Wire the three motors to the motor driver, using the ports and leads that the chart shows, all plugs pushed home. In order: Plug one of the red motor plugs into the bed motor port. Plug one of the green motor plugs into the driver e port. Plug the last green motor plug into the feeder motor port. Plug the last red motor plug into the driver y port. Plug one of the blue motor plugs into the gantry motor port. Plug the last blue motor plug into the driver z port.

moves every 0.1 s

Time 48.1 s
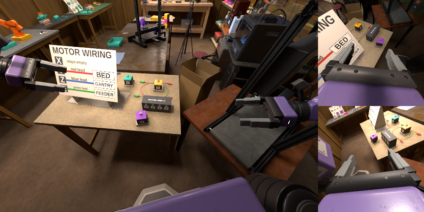C550 R573584314411538526532509594094e625594221 L409569340576554537533517407094e375547236 E488550

hold
B500500502
B500500508
B501500517
B502500527
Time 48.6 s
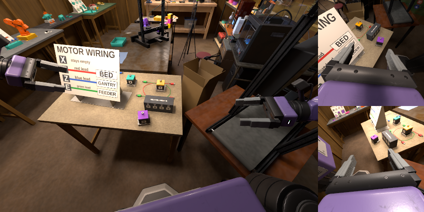C550 R573584314411538526532509594094e625594220 L409569340576554537533518407094e375547237 E488550

L498500500 B502500535
R498500501 B502500542
L499500499 B503500549
B503500556
L499500499 B504500562
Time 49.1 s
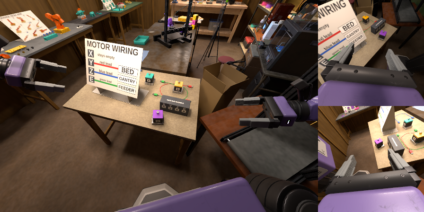C550 R573585314411538526532509594094e625593219 L409569340576554537533517407094e375547239 E488550

B504500568
B504500573
B504500577
B505500580
B505500582
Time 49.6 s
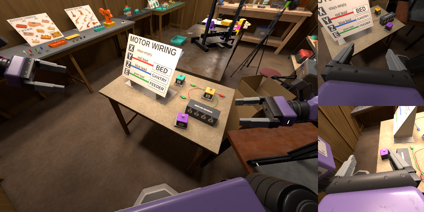C550 R573584314411538526531509594094e625593222 L409569339576554537533517407094e375547236 E488550

B505500584
B505500584
L499500499 B505500584
B505500583
R500500500 B505500582
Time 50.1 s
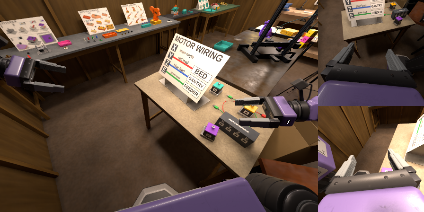C550 R573584314411538526531510594094e626593222 L409569339576554537533517407094e375548236 E488550

B504500578
L501500500 B504500574
B504500569
B504500564
B504500558
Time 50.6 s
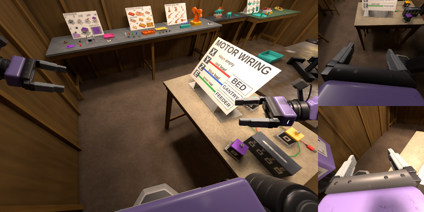C550 R573585314411538526531509594094e626593222 L409569339576554537533517407094e375548236 E488550

B503500551
B502500544
L501499500 B502500536
R501499499 B502500527
L501500501 B502500519
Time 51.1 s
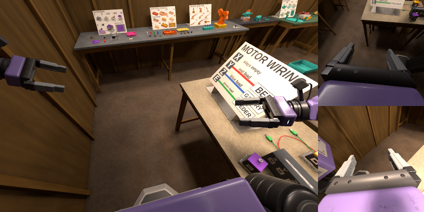C550 R573584314411538526531509594094e626593221 L409569340576554537533517407094e375547237 E488550

R501500500 B501500510
R501500499 L502500501 B501500502
B505500491
R501500499 B511500480
B517500470
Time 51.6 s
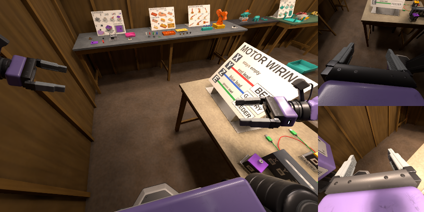C550 R573584314411538526532509594094e626594223 L409568340576554538533518407094e375547235 E488550

R501502503 B522499461
R501501502 L501501503 B528499452
B533498444
B537498438
R501501501 L501501502 B540498431
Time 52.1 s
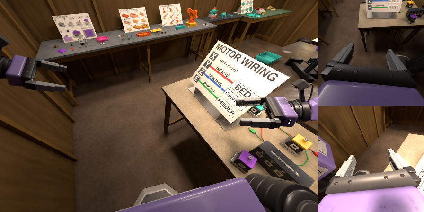C550 R573584314411538526532509594094e626593222 L410568340576554537533518407094e375547237 E488550

L501501502 B543497426
R501500500 B546497421
B547497420
B547497419
B546496418
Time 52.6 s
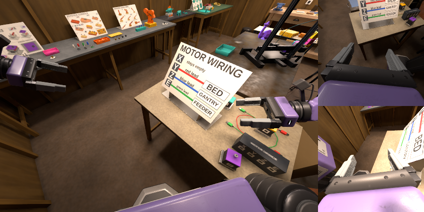C550 R573584314411538526532509594094e626593222 L410569340576554537533517407094e376547230 E488550

B545496421
B543497426
B541497432
B537498437
B533498444
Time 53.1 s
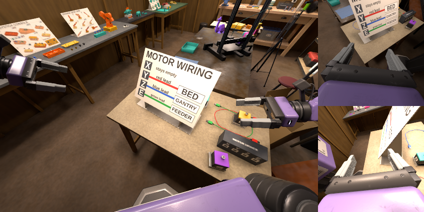C550 R573584314411538526532510594094e626593221 L410569340576554537533517407094e375547232 E488550

B528498452
B523499460
R500500499 L500499498 B517499471
B511499481
L498499497 B505499490
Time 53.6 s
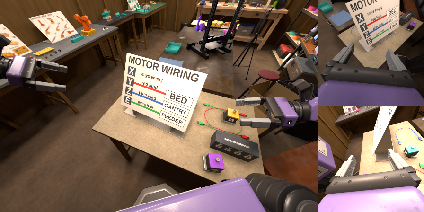C550 R573585314411538526532510594094e625593221 L410569340576554537533517407094e375547235 E488550

R499499499
hold
hold
hold
hold
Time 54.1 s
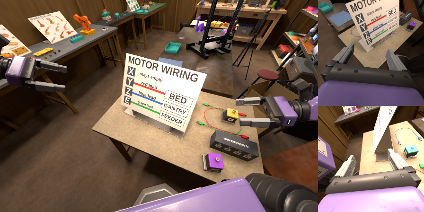C550 R573584314411538526532509594094e625593221 L409569340576554537533517407094e375547236 E488550

hold
hold
B500500500
R499499501
R498494502501500502500
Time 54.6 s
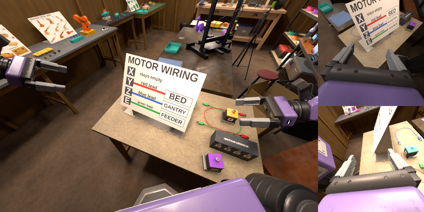C550 R573584314411538526532509594094e625593221 L409569340576554537533517407094e375547236 E488550

R495487505503499505500e503496504
R492477508505499509500e504494506
R489468511506499512500e506490509
R487458515507500515500e507489512
R486450518509500519500e508487516
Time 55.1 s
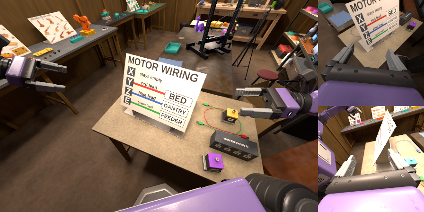C550 R569572319406522527529507595094e627591225 L409569340576554537533517407094e375547236 E488550

R486441523510501522500e509486519
R487434527509503525500e510482522
R489429532508506528500e509481525
R493426538507508530500e509481527
R497426545504511532500e508482531
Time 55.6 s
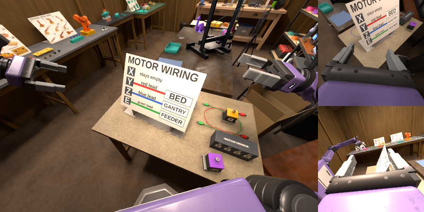C550 R564546330406487532531506595094e631583235 L409569340576554537533517407094e375547236 E488550

R501431552500513532500e506481537
R505440560495516531500e505483538
R506452567489518529500e503484542
R505469573482519527500e500486544 Le500501500
R500488577475518523500e496489546
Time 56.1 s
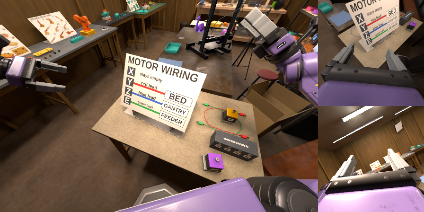C550 R565521358432453557544535582094e633575252 L409569340576554537533517407094e375547236 E488550

R492510577468515518500e493492548
R480532572462511512500e491494549
R466551562457505507500e488497549
R451565546453497502500e486499549
R440571528453489497500e482502549
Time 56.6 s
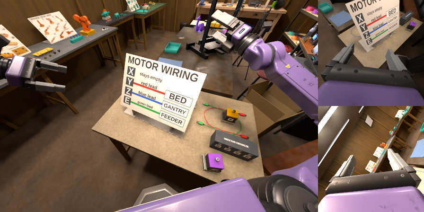C550 R555535384444481581545575548094e629573273 L409569340576554537533517407094e375547236 E488550

R438565514459484489500e479502548
R447550508470482480500e475501547
R458534505482481473500e472494545
R464524501490478471500
R465516494494475471500
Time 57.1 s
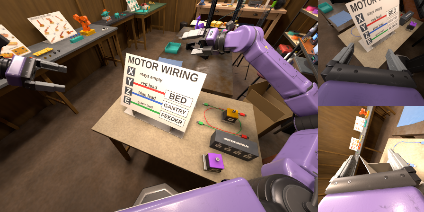C550 R533555389429532563559576528094e618572292 L409569340576554537533517407094e375547236 E488550

R465510486496472473500
R467503479497470476500
R469498474498469480500
R472494471498469484500
R474490470499470487500
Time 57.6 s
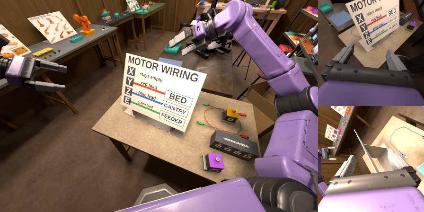C550 R518557379425560526563555555094e605564304 L409569340576554537533517407094e375547236 E488550

R477488469499472490500
R480486471499475493500
R484486473499478495500
R487487477499481497500
R490488481499485498500
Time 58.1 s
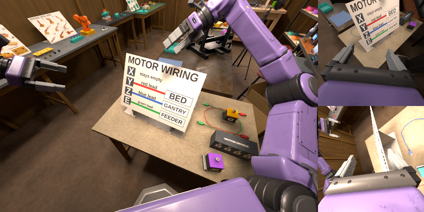C550 R511551368426567499545550574094e595557309 L409569340576554537533517407094e375547236 E488550

R493491486499489499500
R496494491500493499500
R498497495
hold
hold
hold
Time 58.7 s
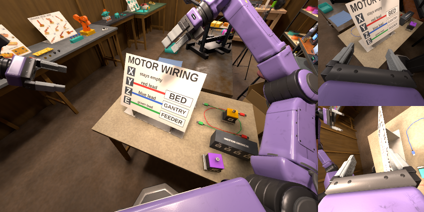C550 R509549364427568493540550577094e593555310 L409568340576554537533517407094e375547236 E488550

R497506507500500500485
R494513515500500500469
R489523526
R486529532500500500485
R484534533
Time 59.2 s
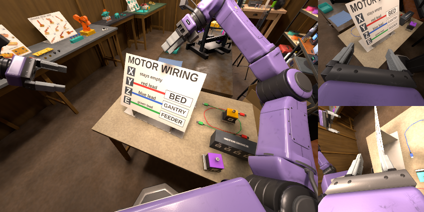C550 R506555371427568493539550577048e588556313 L409568340576554537533517407094e375547236 E488550

R484535527500500500492
R487532515
R490528503
R493524494
R494522490
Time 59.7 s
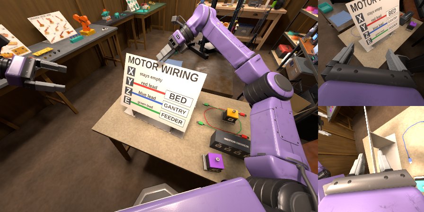C550 R501568378427568492539550577040e584561316 L409569340576554537533517407094e375547236 E488550

R495519490
R496516491
R498510494
R499505497
hold
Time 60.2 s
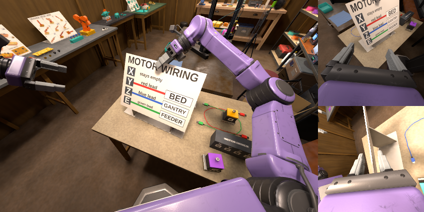C550 R499575374427568493539550577040e588565315 L409569340576554537533517407094e375547236 E488550

R500500500500500500460
hold
hold
hold
hold
hold
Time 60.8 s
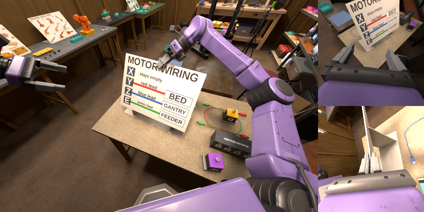C550 R499575374427568493539550577007e587565315 L409569340576554537533517407094e375547236 E488550

R496496492503500499500
R492492484506500497500
R488488476508500496500
R486486472509499496500
R486484472509499495500
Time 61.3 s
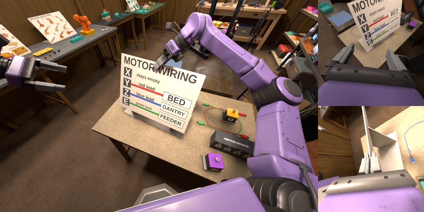C550 R495572366430572500541540582007e590563313 L409569340576554537533517407094e375547236 E488550

R486483472509499495500
R486483472508500495500
R486483472508500496500
R487483473508500497500
R490481476507500497500
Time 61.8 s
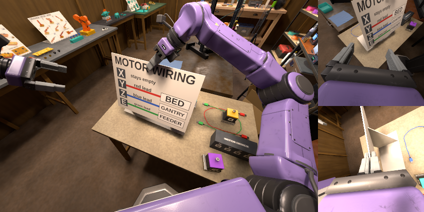C550 R489565355436576509544527586007e591558312 L409569340576554537533517407094e375547236 E488550

R501471485505501498500
R514461494502503499500
R528453501501506500500
R538450502501508500500
R545451501501509500500
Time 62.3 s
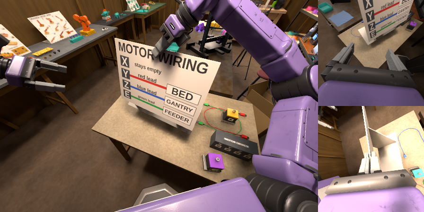C550 R498548353438577516550523583007e593550308 L409569340576554537533517407094e375547236 E488550

R549455498500510500500
R553461495500511501500
R557467492500513501500
R560475488500514501500
R562483483500514500500
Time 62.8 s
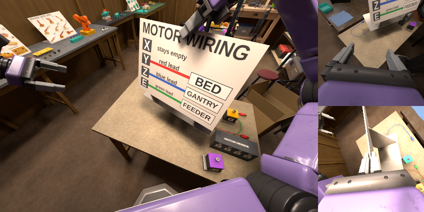C550 R519534351441577525562523575007e604546299 L409569340576554537533517407094e375547236 E488550

R562491478500514500500
R561496473500515500500
R557499471500515500500
R551500470500514500500
R540500473500511500500
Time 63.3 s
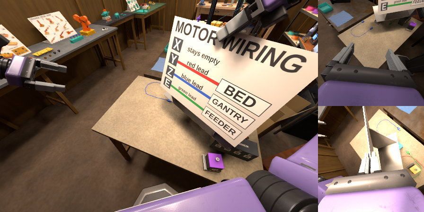C550 R546532340448576539578523558007e618551286 L409568340576554537533517407094e375547236 E488550

R529500478500508500500
R516500487
R507500494
R502500498499501500500
hold
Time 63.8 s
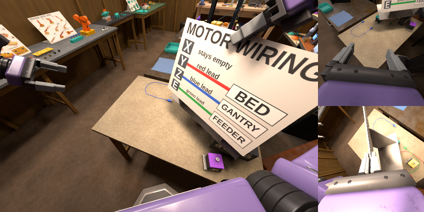C550 R552532335450577541581523554007e622555281 L409569340576554537533517407094e375547236 E488550

hold
R500499499501500499500
hold
hold
hold
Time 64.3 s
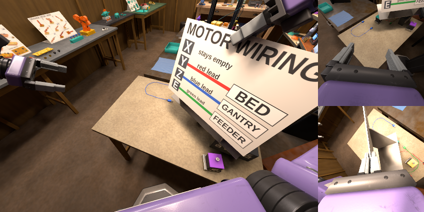C550 R552532335451577542581523554007e622554281 L409569340576554537533517407094e375547236 E488550

R500499500 B500500498
B500500493
B500500486
B500500478
B500500471
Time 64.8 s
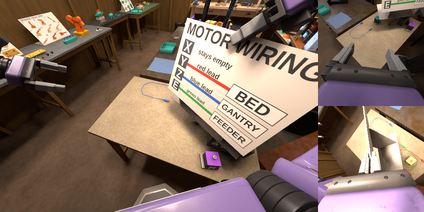C550 R552532335451577542581523554007e621554282 L409569340576554537533517407094e375547234 E488550

L501500500 B500500463
R501499499 L501500500 B500500457
R501499499500501500500 B500500450
L501499500 B500500445
B500500439
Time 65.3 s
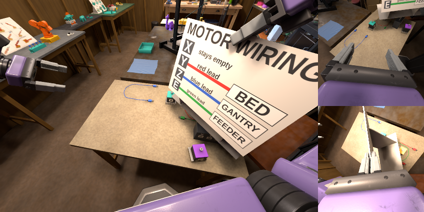C550 R552532335452577542582523553007e621554283 L410569340576554537533517407094e375547233 E488550

R501499499 L501499500 B500500434
B500500429
L501500500 B500500425
R501499498 B500500422
B500500419
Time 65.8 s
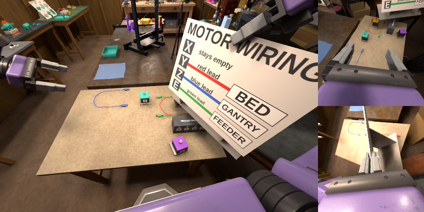C550 R552532335452577542582523553007e620554284 L410569340576554537533517407094e375547232 E488550

B500500417
B500500415
B500500414
B500500414
B500500415
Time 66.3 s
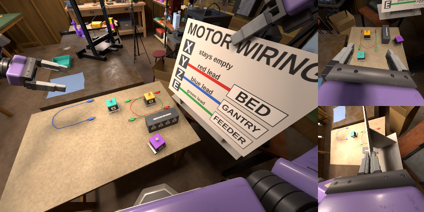C550 R552532335452577542582523553007e620555284 L410569340576554537533517407094e375547232 E488550

B500500416
R500498499 B500500418
B500500421
B500500424
B500500428
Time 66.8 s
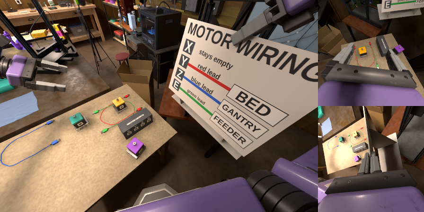C550 R552532335452577542582523553007e620554284 L410569340576554537533517407094e375547233 E488550

B500500432
B500500437
B500500443
R499499499 B500500449
B500500455
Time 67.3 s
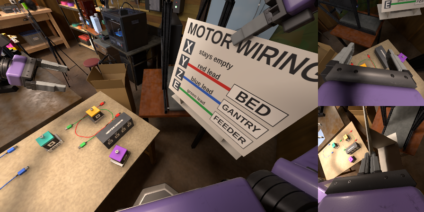C550 R552532335452577542582523553007e621554282 L410569340576554537533517407094e375547234 E488550

B500500461
R499499500 L499500499 B500500468
B500500476
L498500498 B500500484
R498499500 B500500491
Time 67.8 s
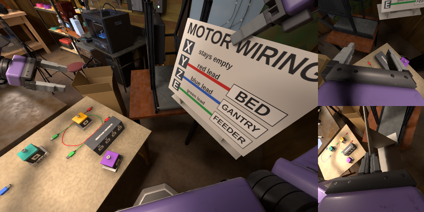C550 R552532335452577542582523553007e622554281 L410569340576554537533517407094e375547236 E488550

hold
hold
hold
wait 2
E506500
E526501
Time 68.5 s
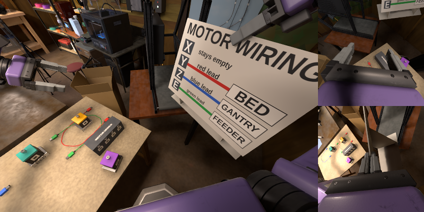C550 R552532335452577542582523553007e622554280 L410569340576554537533517407094e375547236 E488550

E557502
E591503
E620504
E639504
E645504
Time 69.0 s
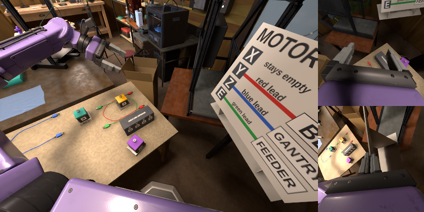C551 R589532308472577557596523517007e632554230 L460568367584554505495517402094e387547285 E510550

E638504
E619504
E588503
E552502
hold
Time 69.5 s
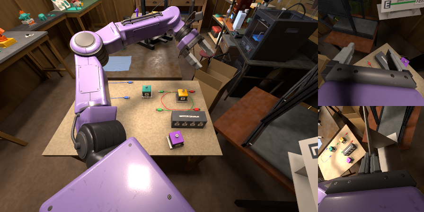C552 R618532237514577563586523454007e604554149 L554568364569554452435517426094e446547344 E549552

hold
hold
hold
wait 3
L501499499500500499500
L506496497499500496500
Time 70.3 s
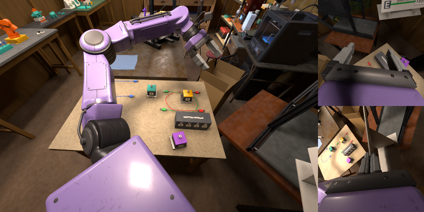C552 R618531233515577562584523451007e602554146 L558568362568553449433518428094e450547346 E551552

L512492495497499492500
L519487493495499487500
L525483493494497482500
L530479494493495478500
L533475497492492476500
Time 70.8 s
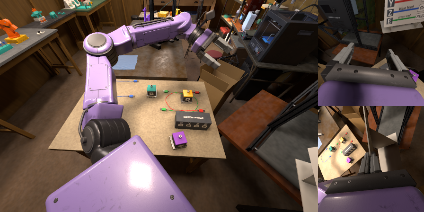C552 R618531233515577562584523451007e602554146 L568561359580533449440527424094e451549347 E551552

L534473502491489474500
L534474509491484474500
L533478518491479476500
L529485527490474480500
L525495535490471485500e500516504
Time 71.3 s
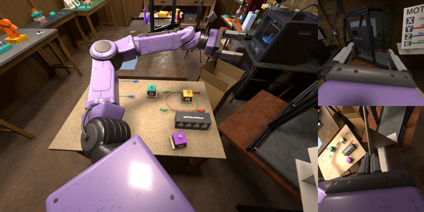C552 R618531233515577562584523451007e602554146 L582552365596497471473532409094e452555349 E551552

L519509540490468491500e499517504
L514524543491467499500
L508542541491468508500
L501557535491471516500
L494569525490475523500e496519502
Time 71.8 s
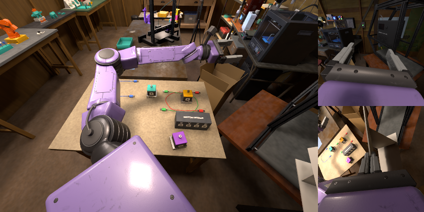C552 R618532233515577562584523451007e602554146 L587563381599499512512521403094e452563351 E551552

L487576514490480529500e495516501
L481582500489487533500e496516501
L476582486489494535500e497517501
L472578475489500534500e495514500
L469570468489505533500e495513500
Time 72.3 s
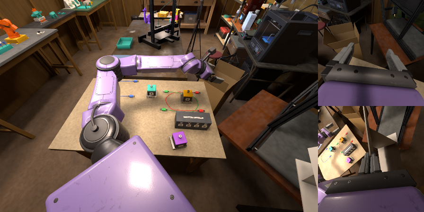C552 R618531233515577562584523451007e602554146 L580597381585544527523515404094e450570351 E551552

L468560463489508530500e497511500
L469549461489510527500e497509500
L472539462490511522500e498507500
L475529467491510518500e498505501
L480521473492509513500e499504499
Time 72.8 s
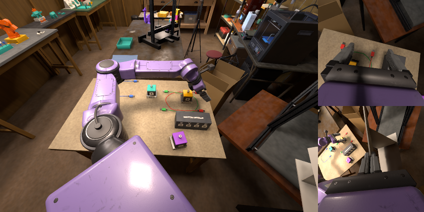C552 R619531233515577562584523451007e602554146 L566618364564577506504504400094e448574351 E551552

L486513481494506509500e499502500
L492507489497504505500e500502499
hold
hold
hold
hold
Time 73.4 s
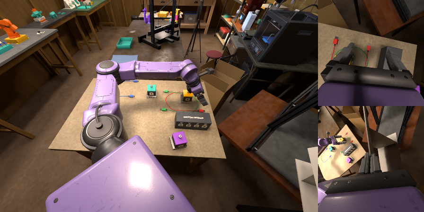C552 R618532233515577562584523451007e602554146 L564621360559581500499500400094e448575351 E551552

L501511500
L503522500500500499462
L505533500500500495500
L507537501500500489460
L508537500499500485478
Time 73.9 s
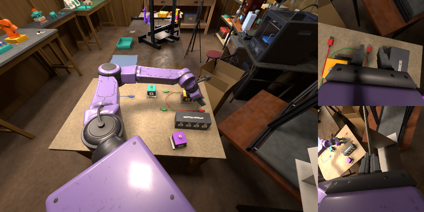C552 R618532233515577562584523451007e601554146 L565630360563578500499500400039e448578351 E551552

L509534500499500484500
L509530500500500487500
L508525500
L505516500
hold
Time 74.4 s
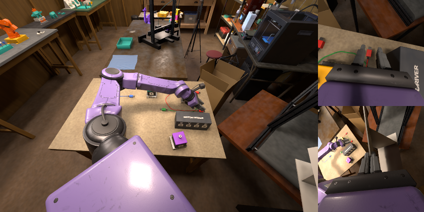C552 R618532233515577562584523451007e601554146 L569643360574567499499500400034e448583350 E551552

L500502500
hold
hold
hold
L500507501500501500500
L501515502500502500500
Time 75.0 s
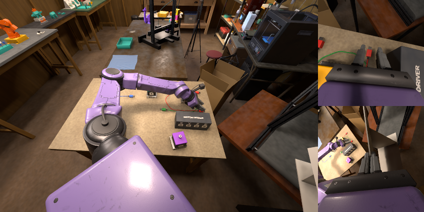C552 R618532233515577562584523451007e602554146 L569644360574567499499500400034e448583350 E551552

L500520502
L500520501
L500516501500501500500
L500512500
hold
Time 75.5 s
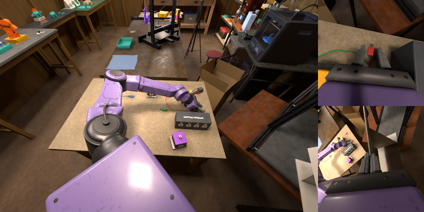C552 R618532233515577562584523451007e602554146 L569651361574567498497500400034e451586351 E551552

hold
hold
L499500500500500500466
hold
hold
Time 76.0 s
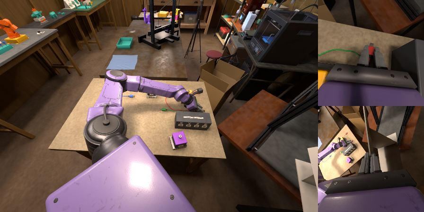C552 R618532233515577562584523451007e602554146 L569652360574567498497500400017e451586351 E551552

hold
L500498500
L499491500
L499483500
L496475500
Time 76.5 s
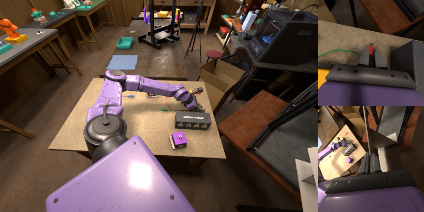C552 R618532233515577562584523451007e602554146 L569650360574567498497500400017e450585350 E551552

L493472500
L492474500
L493479500
L495487500
hold
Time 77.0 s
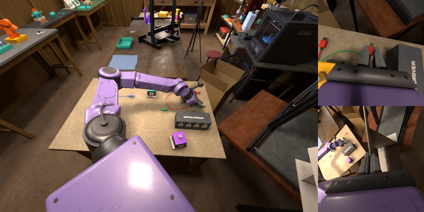C552 R619532233515577562584523451007e602554146 L567640361574567498497500400017e446582350 E551552

hold
hold
L491498503500497500500
L482496505500494500500
L472495508500488500500
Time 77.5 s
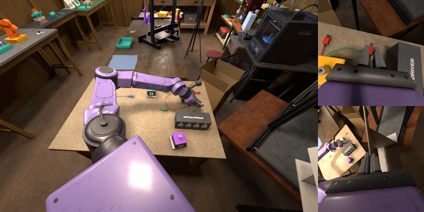C552 R618532233515577562584523451007e601554146 L563639362574567501501500400017e443581349 E551552

L468494508500484500500
L465493509500480500500
L465493510500478500500
L464493510500477500500
L463493511500477500500
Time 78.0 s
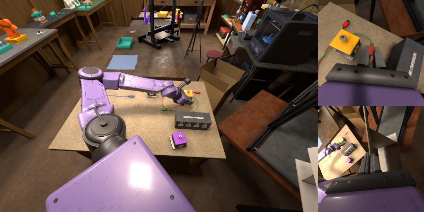C552 R619532233515577562584523451007e602554146 L548636365570567523531500405017e430578344 E551552

L463493511500477500500
L462493511500477500500
L462493511500477500500
L462493511500477500500
L463493511500477500500
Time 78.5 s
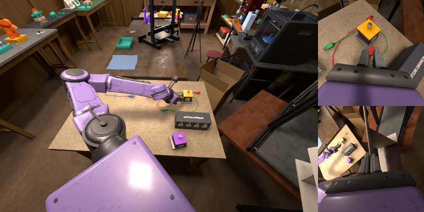C552 R619532233515577562584523451007e602554146 L532633370559567545560500420017e419575336 E551552

L463494513500477500500
L464494515500477500500e487493488
L464494517500477500500e490494489
L465493518500477500500e492493491
L464494518500478501500
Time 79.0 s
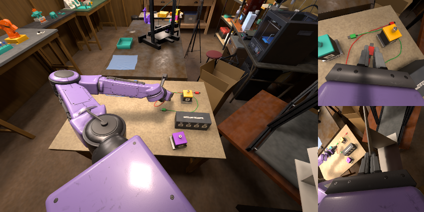C552 R619532233515577562584523451007e602554145 L518631376543567560582499442017e414573331 E551552

L464493517500477501500
L462494515500477501500
L460495510500477500500
L457497504500477500500
L455501496500477500500
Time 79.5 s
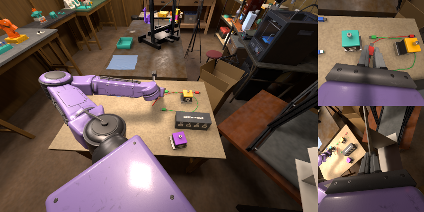C552 R618532233515577562584523451007e602554146 L500628381519567572597499475017e410571327 E551552

L454506492500478501500
L461516492500481501500
L471525496500484501500
L484530499
L493529501500495500500
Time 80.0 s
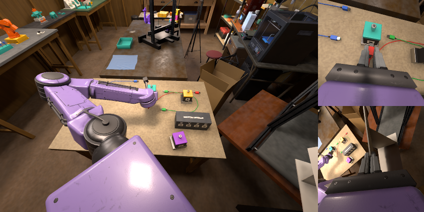C552 R619532233515577562584523451007e602554146 L487635379501567574600500498017e408571325 E551552

L498519501
L499510500
hold
hold
hold
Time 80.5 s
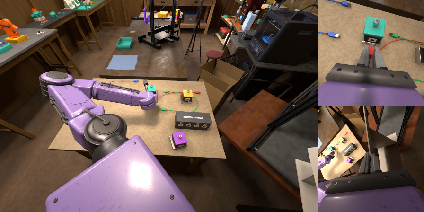C552 R618532233515577562584523451007e602554146 L486640379500567574600500500017e409571326 E551552

hold
hold
hold
hold
L501502504
L501505508
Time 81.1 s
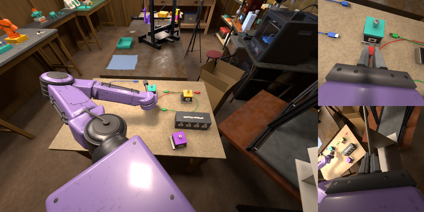C552 R619532233515577562584523451007e602554146 L486640379500567574600500500017e409571326 E551552

L501505511
L501504511
L500502510
L500501510
L500500510
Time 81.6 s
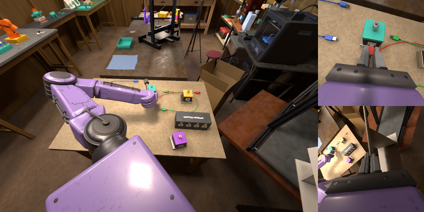C552 R619532233516577562584523451007e602554146 L487642384500567574600500500017e411572328 E551552

L500501511
L501501512
R500499501 L501502512
L501502512
L501502509
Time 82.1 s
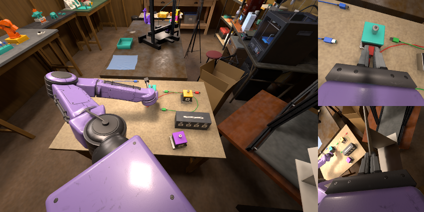C552 R619532233516577562584523451007e602554146 L487642387500567574600500500017e411573329 E551552

L500500503
L500499499
L500499498
hold
R499499499 L500498498
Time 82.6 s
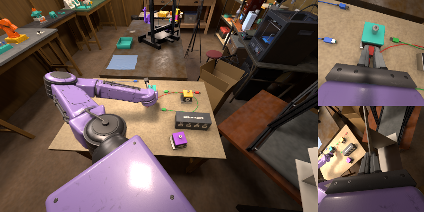C552 R619531233516577562584523451007e602554145 L487642385500567574600500500017e411572328 E551552

hold
hold
L500498498500500500514
L500498498500500500511
hold
hold
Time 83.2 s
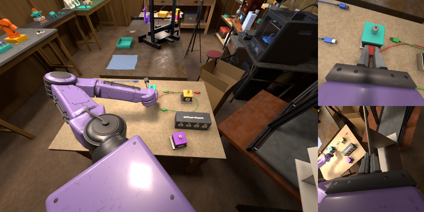C552 R618532233515577562584523451007e602554145 L487642385500567574600500500027e411573328 E551552

hold
hold
hold
hold
L499492496e498495497
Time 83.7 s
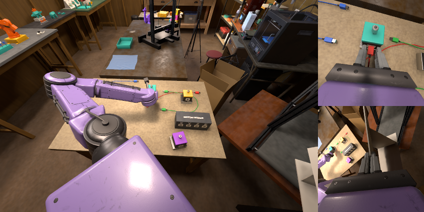C552 R618532233515577562584523451007e602554146 L487641385500567574600500500028e411572328 E551552

L499482492
L500471491
L501466494500498500500
L505470502499492500500
L509477508498485500500
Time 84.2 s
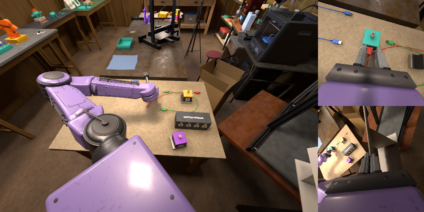C552 R618532233516577562584523451007e602554146 L487631383498567574600500503028e409571326 E551552

L513487512497480500500
L515493513497478500505
L516498512497478500500
L515500512498478500500
L515502512498478499500
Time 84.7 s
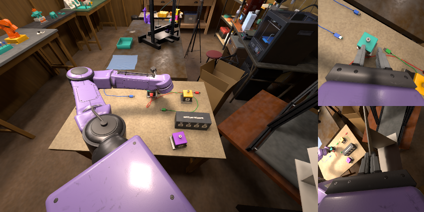C552 R618532233516577562584523451007e602554146 L493628389474570566593500536033e423575340 E551552

L516503513498478499500
L516504513498478499500
L517504513498478499500e542510518
L517504513498478498500e541509515
L517504513498478498500e542507513
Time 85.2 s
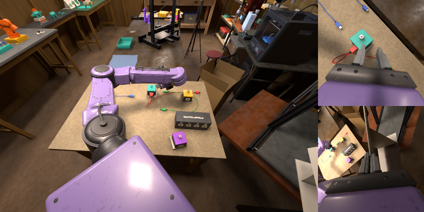C552 R618531233515577562584523451007e602554146 L500629394456573552577500564033e441579349 E551552

L517504513498478498500e540506510
L517504513498478498504
L517505513499478498500
L517506513499478498497
L517507513499478498500
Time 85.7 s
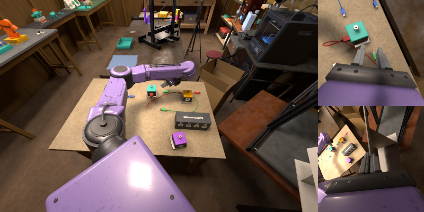C552 R618532233516577562584523451007e602554145 L508632400443575533551501586034e459582352 E551552

L517508513499479497500
L516511511499479497500
L514514509500479497500
L510518507500479498500
L505520505500481498500
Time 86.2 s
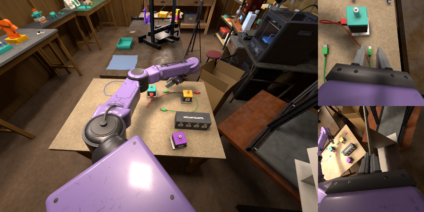C552 R618532233515577562584523451007e601554145 L514637405439578513521501598034e477585352 E551552

L499522503500487498500
L495522502
L495516502500498499500
hold
hold
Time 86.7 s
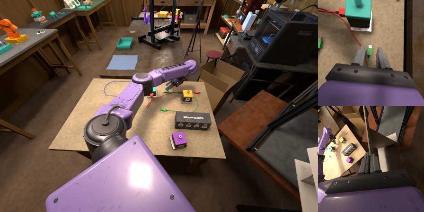C552 R618532233516577562584523451007e602554145 L513644405439579507513501599034e481589350 E551552

hold
hold
hold
L500508500500499500500
L501515499
L502520499
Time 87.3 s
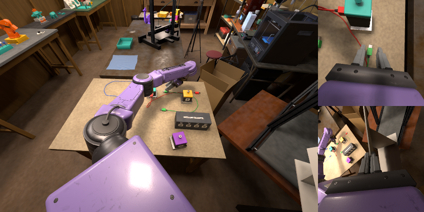C552 R618532233516577562584523451007e602554145 L513646406439579507512501599034e482590350 E551552

L502519499501499500500
L500516500
L500511500
L500506500
hold
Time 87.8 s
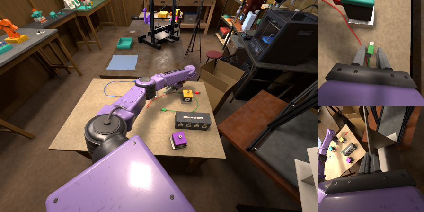C552 R618532233515577562584523451007e602554145 L513653405439579507511500599034e484593348 E551552

L499501500
L499500500500500500466
hold
hold
hold
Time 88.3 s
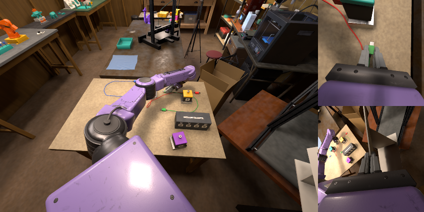C552 R618532233515577562584523451007e602554145 L513653405439579507511500599017e484594348 E551552

L500498500
L500492500
L501483500
L503476499
L506472498
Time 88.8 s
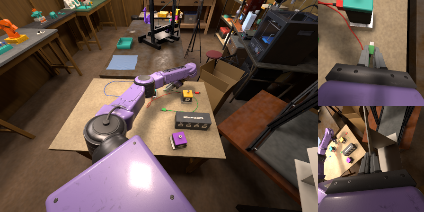C552 R618532233515577562584523451007e602554145 L514648405439579507511500599017e483591349 E551552

L507474498
L507478499
L505487500
L502494500
L501498500
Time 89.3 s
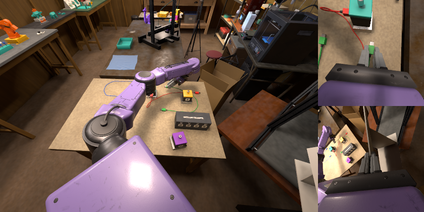C552 R618532233515577562584523451007e601554145 L516640405438579507511500599017e485586350 E551552

hold
hold
L508491497500503500500
L518482494500506500500
L531472490500511500500
L541468487500516500500
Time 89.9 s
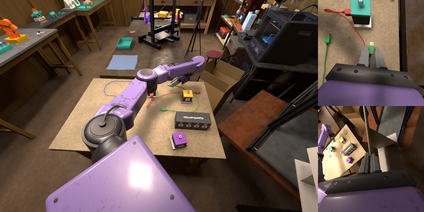C552 R618532233516577562584523451007e602554145 L523634403439579512519500598017e487584349 E551552

L550467484500519500500
L556471482500521500500
L558476478500521500500
L556482472500522500500
L549486462500522500500
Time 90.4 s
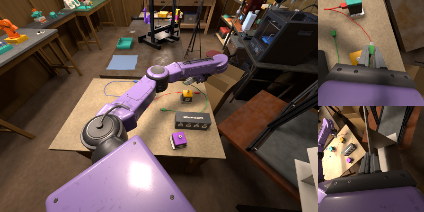C552 R618532233515577562584523451007e601554145 L547623394446578530548500587017e498577345 E551552

L540489452500522499500
Re500500501 L528493444500521499500e494487503
L517496439499521500500e489484505
L509498436499521500500e489481505
L504499435499521500500e490483504
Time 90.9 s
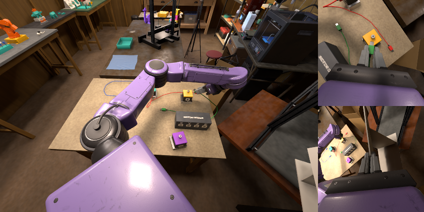C552 R618532233515577562584523451007e602554146 L558620370459579546574499567017e497571346 E551552

L502500434499521500500e493485502
L502500434499521501500e499486499
L502501433499521501500
L503501433499521501500
L503501433499521500500
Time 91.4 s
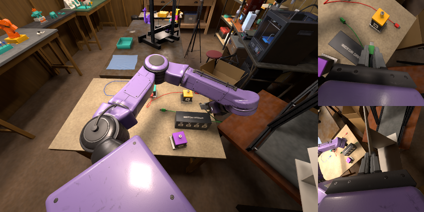C552 R618532233515577562584523451007e602554146 L559620341475579557591500540017e497566345 E551552

L503500433500521500500e518492489
L503501433500521500500e522492486
L503505434500521500500e525497484
L504515439499521500500e524506485
L504527449499521500500e521517488
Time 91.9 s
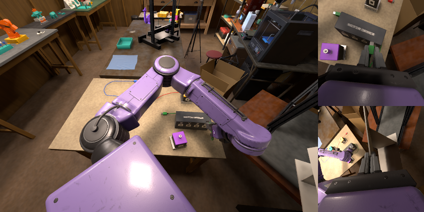C552 R618532233515577562584523451007e602554146 L561622316492578562599500513017e506564340 E551552

L504540472499518500500
L503547495499514500500
L502543512499509500500
L501532518
L501517514
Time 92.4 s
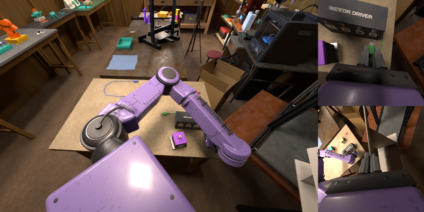C552 R618532233515577562584523451007e601554145 L563640313503579561600501494017e507576340 E551552

L500507507
hold
hold
hold
hold
L501502505500500499500
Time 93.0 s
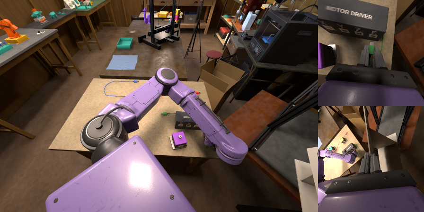C552 R618532233515577562584523451007e601554145 L563641314504579561600500494017e506577341 E551552

L501503510
L501504513
L501502513
L501501512
L501501511
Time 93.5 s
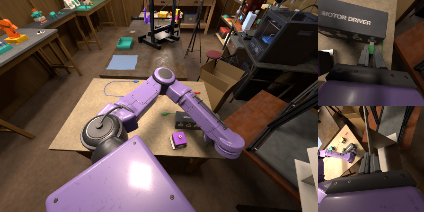C552 R618532233515577562584523451007e602554145 L563642319504579561600500494017e504578342 E551552

L500501511
L500501511
L501501512
L501502512
L501502511
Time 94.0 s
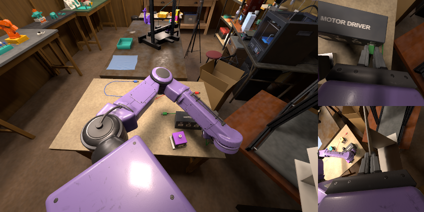C552 R618532233516577562584523451007e602554146 L564642323504579561600500493017e501579345 E551552

hold
L500500503
L500499499
L500499498
hold
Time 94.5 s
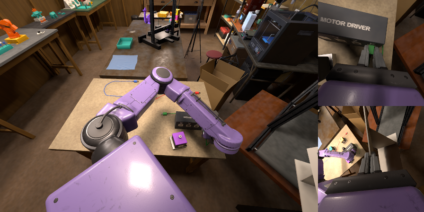C552 R618532233515577562584523451007e601554145 L564642322504579561600500494017e501578343 E551552

hold
R499499498 L500499498
hold
hold
L500499498500500500514
L500499498500500500511
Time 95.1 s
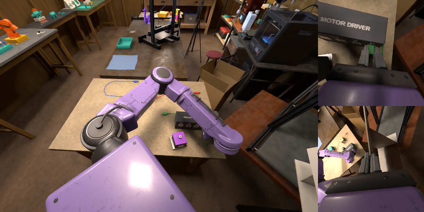C552 R618532233515577562584523451007e601554145 L564642322504579561600500494017e502578343 E551552

hold
hold
hold
L499500500
hold
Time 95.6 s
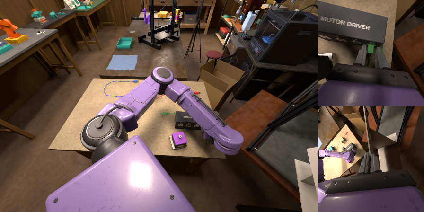C552 R618532233515577562584523451007e601554145 L564642322504579561600500494028e502578343 E551552

L499499500
hold
hold
L499491495
L498482489
L498471482500499500500
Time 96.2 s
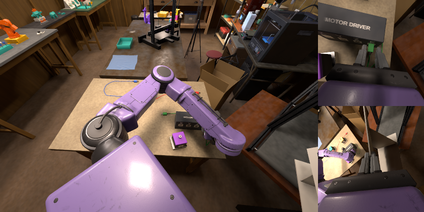C552 R618532233515577562584523451007e601554145 L563640320504579561600500494028e502576343 E551552

L496467478500497500500
L491468484501491500500
L484473495502484500500
L479480507502479501500
L476486514502477501500
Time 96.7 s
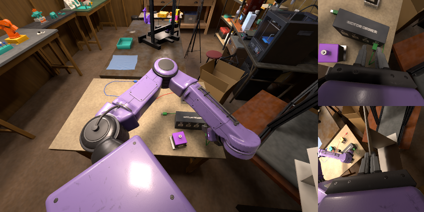C552 R618532233515577562584523451007e601554145 L558627316493578562599500512028e505567341 E551552

L475490519502477501500e491484503
L475493521502476501504e490483503
L476493521503476501500e489482503
L476494521502476501500e488483503
L476494520502477501500e488485503
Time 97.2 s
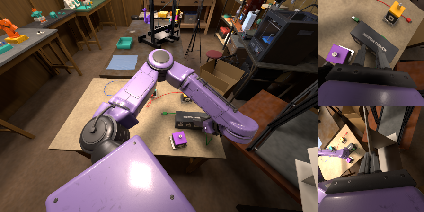C552 R618532233515577562584523451007e601554146 L548623325470576558589500545032e501560342 E551552

L476494520502477501500e488487503
L476494520502477502500e487486503
L476495520502477502500e487487503
R500499500 L477496520502477502500e486488503
L477497519502477502500e486490503
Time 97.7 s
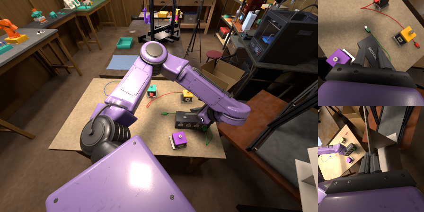C552 R618532233515577562584523451007e601554146 L538621333451573547569500573032e495554344 E551552

L477498519502476502500e486491503
L477498519501476502504e486492503
L477500519501477502500e486494504
L477502519501477502500e486496504
L478505518501477502500
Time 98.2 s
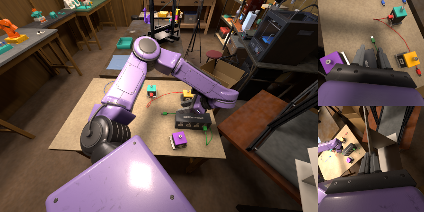C552 R619532233516577562584523451007e601554146 L528621341435571528540500592036e489551346 E551552

L478507518501477502500
L479509517501477503500e487506506
L480512516501477503503e489506505
L482515515500477502500e490510506
L483517513500477502495
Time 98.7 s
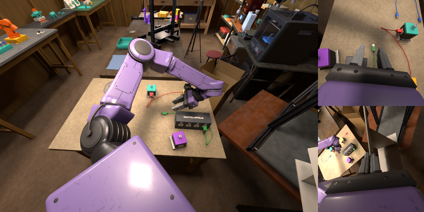C552 R619531233515577562584523451007e602554146 L520625347427568507509500600039e483554348 E551552

L484519512500477502500
L485520511500477503500
L485521511500477502500
L486522510500477502500
L487522507499478502500
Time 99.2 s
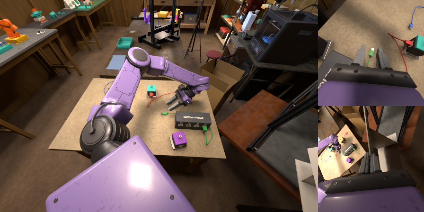C552 R619532233515577562584523451007e601554146 L513635353428566479472500596034e478563351 E551552

L488522505499480502500
L489522504499486501500
L490521503500492501500
L493515501
L496508500
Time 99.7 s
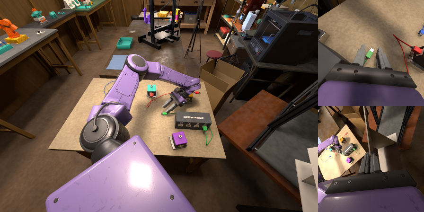C552 R619532233515577562584523451007e602554145 L509643354431564467457500590034e475570352 E551552

hold
hold
hold
L500508500
L500515500
L500520500500501499500
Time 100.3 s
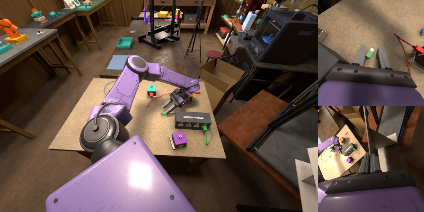C552 R619532233515577562584523451007e602554146 L509645354431564467457500590034e475572352 E551552

L500519500
L500516500
L500512500
L500507500
hold
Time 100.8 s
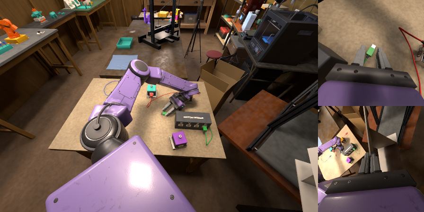C552 R619532233515577562584523451007e602554146 L509652354431564467457500590034e477576352 E551552

hold
L500500500500500500466
hold
hold
hold
L499499500
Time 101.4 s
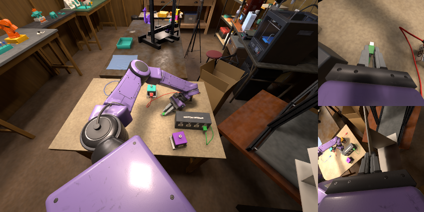C552 R619532233515577562584523451007e601554146 L509653354431564467457500590017e477576352 E551552

L500492500
L501483500
L503475500
L505472500
L507474500
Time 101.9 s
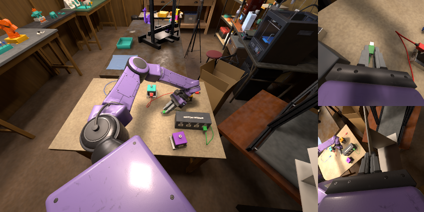C552 R619532233516577562584523451007e602554146 L510646354431565467457500590017e476572352 E551552

L507479500
L505487500
hold
hold
hold
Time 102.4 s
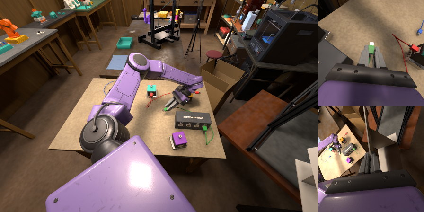C552 R619532233515577562584523451007e601554146 L512640354431564467457500590017e477568352 E551552

L506489499500502500500
L513478496500506500500
L523463494500512500500
L530454492500517500500e534458483
L536449490500521500500e542449474
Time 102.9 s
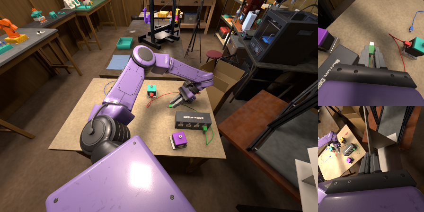C552 R619532233516577562584523451007e602554145 L520628352427565477471501596017e483560349 E551552

L540448489501523500500e546448466
L544452488501523500500e548455460
L548456487501523501500
L553463486500524501500
L557469484500524500500
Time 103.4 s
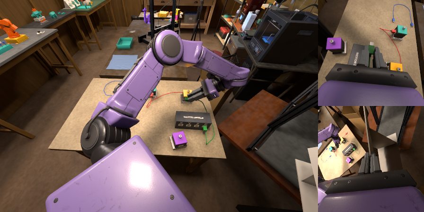C552 R619531233516577562584523451007e602554146 L540609347423564504505500600017e504542333 E551552

L559477479500524500500e548492447
L558483474500524499500e543497448
L549490463500524500500
L537496452500524499500
L520503444500524500500
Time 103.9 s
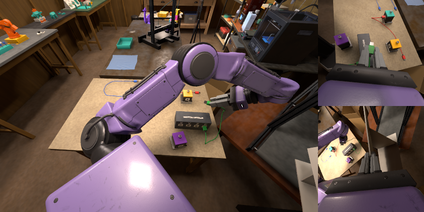C552 R619532233515577562584523451007e601554146 L561603335428564528536500593017e521540313 E551552

L506508440500523500500
L493512439500523500500
L486514439500523500500
L479517441499523500500
L475519443499523500500
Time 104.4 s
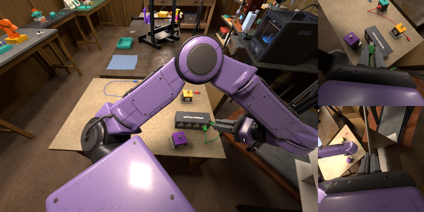C552 R619532233515577562584523451007e601554146 L559609307444564553569500572017e521536308 E551552

L469522447499523500500
L465524452499523500500
L460527458499522500500
L456529462499522500500
L454534468499523500500
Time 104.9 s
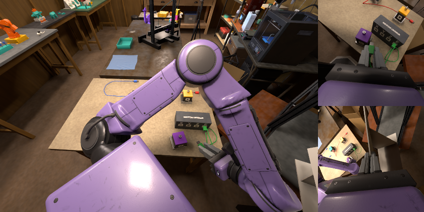C552 R619532233515577562584523451007e601554146 L543620288466564569590500545017e522539309 E551552

L456538474499522500500
L465545487500519500500
L475548500500515500500
L485542511499510500500
L491531515
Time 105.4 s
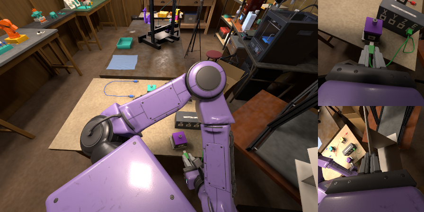C552 R619532233515577562584523451007e601554146 L531638285483564575598500522017e528550308 E551552

L495517512
hold
hold
hold
hold
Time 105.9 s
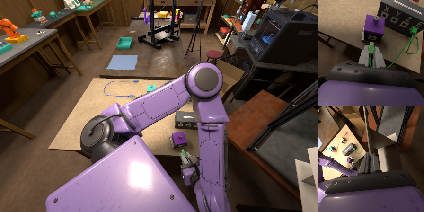C552 R619532233515577562584523451007e601554146 L530641287484564575598500521017e528552310 E551552

hold
L499502505
L498504509500499500500
L498503512
L498502512
L498501511
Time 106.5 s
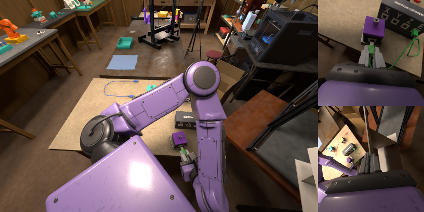C552 R619532233515577562584523451007e601554146 L530642290483564575598500522017e527552312 E551552

L497501511
L497501510
L498501510
L497501511
L497502512
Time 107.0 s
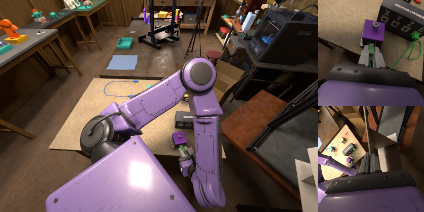C552 R619532233515577562584523451007e601554146 L529642294483565574598500522017e525552316 E551552

L497502511501500500500
L498502508
L499500502
L500499498
L500499497
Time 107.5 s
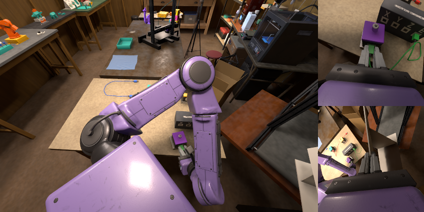C552 R619532233515577562584523451007e601554146 L529642295483565574598500522017e525552316 E551552

hold
hold
L501498497
R499499498
hold
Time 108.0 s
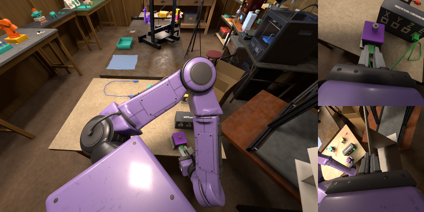C552 R619532233515577562584523451007e602554145 L529642294483564575598500522017e525552315 E551552

L501498497500500500515
L501498497500501500511
L500499498
hold
R499498502
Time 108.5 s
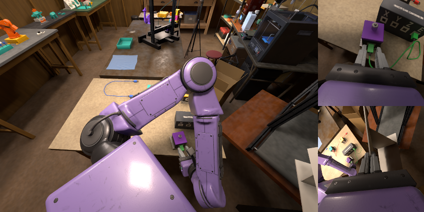C552 R618532233515577562584523451007e601554146 L529642294484564575598500521028e525551315 E551552

hold
L499500500500499500500
hold
hold
hold
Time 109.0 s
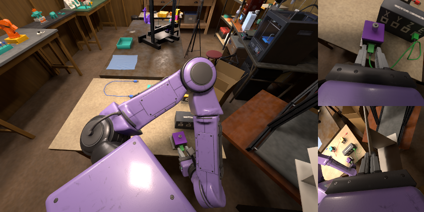C552 R619532233515577562584523451007e601554146 L529642294483564575598500522028e525552315 E551552

R499499500 L501491496
L502482490
L504472483
L505466480500502500500
L508461487499508500500
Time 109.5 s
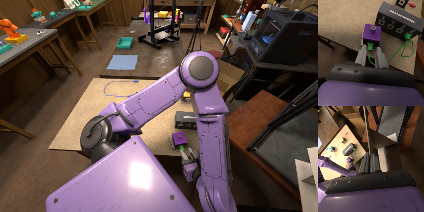C552 R619532233515577562584523451007e601554146 L530634289483565575598500522028e525547313 E551552

L512459500497515499500
L516468521496520499500
L519480539495522500500
L521491551496522500500
L524496555495522501504
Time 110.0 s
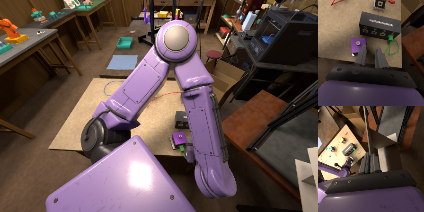C552 R619532233516577562584523451007e602554146 L539622301506569572600500492029e511534321 E551552

L525499556495522501500
L525501557495523501500
L522502557496523501500
L519502558496523501500
L515502557496522501500
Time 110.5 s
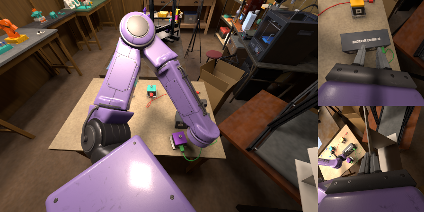C552 R619532233515577562584523451007e602554146 L548622325526575561592501460032e485534338 E551552

L512503556496522501500
L511503555496522502500
L511503554496523502500
L513502554496523503500
L514503555497523503505
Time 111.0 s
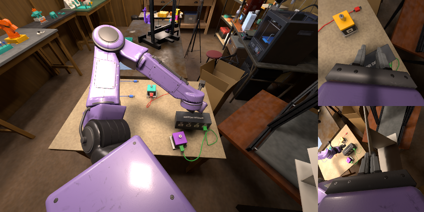C552 R619531233515577562584523451007e602554146 L553624348541580544573500432034e460544346 E551552

L515502555497522503500
L516502555497522503497
L516502555497522503500
L516502555497522504500
L515503556498522504500
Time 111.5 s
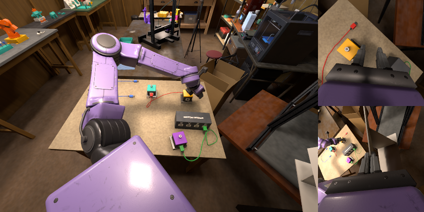C552 R619531233516577562584523451007e602554146 L560625371547584526548500412034e455550348 E551552

L516504555498522504500
L515507555499523504500
L515510554499523504500
L514517551499523504500
L514524547499522504500
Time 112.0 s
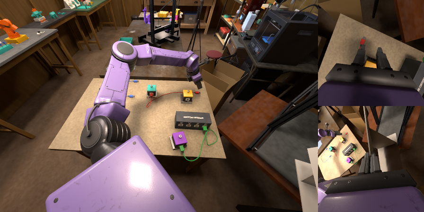C552 R618532233516577562584523451007e602554146 L566629394547588508516500401034e467557351 E551552

L513533539499521504500
L513538529500519504500
L512538517500514502500
L510532508500508501500
L506520502
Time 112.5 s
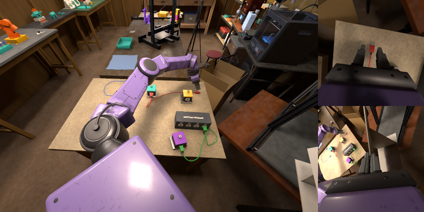C552 R618532233515577562584523451007e601554145 L570643405544590497494500400034e487572350 E551552

L503510500
hold
hold
hold
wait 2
L499507497
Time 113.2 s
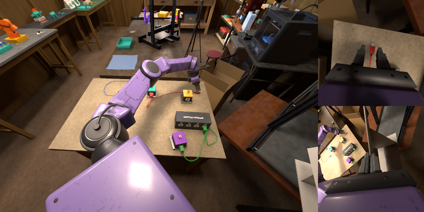C552 R619532233515577562584523451007e601554146 L571645405544590497494500400034e489574349 E551552

L498514495500499500500
L497520495
L498520497
L498517498
L499512499
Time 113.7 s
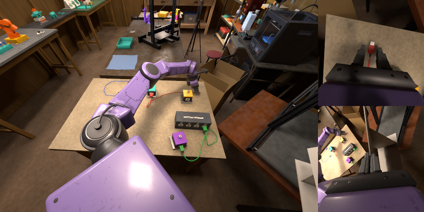C552 R619532233515577562584523451007e602554146 L571652403544590498495500400034e488577349 E551552

L499506500
L500503500
hold
L500500500500500500466
hold
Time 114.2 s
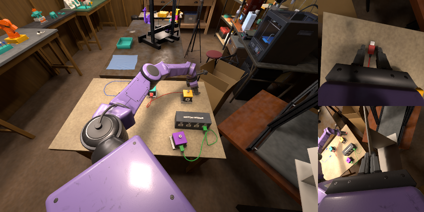C552 R619532233515577562584523451007e602554146 L571654403544590498495500400022e489578349 E551552

hold
hold
L499499500
L499492500
L498483500
L496475500
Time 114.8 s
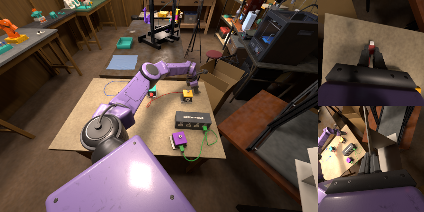C552 R619532233515577562584523451007e601554146 L570651403544590498495500400017e488577350 E551552

L493471500
L492474500
L492479500
L495487500
hold
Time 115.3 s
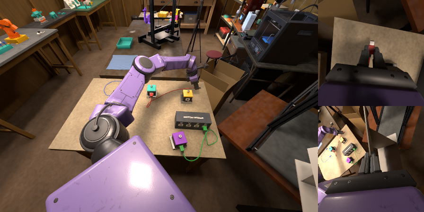C552 R619532233515577562584523451007e602554146 L568641403544590498495500400017e482570351 E551552

hold
hold
hold
hold
L493490495500497500500
L485480491500494500500
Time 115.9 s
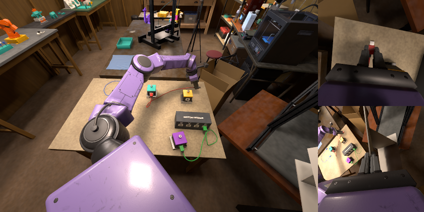C552 R618532233515577562584523451007e601554145 L567640402544590499496500400017e481570351 E551552

L474468486500488500500
L465462481500483500500
L458461476500479500500
L453465472499477500500e435473490
L449473470499476501500e435485487
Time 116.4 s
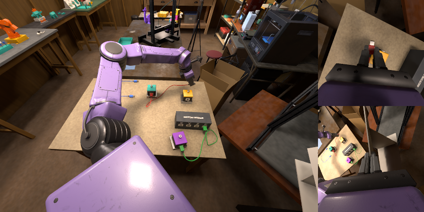C552 R619531233516577562584523451007e602554146 L551624394543589511523501403017e457557351 E551552

L447482467499476501500
L448491463499476501500
L453497457499476501500
L464502450499476500500
L476504443499476501500
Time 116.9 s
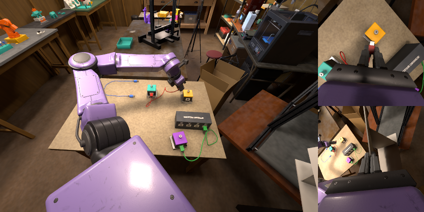C552 R619531233516577562584523451007e602553146 L532621376537590524555500417017e432564344 E551552

L489505439500476501500
L498505437500475501500
L505506437500475501500
L509507438500476500500
L512507439499476500500
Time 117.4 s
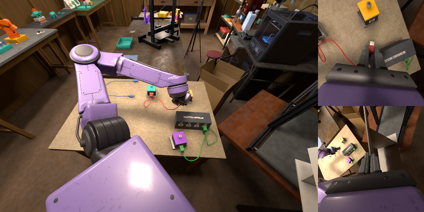C552 R619531233516577562584523451007e602554146 L533624349525590537581501442017e436557345 E551552

L514507439499476500500
L515507437499476500500
L514508435499477500500
L512510434499477499500
L509514437499477499500
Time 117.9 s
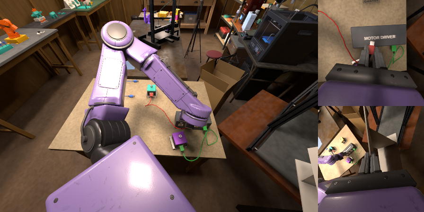C552 R618531233516577562584523451007e601553146 L538626326513590543595501470017e468541345 E551552

L507524450499478499500
L506534467499481500500
L505535488499487500500
L503530502
L501518507
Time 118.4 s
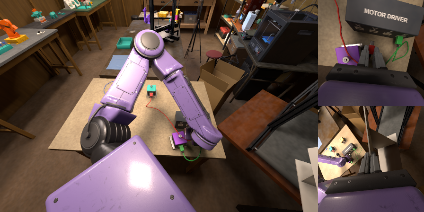C552 R618531233515577562584523451007e601553146 L541639313502590544600501494017e491546342 E551552

hold
hold
hold
L500500500
hold
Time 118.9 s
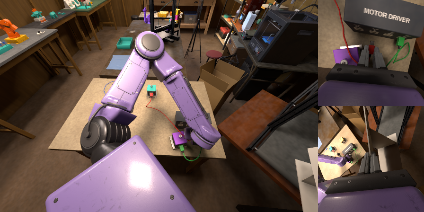C552 R618531233515577562584523451007e601553146 L541641314502590544600500494017e491547343 E551552

L500502503
L500505508
L501507512
L501506515
L501504515
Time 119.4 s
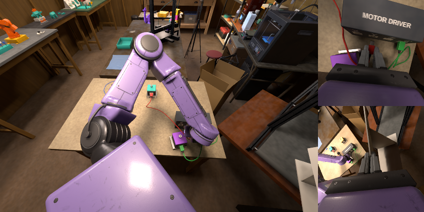C552 R619531233515577562584523451007e601554146 L541643318502590544600500494017e490548344 E551552

L501502514
L501500512
L501500512
L501500511
L501502513
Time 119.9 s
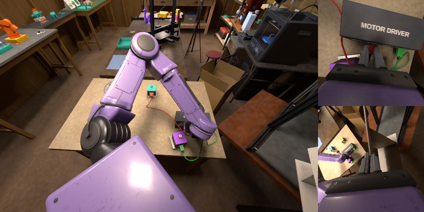C552 R619531233516577562584523451007e602554146 L542643323502590543600500494017e487548345 E551552

L501502512
hold
L501502505
L500500500
L500500498
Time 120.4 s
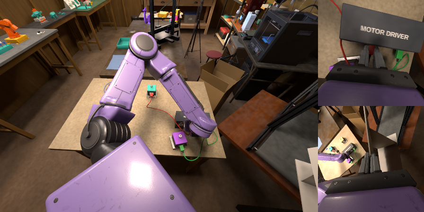C552 R619531233516577562584523451007e602554146 L542643324502590543600500494017e486548346 E551552

hold
hold
hold
R499499498 L500500498500501500515
L500500498500501500511
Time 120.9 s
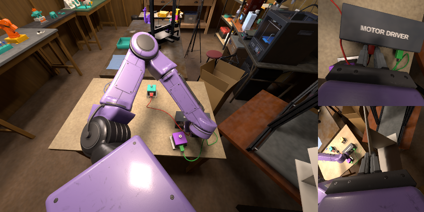C552 R618531233516577562584523451007e602554146 L542643323503590544600500494031e486548345 E551552

hold
hold
hold
R499499501
hold
hold
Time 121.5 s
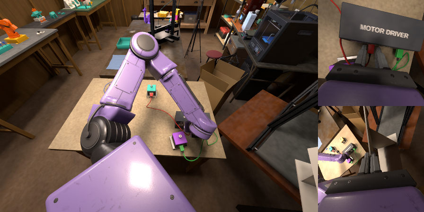C552 R618531233515577562584523451007e601554146 L542643323503590544600500493028e487548345 E551552

hold
L499490495
L498481489
L498470481
L499464478500502500500
L503459488501509500500
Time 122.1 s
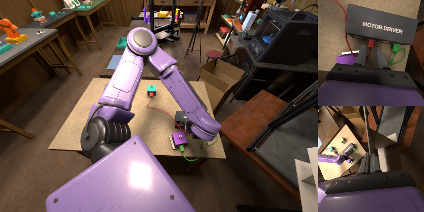C552 R618531233516577562584523451007e602554146 L541636319503590544600500493028e486544343 E551552

L507459505502516500500
L504470531503520499500
L498485551503522499500
L489497562503521499500
L480503564503519499504
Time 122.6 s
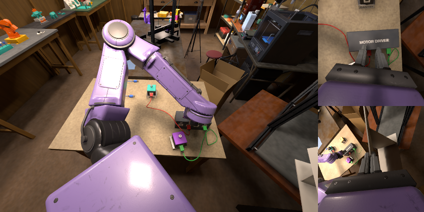C552 R618531233515577562584523451007e601554146 L542624331516588544594500466028e467541345 E551552

L471505562503518499500
L464505556503516499500
L463505547502514499500
L465505538502512499500
R500499499 L468505530502511499500e439600476
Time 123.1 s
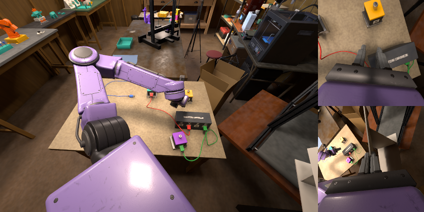C552 R618531233515577562584523451007e602554146 L528625354528587542584500445032e431562343 E551552

L466506528501511499500e449611462
L457507532502511500500e456599447
R500499500 L446508534502512500500
L438508532502513500505
L433508526502515500500
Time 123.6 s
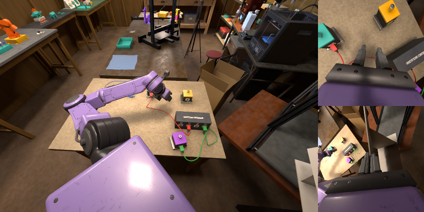C552 R619532233515577562584523451007e602554145 L510628366537585537572499430037e412602321 E551552

L432508518503517499500
L433509507503519499500
L436510498502521498500e478503436
L441510498502522498500e478486451
L445509505502523498503e481477469
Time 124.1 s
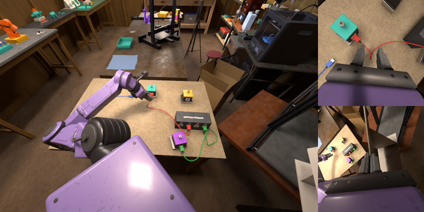C552 R619532233515577562584523451007e602554146 L486631369548583528551500414037e402608294 E551552

L448509518501523498500e487477491
L449509530501523497496
L449510538501523497500
L449510541501523497500
L451512540501523497500
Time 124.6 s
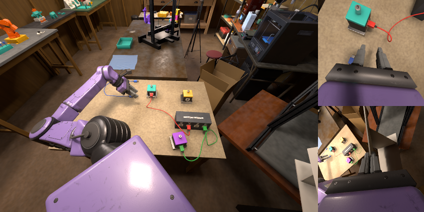C552 R619532233516577562584523451007e602554146 L463635378558581511520500402034e399599297 E551552

L455515538501522497500
L466519531501517498500
L479522522
L490519512500504500500
hold
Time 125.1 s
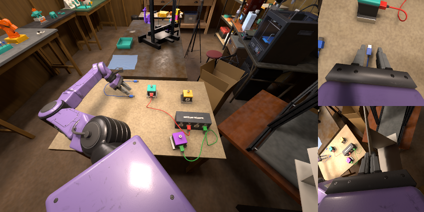C552 R619532233515577562584523451007e602554145 L448643392562578496494500400034e403594311 E551552

hold
R499499499 L500501500501500501500
hold
hold
L500508500500499500500
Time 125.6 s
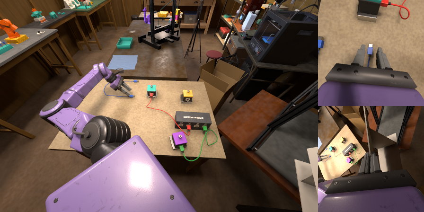C552 R618532233515577562584523451007e602554146 L448644392562579496494500400034e403594312 E551552

L501515500500498500500
L501520500
L500520500500498500500
L499516500
L499512500
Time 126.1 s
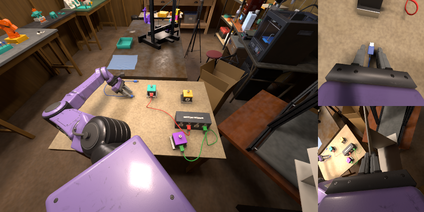C552 R618532233515577562584523451007e602554145 L448651392562579498496500400034e404596311 E551552

hold
L500503499
hold
L500501499500500500466
L500500500
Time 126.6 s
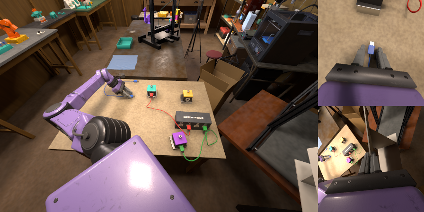C552 R618532233516577562584523451007e602554146 L448653392562579498496500400028e404597311 E551552

hold
hold
L500498500
L499492500
L498483500
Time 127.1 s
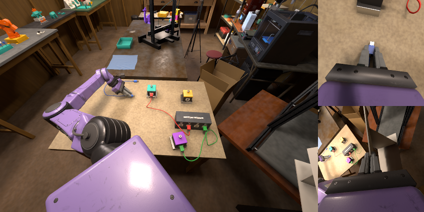C552 R618532233516577562584523451007e602554145 L448652392562579498496500400017e404596311 E551552

L496476500
L493472500
L492474500
L493479500
L496487500
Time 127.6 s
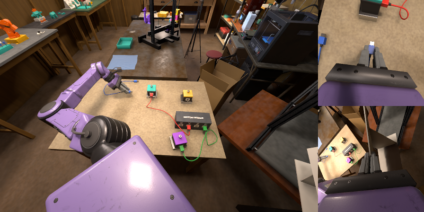C552 R618532233516577562584523451007e602554146 L446642392562579498496500400017e402593310 E551552

hold
hold
hold
L509498495500498500500
L519496488500494500500
L531493481500488500500
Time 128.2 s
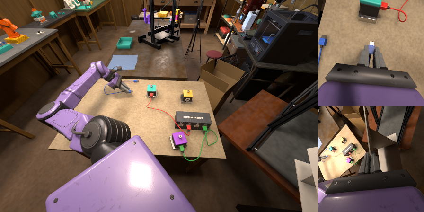C552 R618532233516577562584523451007e602554145 L447640392562579498497500400017e402594308 E551552

L539491476500483500500
L545489473500480500500
L548489472500478499500
L549489471500477499500
L548489472500477499500
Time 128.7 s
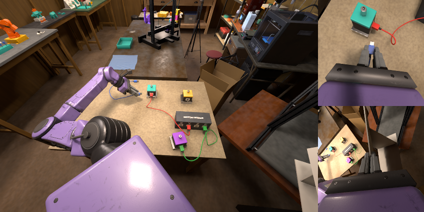C552 R618532233516577562584523451007e602554146 L466636380559579517527500404017e400602295 E551552

L547489474500477499500e498503485
L547489478500477499500e498496497
L548489486500477499500
L549489495500477499500
L553490499500478499500
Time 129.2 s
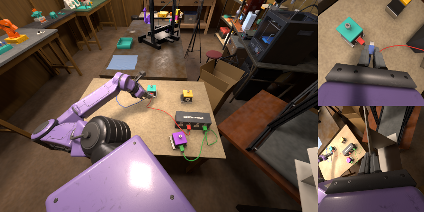C552 R618532233516577562584523451007e602554146 L487632373550579536558501418017e400602296 E551552

L557491499500478499500
L560492493500478499500
L561492488500478499500
L560493483500479500500
L558494480500480500500
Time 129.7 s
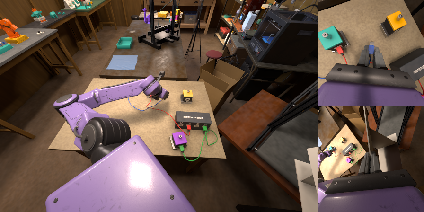C552 R618532233516577562584523451007e602554146 L513629370536579549580500441017e411593325 E551552

L553496477500479500500
L548498474500478500500
L542499474500477500500
L538501474500477499500
L539505481500477499500
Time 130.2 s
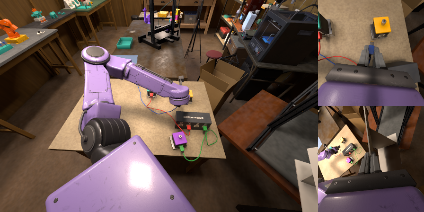C552 R618532233516577562584523451007e601554146 L533628360518579559595501469017e446557348 E551552

R499498499 L542511490500478499500
L537523501499481499500
L528533510499485499500
L515534516499491499500
R498499501 L505527519
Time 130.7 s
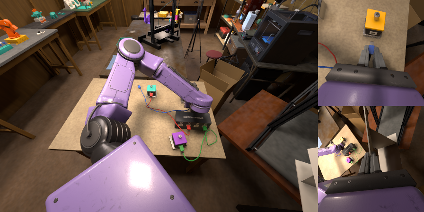C552 R618532233515577562584523451007e601554146 L546637361502579561600500496017e474555350 E551552

L500516514
L499507508
hold
hold
hold
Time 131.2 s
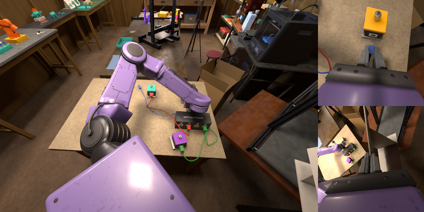C552 R618532233515577562584523451007e601554146 L547642364502579561600500496017e475558351 E551552

hold
L499500501
L499501505
L500503510501499500500
L501503513
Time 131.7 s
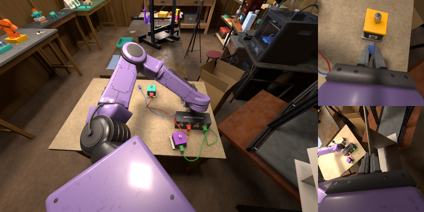C552 R618532233515577562584523451007e602554146 L547642366502579562600500497017e475558351 E551552

L501502513
L500501513
L500501511
L500501511
L500501511
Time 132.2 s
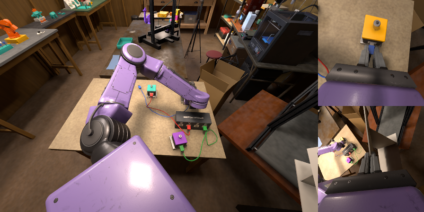C552 R618532233516577562584523451007e602554146 L547643371502579562600500497017e474559351 E551552

L500502512
L500502512500500500500
L500502511
hold
L500501503
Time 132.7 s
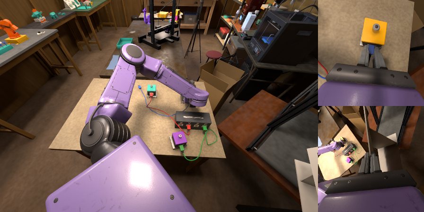C552 R618532233516577562584523451007e602554146 L547643374502579561600500497017e474560352 E551552

L499500499
L499499498
hold
hold
hold
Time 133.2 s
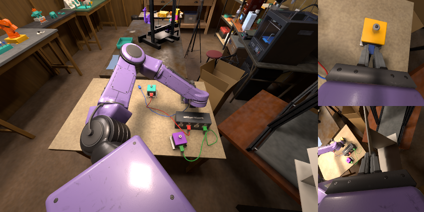C552 R618532233515577562584523451007e601554145 L547643373502579562600500497017e473559351 E551552

R499498498 L500499498500500500514
L500499498500500500511
hold
hold
hold
L500500500500500500507
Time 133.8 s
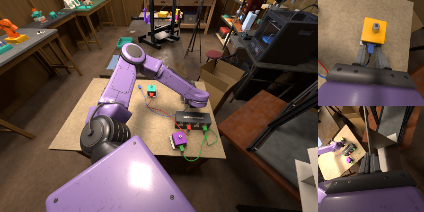C552 R618532233515577562584523451007e601554146 L548642372502579562600500497031e474559351 E551552

hold
L499500500
hold
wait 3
R499499500 L499491495
L499482490
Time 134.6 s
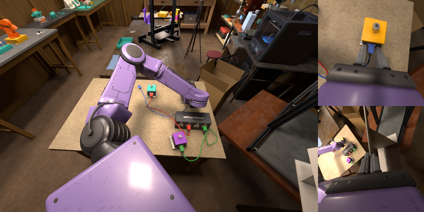C552 R619532233515577562584523451007e601554145 L547642372502579562600500497028e474559351 E551552

L499473483
L496468480
L483467486501499500500
L468468498502498501500
L455475515503498501500
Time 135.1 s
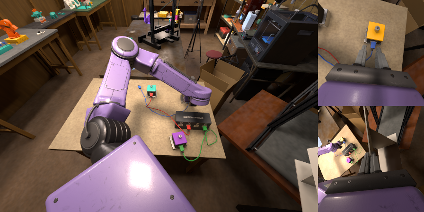C552 R618532233515577562584523451007e601554146 L544631366502578562600500497028e467552350 E551552

L447483527503497500504
L444489533504497500500
L443492535504497500500
L444493535504498501500
L444493535504498501500
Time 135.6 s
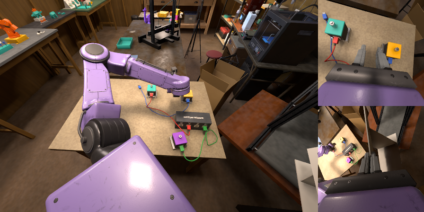C552 R618532233515577562584523451007e602554145 L520623379500575567600500501032e440559346 E551552

L445493535504498501500
L446494535504498500504
L446495535504497500500e459582463
L444496535504497501500
L442499536504496502500
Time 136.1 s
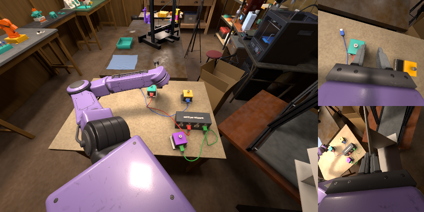C552 R618531233515577562584523451007e602554145 L498620393499571570600499503036e418590333 E551552

L440503536504496502500
L441511535504497501500
L443518534504497501503
L448529532505497501500
L454537529505497501495
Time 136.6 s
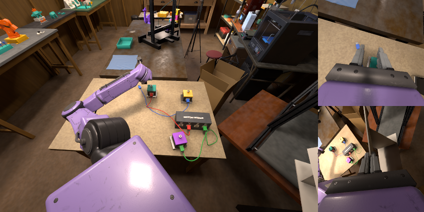C552 R618531233515577562584523451007e602554146 L476624406496568573600500506039e412605318 E551552

L461542526504498501500
L467543522503498501500e503523480
L476538517e504519486
L484531513502499500500e505514491
L492520507
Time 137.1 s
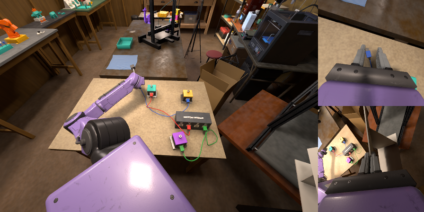C552 R618531233516577562584523451007e602554146 L462641416493565576600500509034e412614310 E551552

hold
hold
hold
hold
L499500501
L499504501
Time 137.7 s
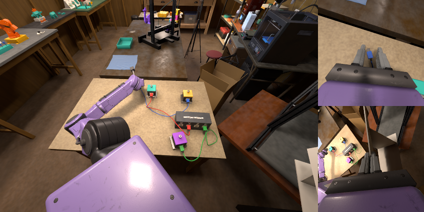C552 R618532233515577562584523451007e602554146 L461644417493564576600500509034e413615310 E551552

L500512500
L501518499
L501521499
L501518500e499499501
L500515500e497494503
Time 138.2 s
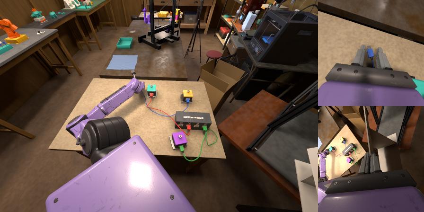C552 R618532233515577562584523451007e602554146 L461649417493564576600500509034e413616309 E551552

L500509500e496493504
hold
hold
hold
L500500500500500500466
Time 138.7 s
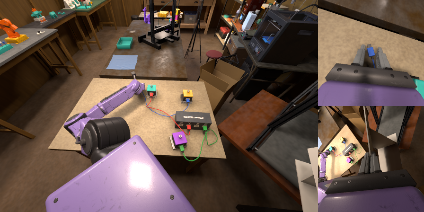C552 R618531233516577562584523451007e602553146 L461652417493564576600500509034e412614310 E551552

hold
hold
hold
L500496500
L500488499
L501479498
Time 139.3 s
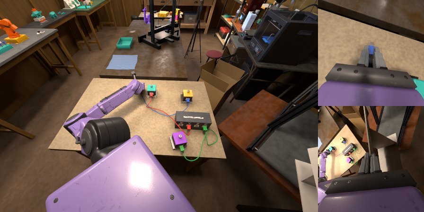C552 R618531233516577562584523451007e602553146 L461652417493564576600500509017e412614310 E551552

L502473495
L503473493
L503476493
L502483495
hold
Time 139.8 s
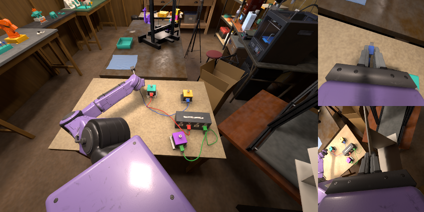C552 R618531233516577562584523451007e602553146 L462641415493564576600500509017e410610311 E551552

L500496499
L500499500
hold
hold
L505492493
L510482484
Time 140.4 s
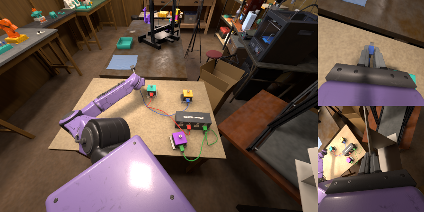C552 R618531233516577562584523451007e602553146 L463639414493564576600500509017e410610311 E551552

L518471473500501500500
L524464465
L530463458499502500500
L535466455499502500500
L543473458499503500500
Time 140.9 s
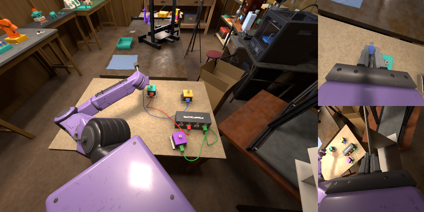C552 R618531233516577562584523451007e602553146 L473625400494564577600500507017e407605312 E551552

L550479462
L557487466500502500500
L560493467500502500500
L559498464499503500500
L556500461
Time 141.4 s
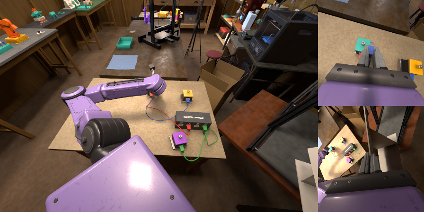C552 R618531233516577562584523451007e602553146 L494620386496564577600500505017e416589331 E551552

L552501456499502500500
L548502454500502500500
L546503451
L545504448499502500500
L543505445
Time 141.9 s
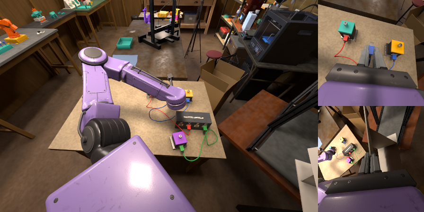C552 R618531233516577562584523451007e602553146 L518620366498563577600500502017e443558348 E551552

L541506443499502500500
L538506440499502500500
L534506438499503499500
L528506436
L523507435499502499500
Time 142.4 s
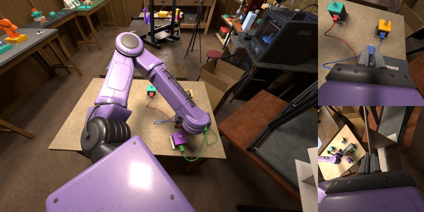C552 R618531233516577562584523451007e601553146 L534623341501564577600500499017e477549348 E551552

L521508435499502500500
L522509436499503500500
L530512441
L536517449499502500500
L534529467499502500500
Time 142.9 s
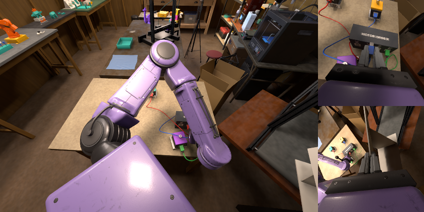C552 R618531233516577562584523451007e602553146 L545627316503564577600500496017e506552336 E551552

L526538486
L515538503
L507530513
L503517512
R499499500
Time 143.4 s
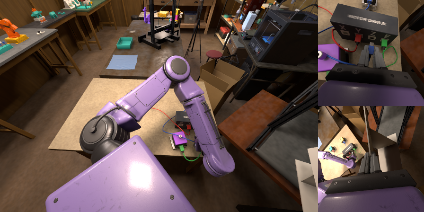C552 R618531233516577562584523451007e602553146 L552640315504564577600500495017e513562334 E551552

hold
hold
hold
hold
hold
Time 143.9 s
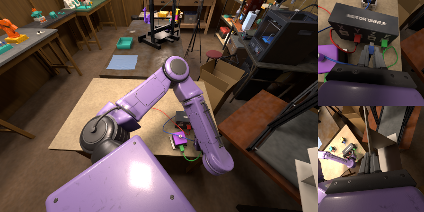C552 R618531233515577562584523451007e601554146 L553641315504564576600500494017e513562334 E551552

L499500500
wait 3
L500502505
L500504510
L500504513
L500502513
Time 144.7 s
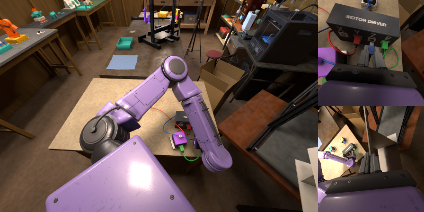C552 R618531233515577562584523451007e601553146 L553642318504564576600500494017e511563336 E551552

L500501512
L500500511
L500501510
L501501511
L502501512
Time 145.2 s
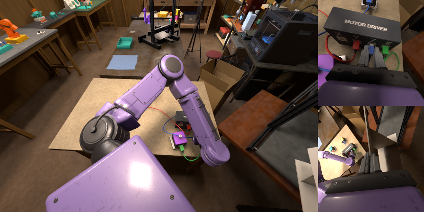C552 R618531233516577562584523451007e602554146 L553642322504565576600500494017e508563339 E551552

L502501513
L502502512
L501502510
L501500503
L500499499
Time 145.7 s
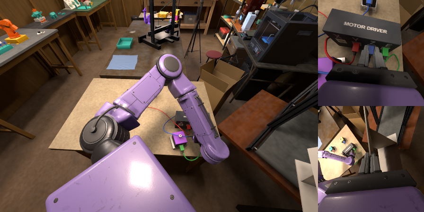C552 R618531233516577562584523451007e602554147 L553642324504565576600501494017e507563340 E551552

L500499498
hold
L500499498
R499499498
L501499498
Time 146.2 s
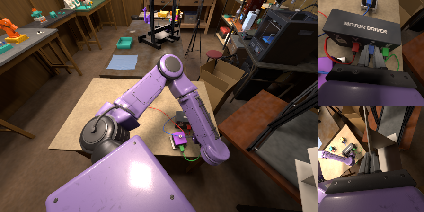C552 R618531233516577562584523451007e602553146 L553642323504564576600500495017e508562338 E551552

hold
hold
L501500500
L501501502
L501502506
L501503509
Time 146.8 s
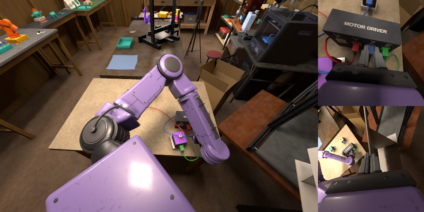C552 R618531233516577562584523451007e602554146 L553642324504565576600500495017e508563339 E551552

hold
L500503509
L500501504
L500500499
L500500498
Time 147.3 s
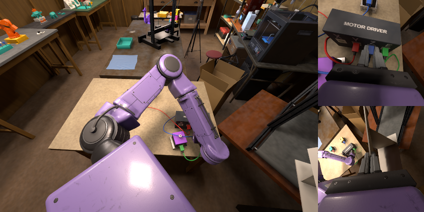C552 R618531233515577562584523451007e601554146 L553642323504565576600500494017e507563339 E551552

hold
hold
hold
L500500499500500500515
L500500499500500500511
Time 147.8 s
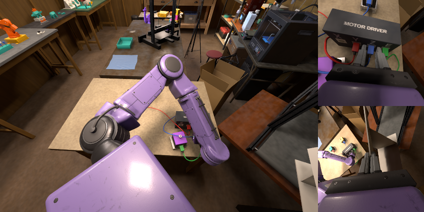C552 R618531233515577562584523451007e602554146 L553642323504564576600500494032e508562338 E551552

hold
hold
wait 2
L498490495
L498481489
L498471482
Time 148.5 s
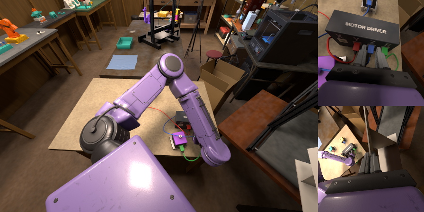C552 R618531233515577562584523451007e601554145 L552639321504564576600500494028e508561337 E551552

L497466479500502500500
L495463488499508500500
L494464502499515501509
L499469520499520501500
L504475532499522500513
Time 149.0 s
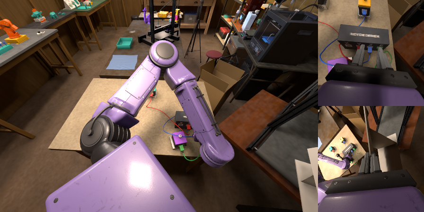C552 R618532233515577562584523451007e601554146 L551626318512565575599501483037e500551340 E551552

L509480542498523500500
L509482549498523500514
L502483554499523500500
L493483557499523500515
L482483557499522500500
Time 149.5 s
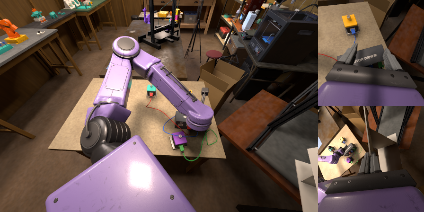C552 R618531233515577562584523451007e601554146 L553617339538568563586500448078e467554350 E551552

L473483555499522500515
L466484552499521500500
L462484548499521500500
L457484543500521500500
L453483537500522501500
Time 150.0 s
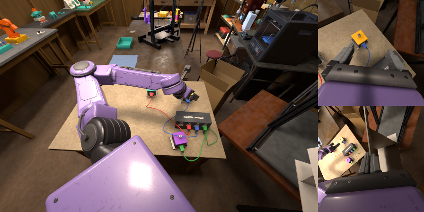C552 R618531233515577562584523451007e602554146 L539610361555569547565500424093e425574341 E551552

L450483527500522501500
L450483516499523501500
L454483503499522501500
L459484495500521501500
L469487496500517501500
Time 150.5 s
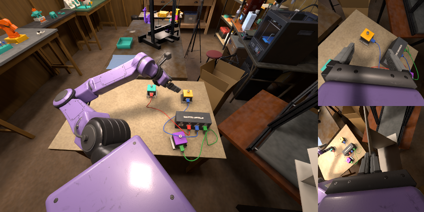C552 R618531233515577562584523451007e602554146 L521603367566570528540500408093e409592323 E551552

L479491500500513502500
L489495503499508502500
hold
hold
hold
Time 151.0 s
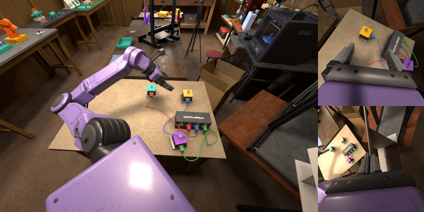C552 R618531233515577562584523451007e601554145 L514600367568571518526500403093e408593320 E551552

L499500500500500500500
hold
hold
B500500501
B500500506
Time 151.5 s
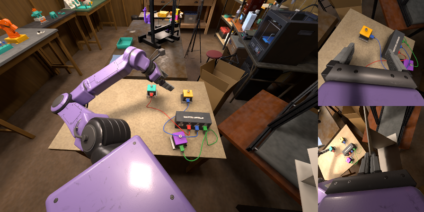C552 R618531233515577562584523451007e601554145 L514600367568571518526500403093e408593320 E551552

B500500514
B500500523
R499498501 B500500530
B500500536
R499499501 L498500500 B500500543
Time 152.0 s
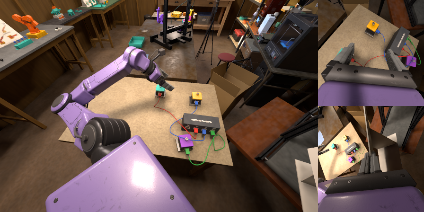C552 R618531233515577562584523451007e600553144 L514600367568571518526500403093e409593322 E551552

B500500550
R499499501 B500500556
B500500561
B500500566
B500500571
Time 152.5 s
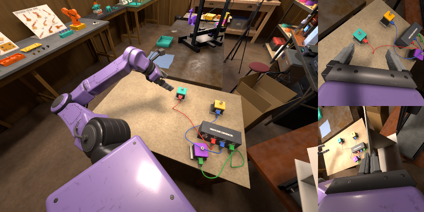C552 R618531233515577562584523451007e600553143 L513600367568571518526500403093e410594322 E551552

L499500500 B500500575
R499499500 B500500578
B500500581
B500500583
L499500500 B500500585
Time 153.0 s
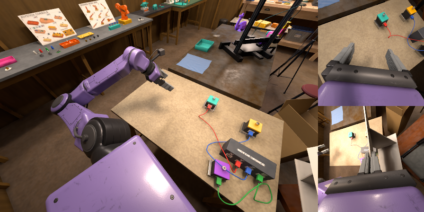C552 R618531234515577562584523451007e599553142 L513600367568571518526500403093e411594322 E551552

B500500585
B500500586
B500500585
B500500584
B500500582
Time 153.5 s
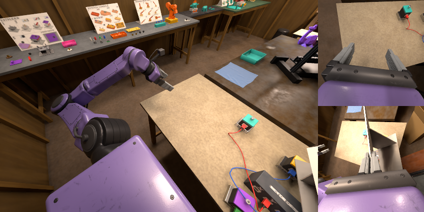C552 R618531234515577562584523451007e599553142 L513600367568571518526500403093e411594322 E551552

B500500579
B500500576
B500500572
B500500567
B500500562
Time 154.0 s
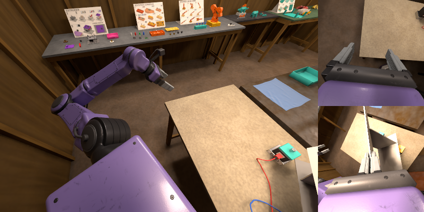C552 R618531234515577562584523451007e600553143 L513600367568571518526500403093e410594322 E551552

B500500557
B500500551
L501500500 B500500544
R500499498 B500500538
B500500531
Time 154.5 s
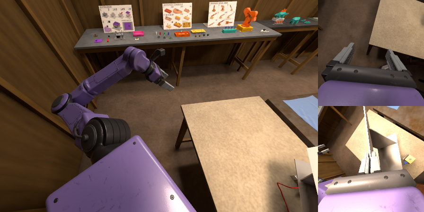C552 R618531233515577562584523451007e601553144 L513601367568571518526500403093e409594321 E551552

B500500524
L500499499 B500500516
L501499499 B500500508
hold
R500499498
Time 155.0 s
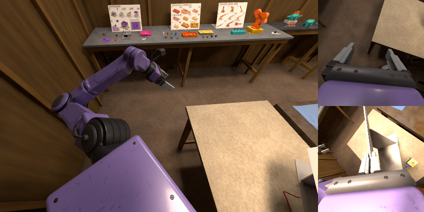C552 R619531233516577562584523451007e602553146 L514600367568571518526500403093e408593320 E551552

hold
hold
hold
hold
E493500
E472499
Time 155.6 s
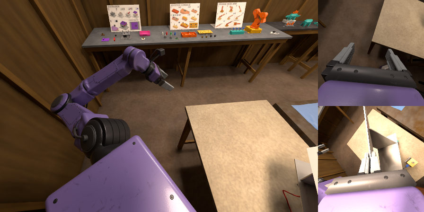C552 R619531235515577562585523452007e603554147 L512600367568571519527500404093e407593319 E550552

E441498
E407497
E378497
E359497
E353497
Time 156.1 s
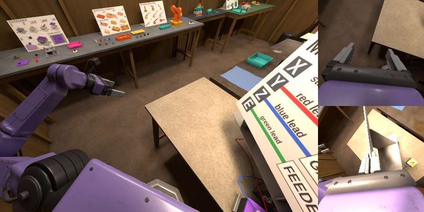C551 R598532296479577561597523504007e631554213 L438601352548571552574500433093e374594255 E518551

E360497
E379497
E409497
E445498
hold
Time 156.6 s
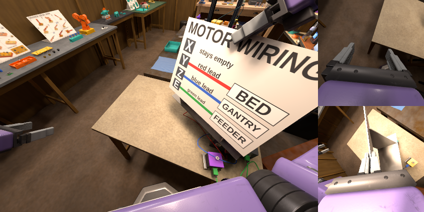C550 R551532336451577541581523554007e621554282 L384601301514571569598500480093e379594186 E487550

hold
hold
hold
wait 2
R489499505500497500500
R475499511500494500500
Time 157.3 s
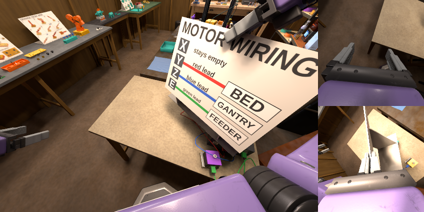C550 R547532338450577540579523557007e620554285 L383601299513571569598500482093e380594184 E486550

R458499516500490500500
R445499518500488500500
R437499517500486500500
R433500514500486500500
R431502509500486500500
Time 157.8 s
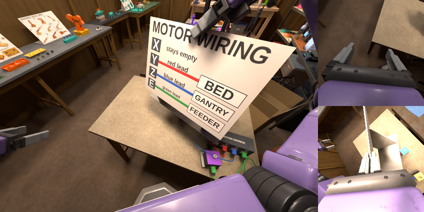C550 R523532344444577530568523570007e609547295 L383601299513571569598500482093e380594183 E486550

R431506504500486500500
R432513499500487500500
R434520495500487500500
R438528491500488500500
R442534488500489500500e473510522
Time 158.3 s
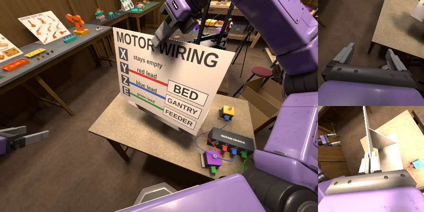C550 R495540343439577519553523581007e595543305 L383601299513571569598500482093e380594183 E486550

R446540485500490500500
R451545483500491500500
R458547483500492500500
R466547484500493500500
R480539493498495500500
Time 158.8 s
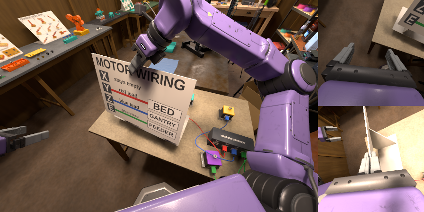C550 R476559337436576512543523587007e586550313 L383601299513571569598500482093e380594183 E486550

R494530503496497501500
R505520514494499502500
R510515520493500503500
R513513523492500504500
R513512524492500504500
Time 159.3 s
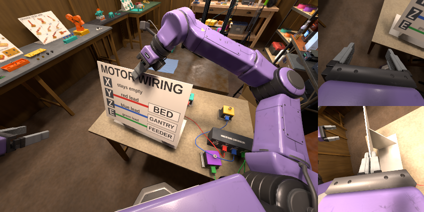C550 R477568344433574503540533586007e587557315 L383601299513571569598500482093e380594183 E486550

R513512524492500504500
R512513524492500503500
R512513525491500503500
R511513524492501503500
R510512522492501503500
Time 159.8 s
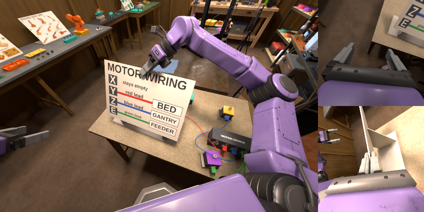C550 R482572354429570494538545581007e588562316 L383601299513571569598500482093e380594183 E486550

R509511518494501503500
R508509516
R507506514
R507503515
R508501517500500499500
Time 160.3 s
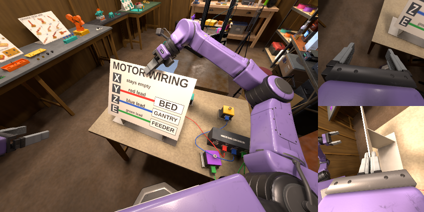C550 R486575361427568490536550578007e588565317 L383601299513571569598500482093e380594184 E486550

R510501520
R511502522
R510502522
R510502521
R509502519
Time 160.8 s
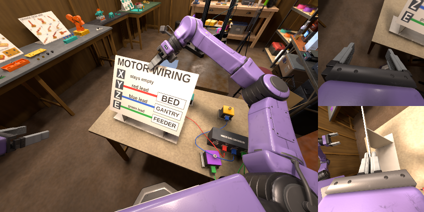C550 R490574369427567489535552578007e585564318 L383601299513571569598500482093e380594184 E486550

R508502517
R505502511
R503502506
hold
hold
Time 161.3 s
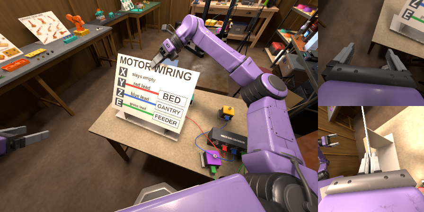C550 R491574373427567489536551578007e583564318 L383601299513571569598500482093e380594184 E486550

R501503502501501499533
hold
hold
hold
hold
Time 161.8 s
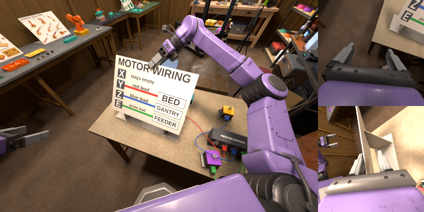C550 R491575373427568491537550578041e584564318 L383601299513571569598500482093e380594184 E486550

hold
R501498501500500500516
R503490505
R506479508500500500522
R510470506
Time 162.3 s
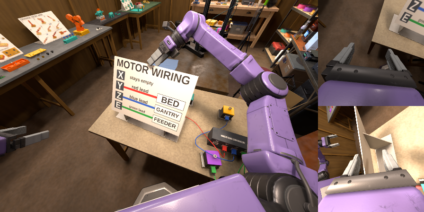C550 R492571375427568491537550578065e582562318 L383601299513571569598500482093e380594183 E486550

R514466497500500500508
R517469484
R519474474500500500508
R520478467
R519480465500500500508
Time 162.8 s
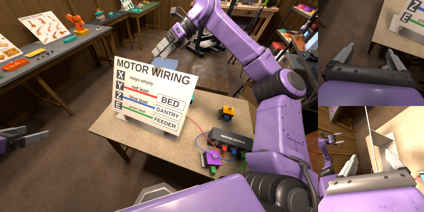C550 R500559366427568491537550578089e588558315 L383601299513571569598500482093e380594184 E486550

R519481464
R518482464500499500505
R516484467
R513487473
R508492483
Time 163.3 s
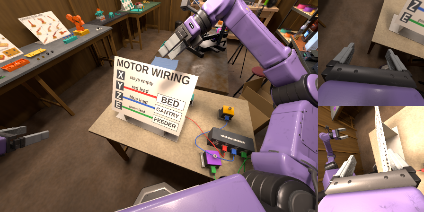C550 R507552353427568491537550579094e599557309 L383601299513571569598500482093e380594184 E486550

R504496492
hold
hold
hold
hold
R494504508500500499496
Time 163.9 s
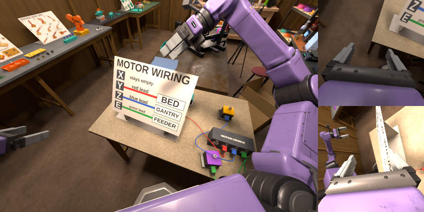C550 R507552352427568491537550579094e600557308 L383601299513571569598500482093e380594184 E486550

R486510518500500499477
R476516530500499500500
R470521538500498500481
R467525541
R467527539500499500490
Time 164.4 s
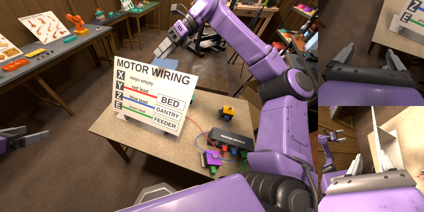C550 R500557362428568489536550579052e589557314 L383601299513571569598500482093e380594184 E486550

R472528526
R479529511
R487528498
R492525491
R495521490
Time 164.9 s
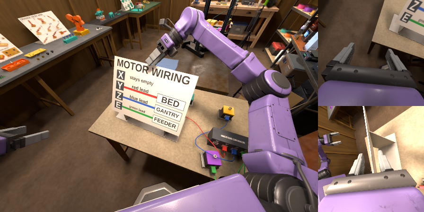C550 R489570369428568489535550579042e583561317 L383601299513571569598500482093e380594184 E486550

R496518491500500500503
R497512494
R499506496500500500496
hold
R501500499500500500460
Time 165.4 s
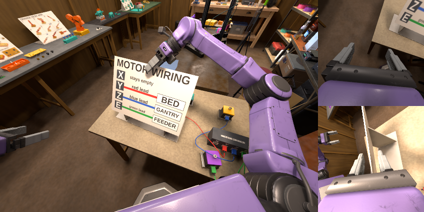C550 R488575366428568489535550579041e586563317 L383601299513571569598500482093e380594184 E486550

R500500500
hold
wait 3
R501499503
R502498507
R504497511
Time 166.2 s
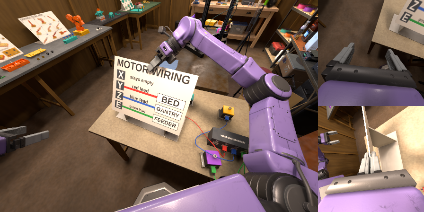C550 R488575367428569489535550579007e585563317 L383601299513571569598500482093e380594184 E486550

R506497513
R507498514
R507499513
R506500512
R505501511
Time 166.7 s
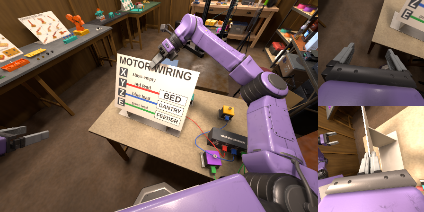C550 R491575373428569488535550579007e582562318 L383601299513571569598500482093e380594184 E486550

R504501507
hold
R501500501
hold
hold
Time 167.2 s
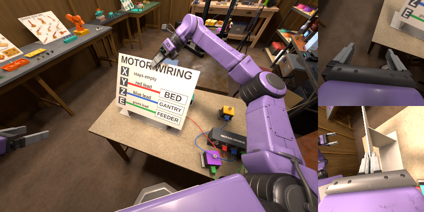C550 R492575374428568488535550579007e582562318 L383601299513571569598500482093e380594184 E486550

R500500500500500500533
hold
hold
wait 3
R500498500500500500517
R503490505
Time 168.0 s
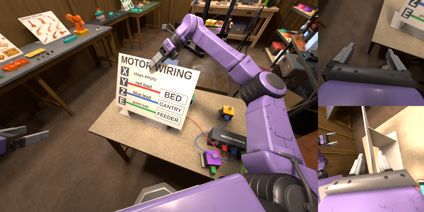C550 R492575374428568488535550579045e582562318 L383601299513571569598500482093e380594184 E486550

R506479508500500500519
R510470505
R514466497500500500508
R516469484
R518474474500500500508
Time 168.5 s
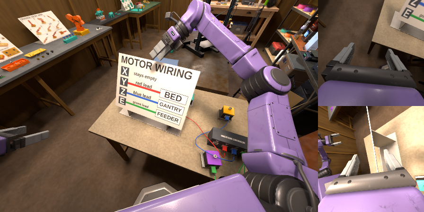C550 R496564375428568488535550579072e581557317 L383601299513571569598500482093e380594183 E486550

R519478467
R519480464500500500509e531502487
R519481464
R518482464500499500505
R516484468
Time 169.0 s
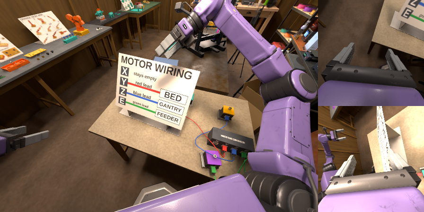C550 R504555360428568489535550579094e594557312 L383601299513571569598500482093e380594184 E486550

R513487473
R508492483
hold
R501499498
hold
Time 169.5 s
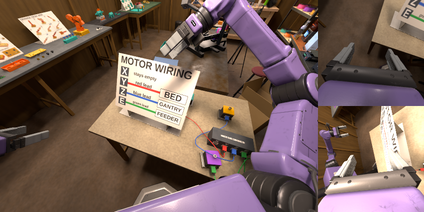C550 R508552353428568489535550579094e599557309 L383601299513571569598500482093e380594184 E486550

hold
hold
hold
hold
R500500500
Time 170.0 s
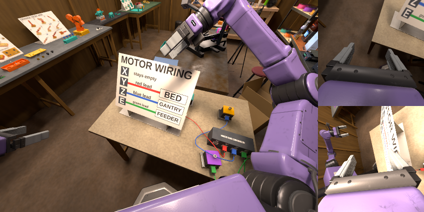C550 R508552353428568488535550579094e599557309 L383601299513571569598500482093e380594184 E486550

hold
hold
hold
hold
hold
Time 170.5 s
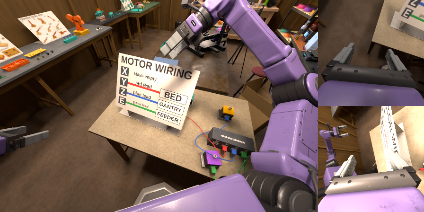C550 R508552353428568488535550579094e599557309 L383601299513571569598500482093e380594184 E486550

done
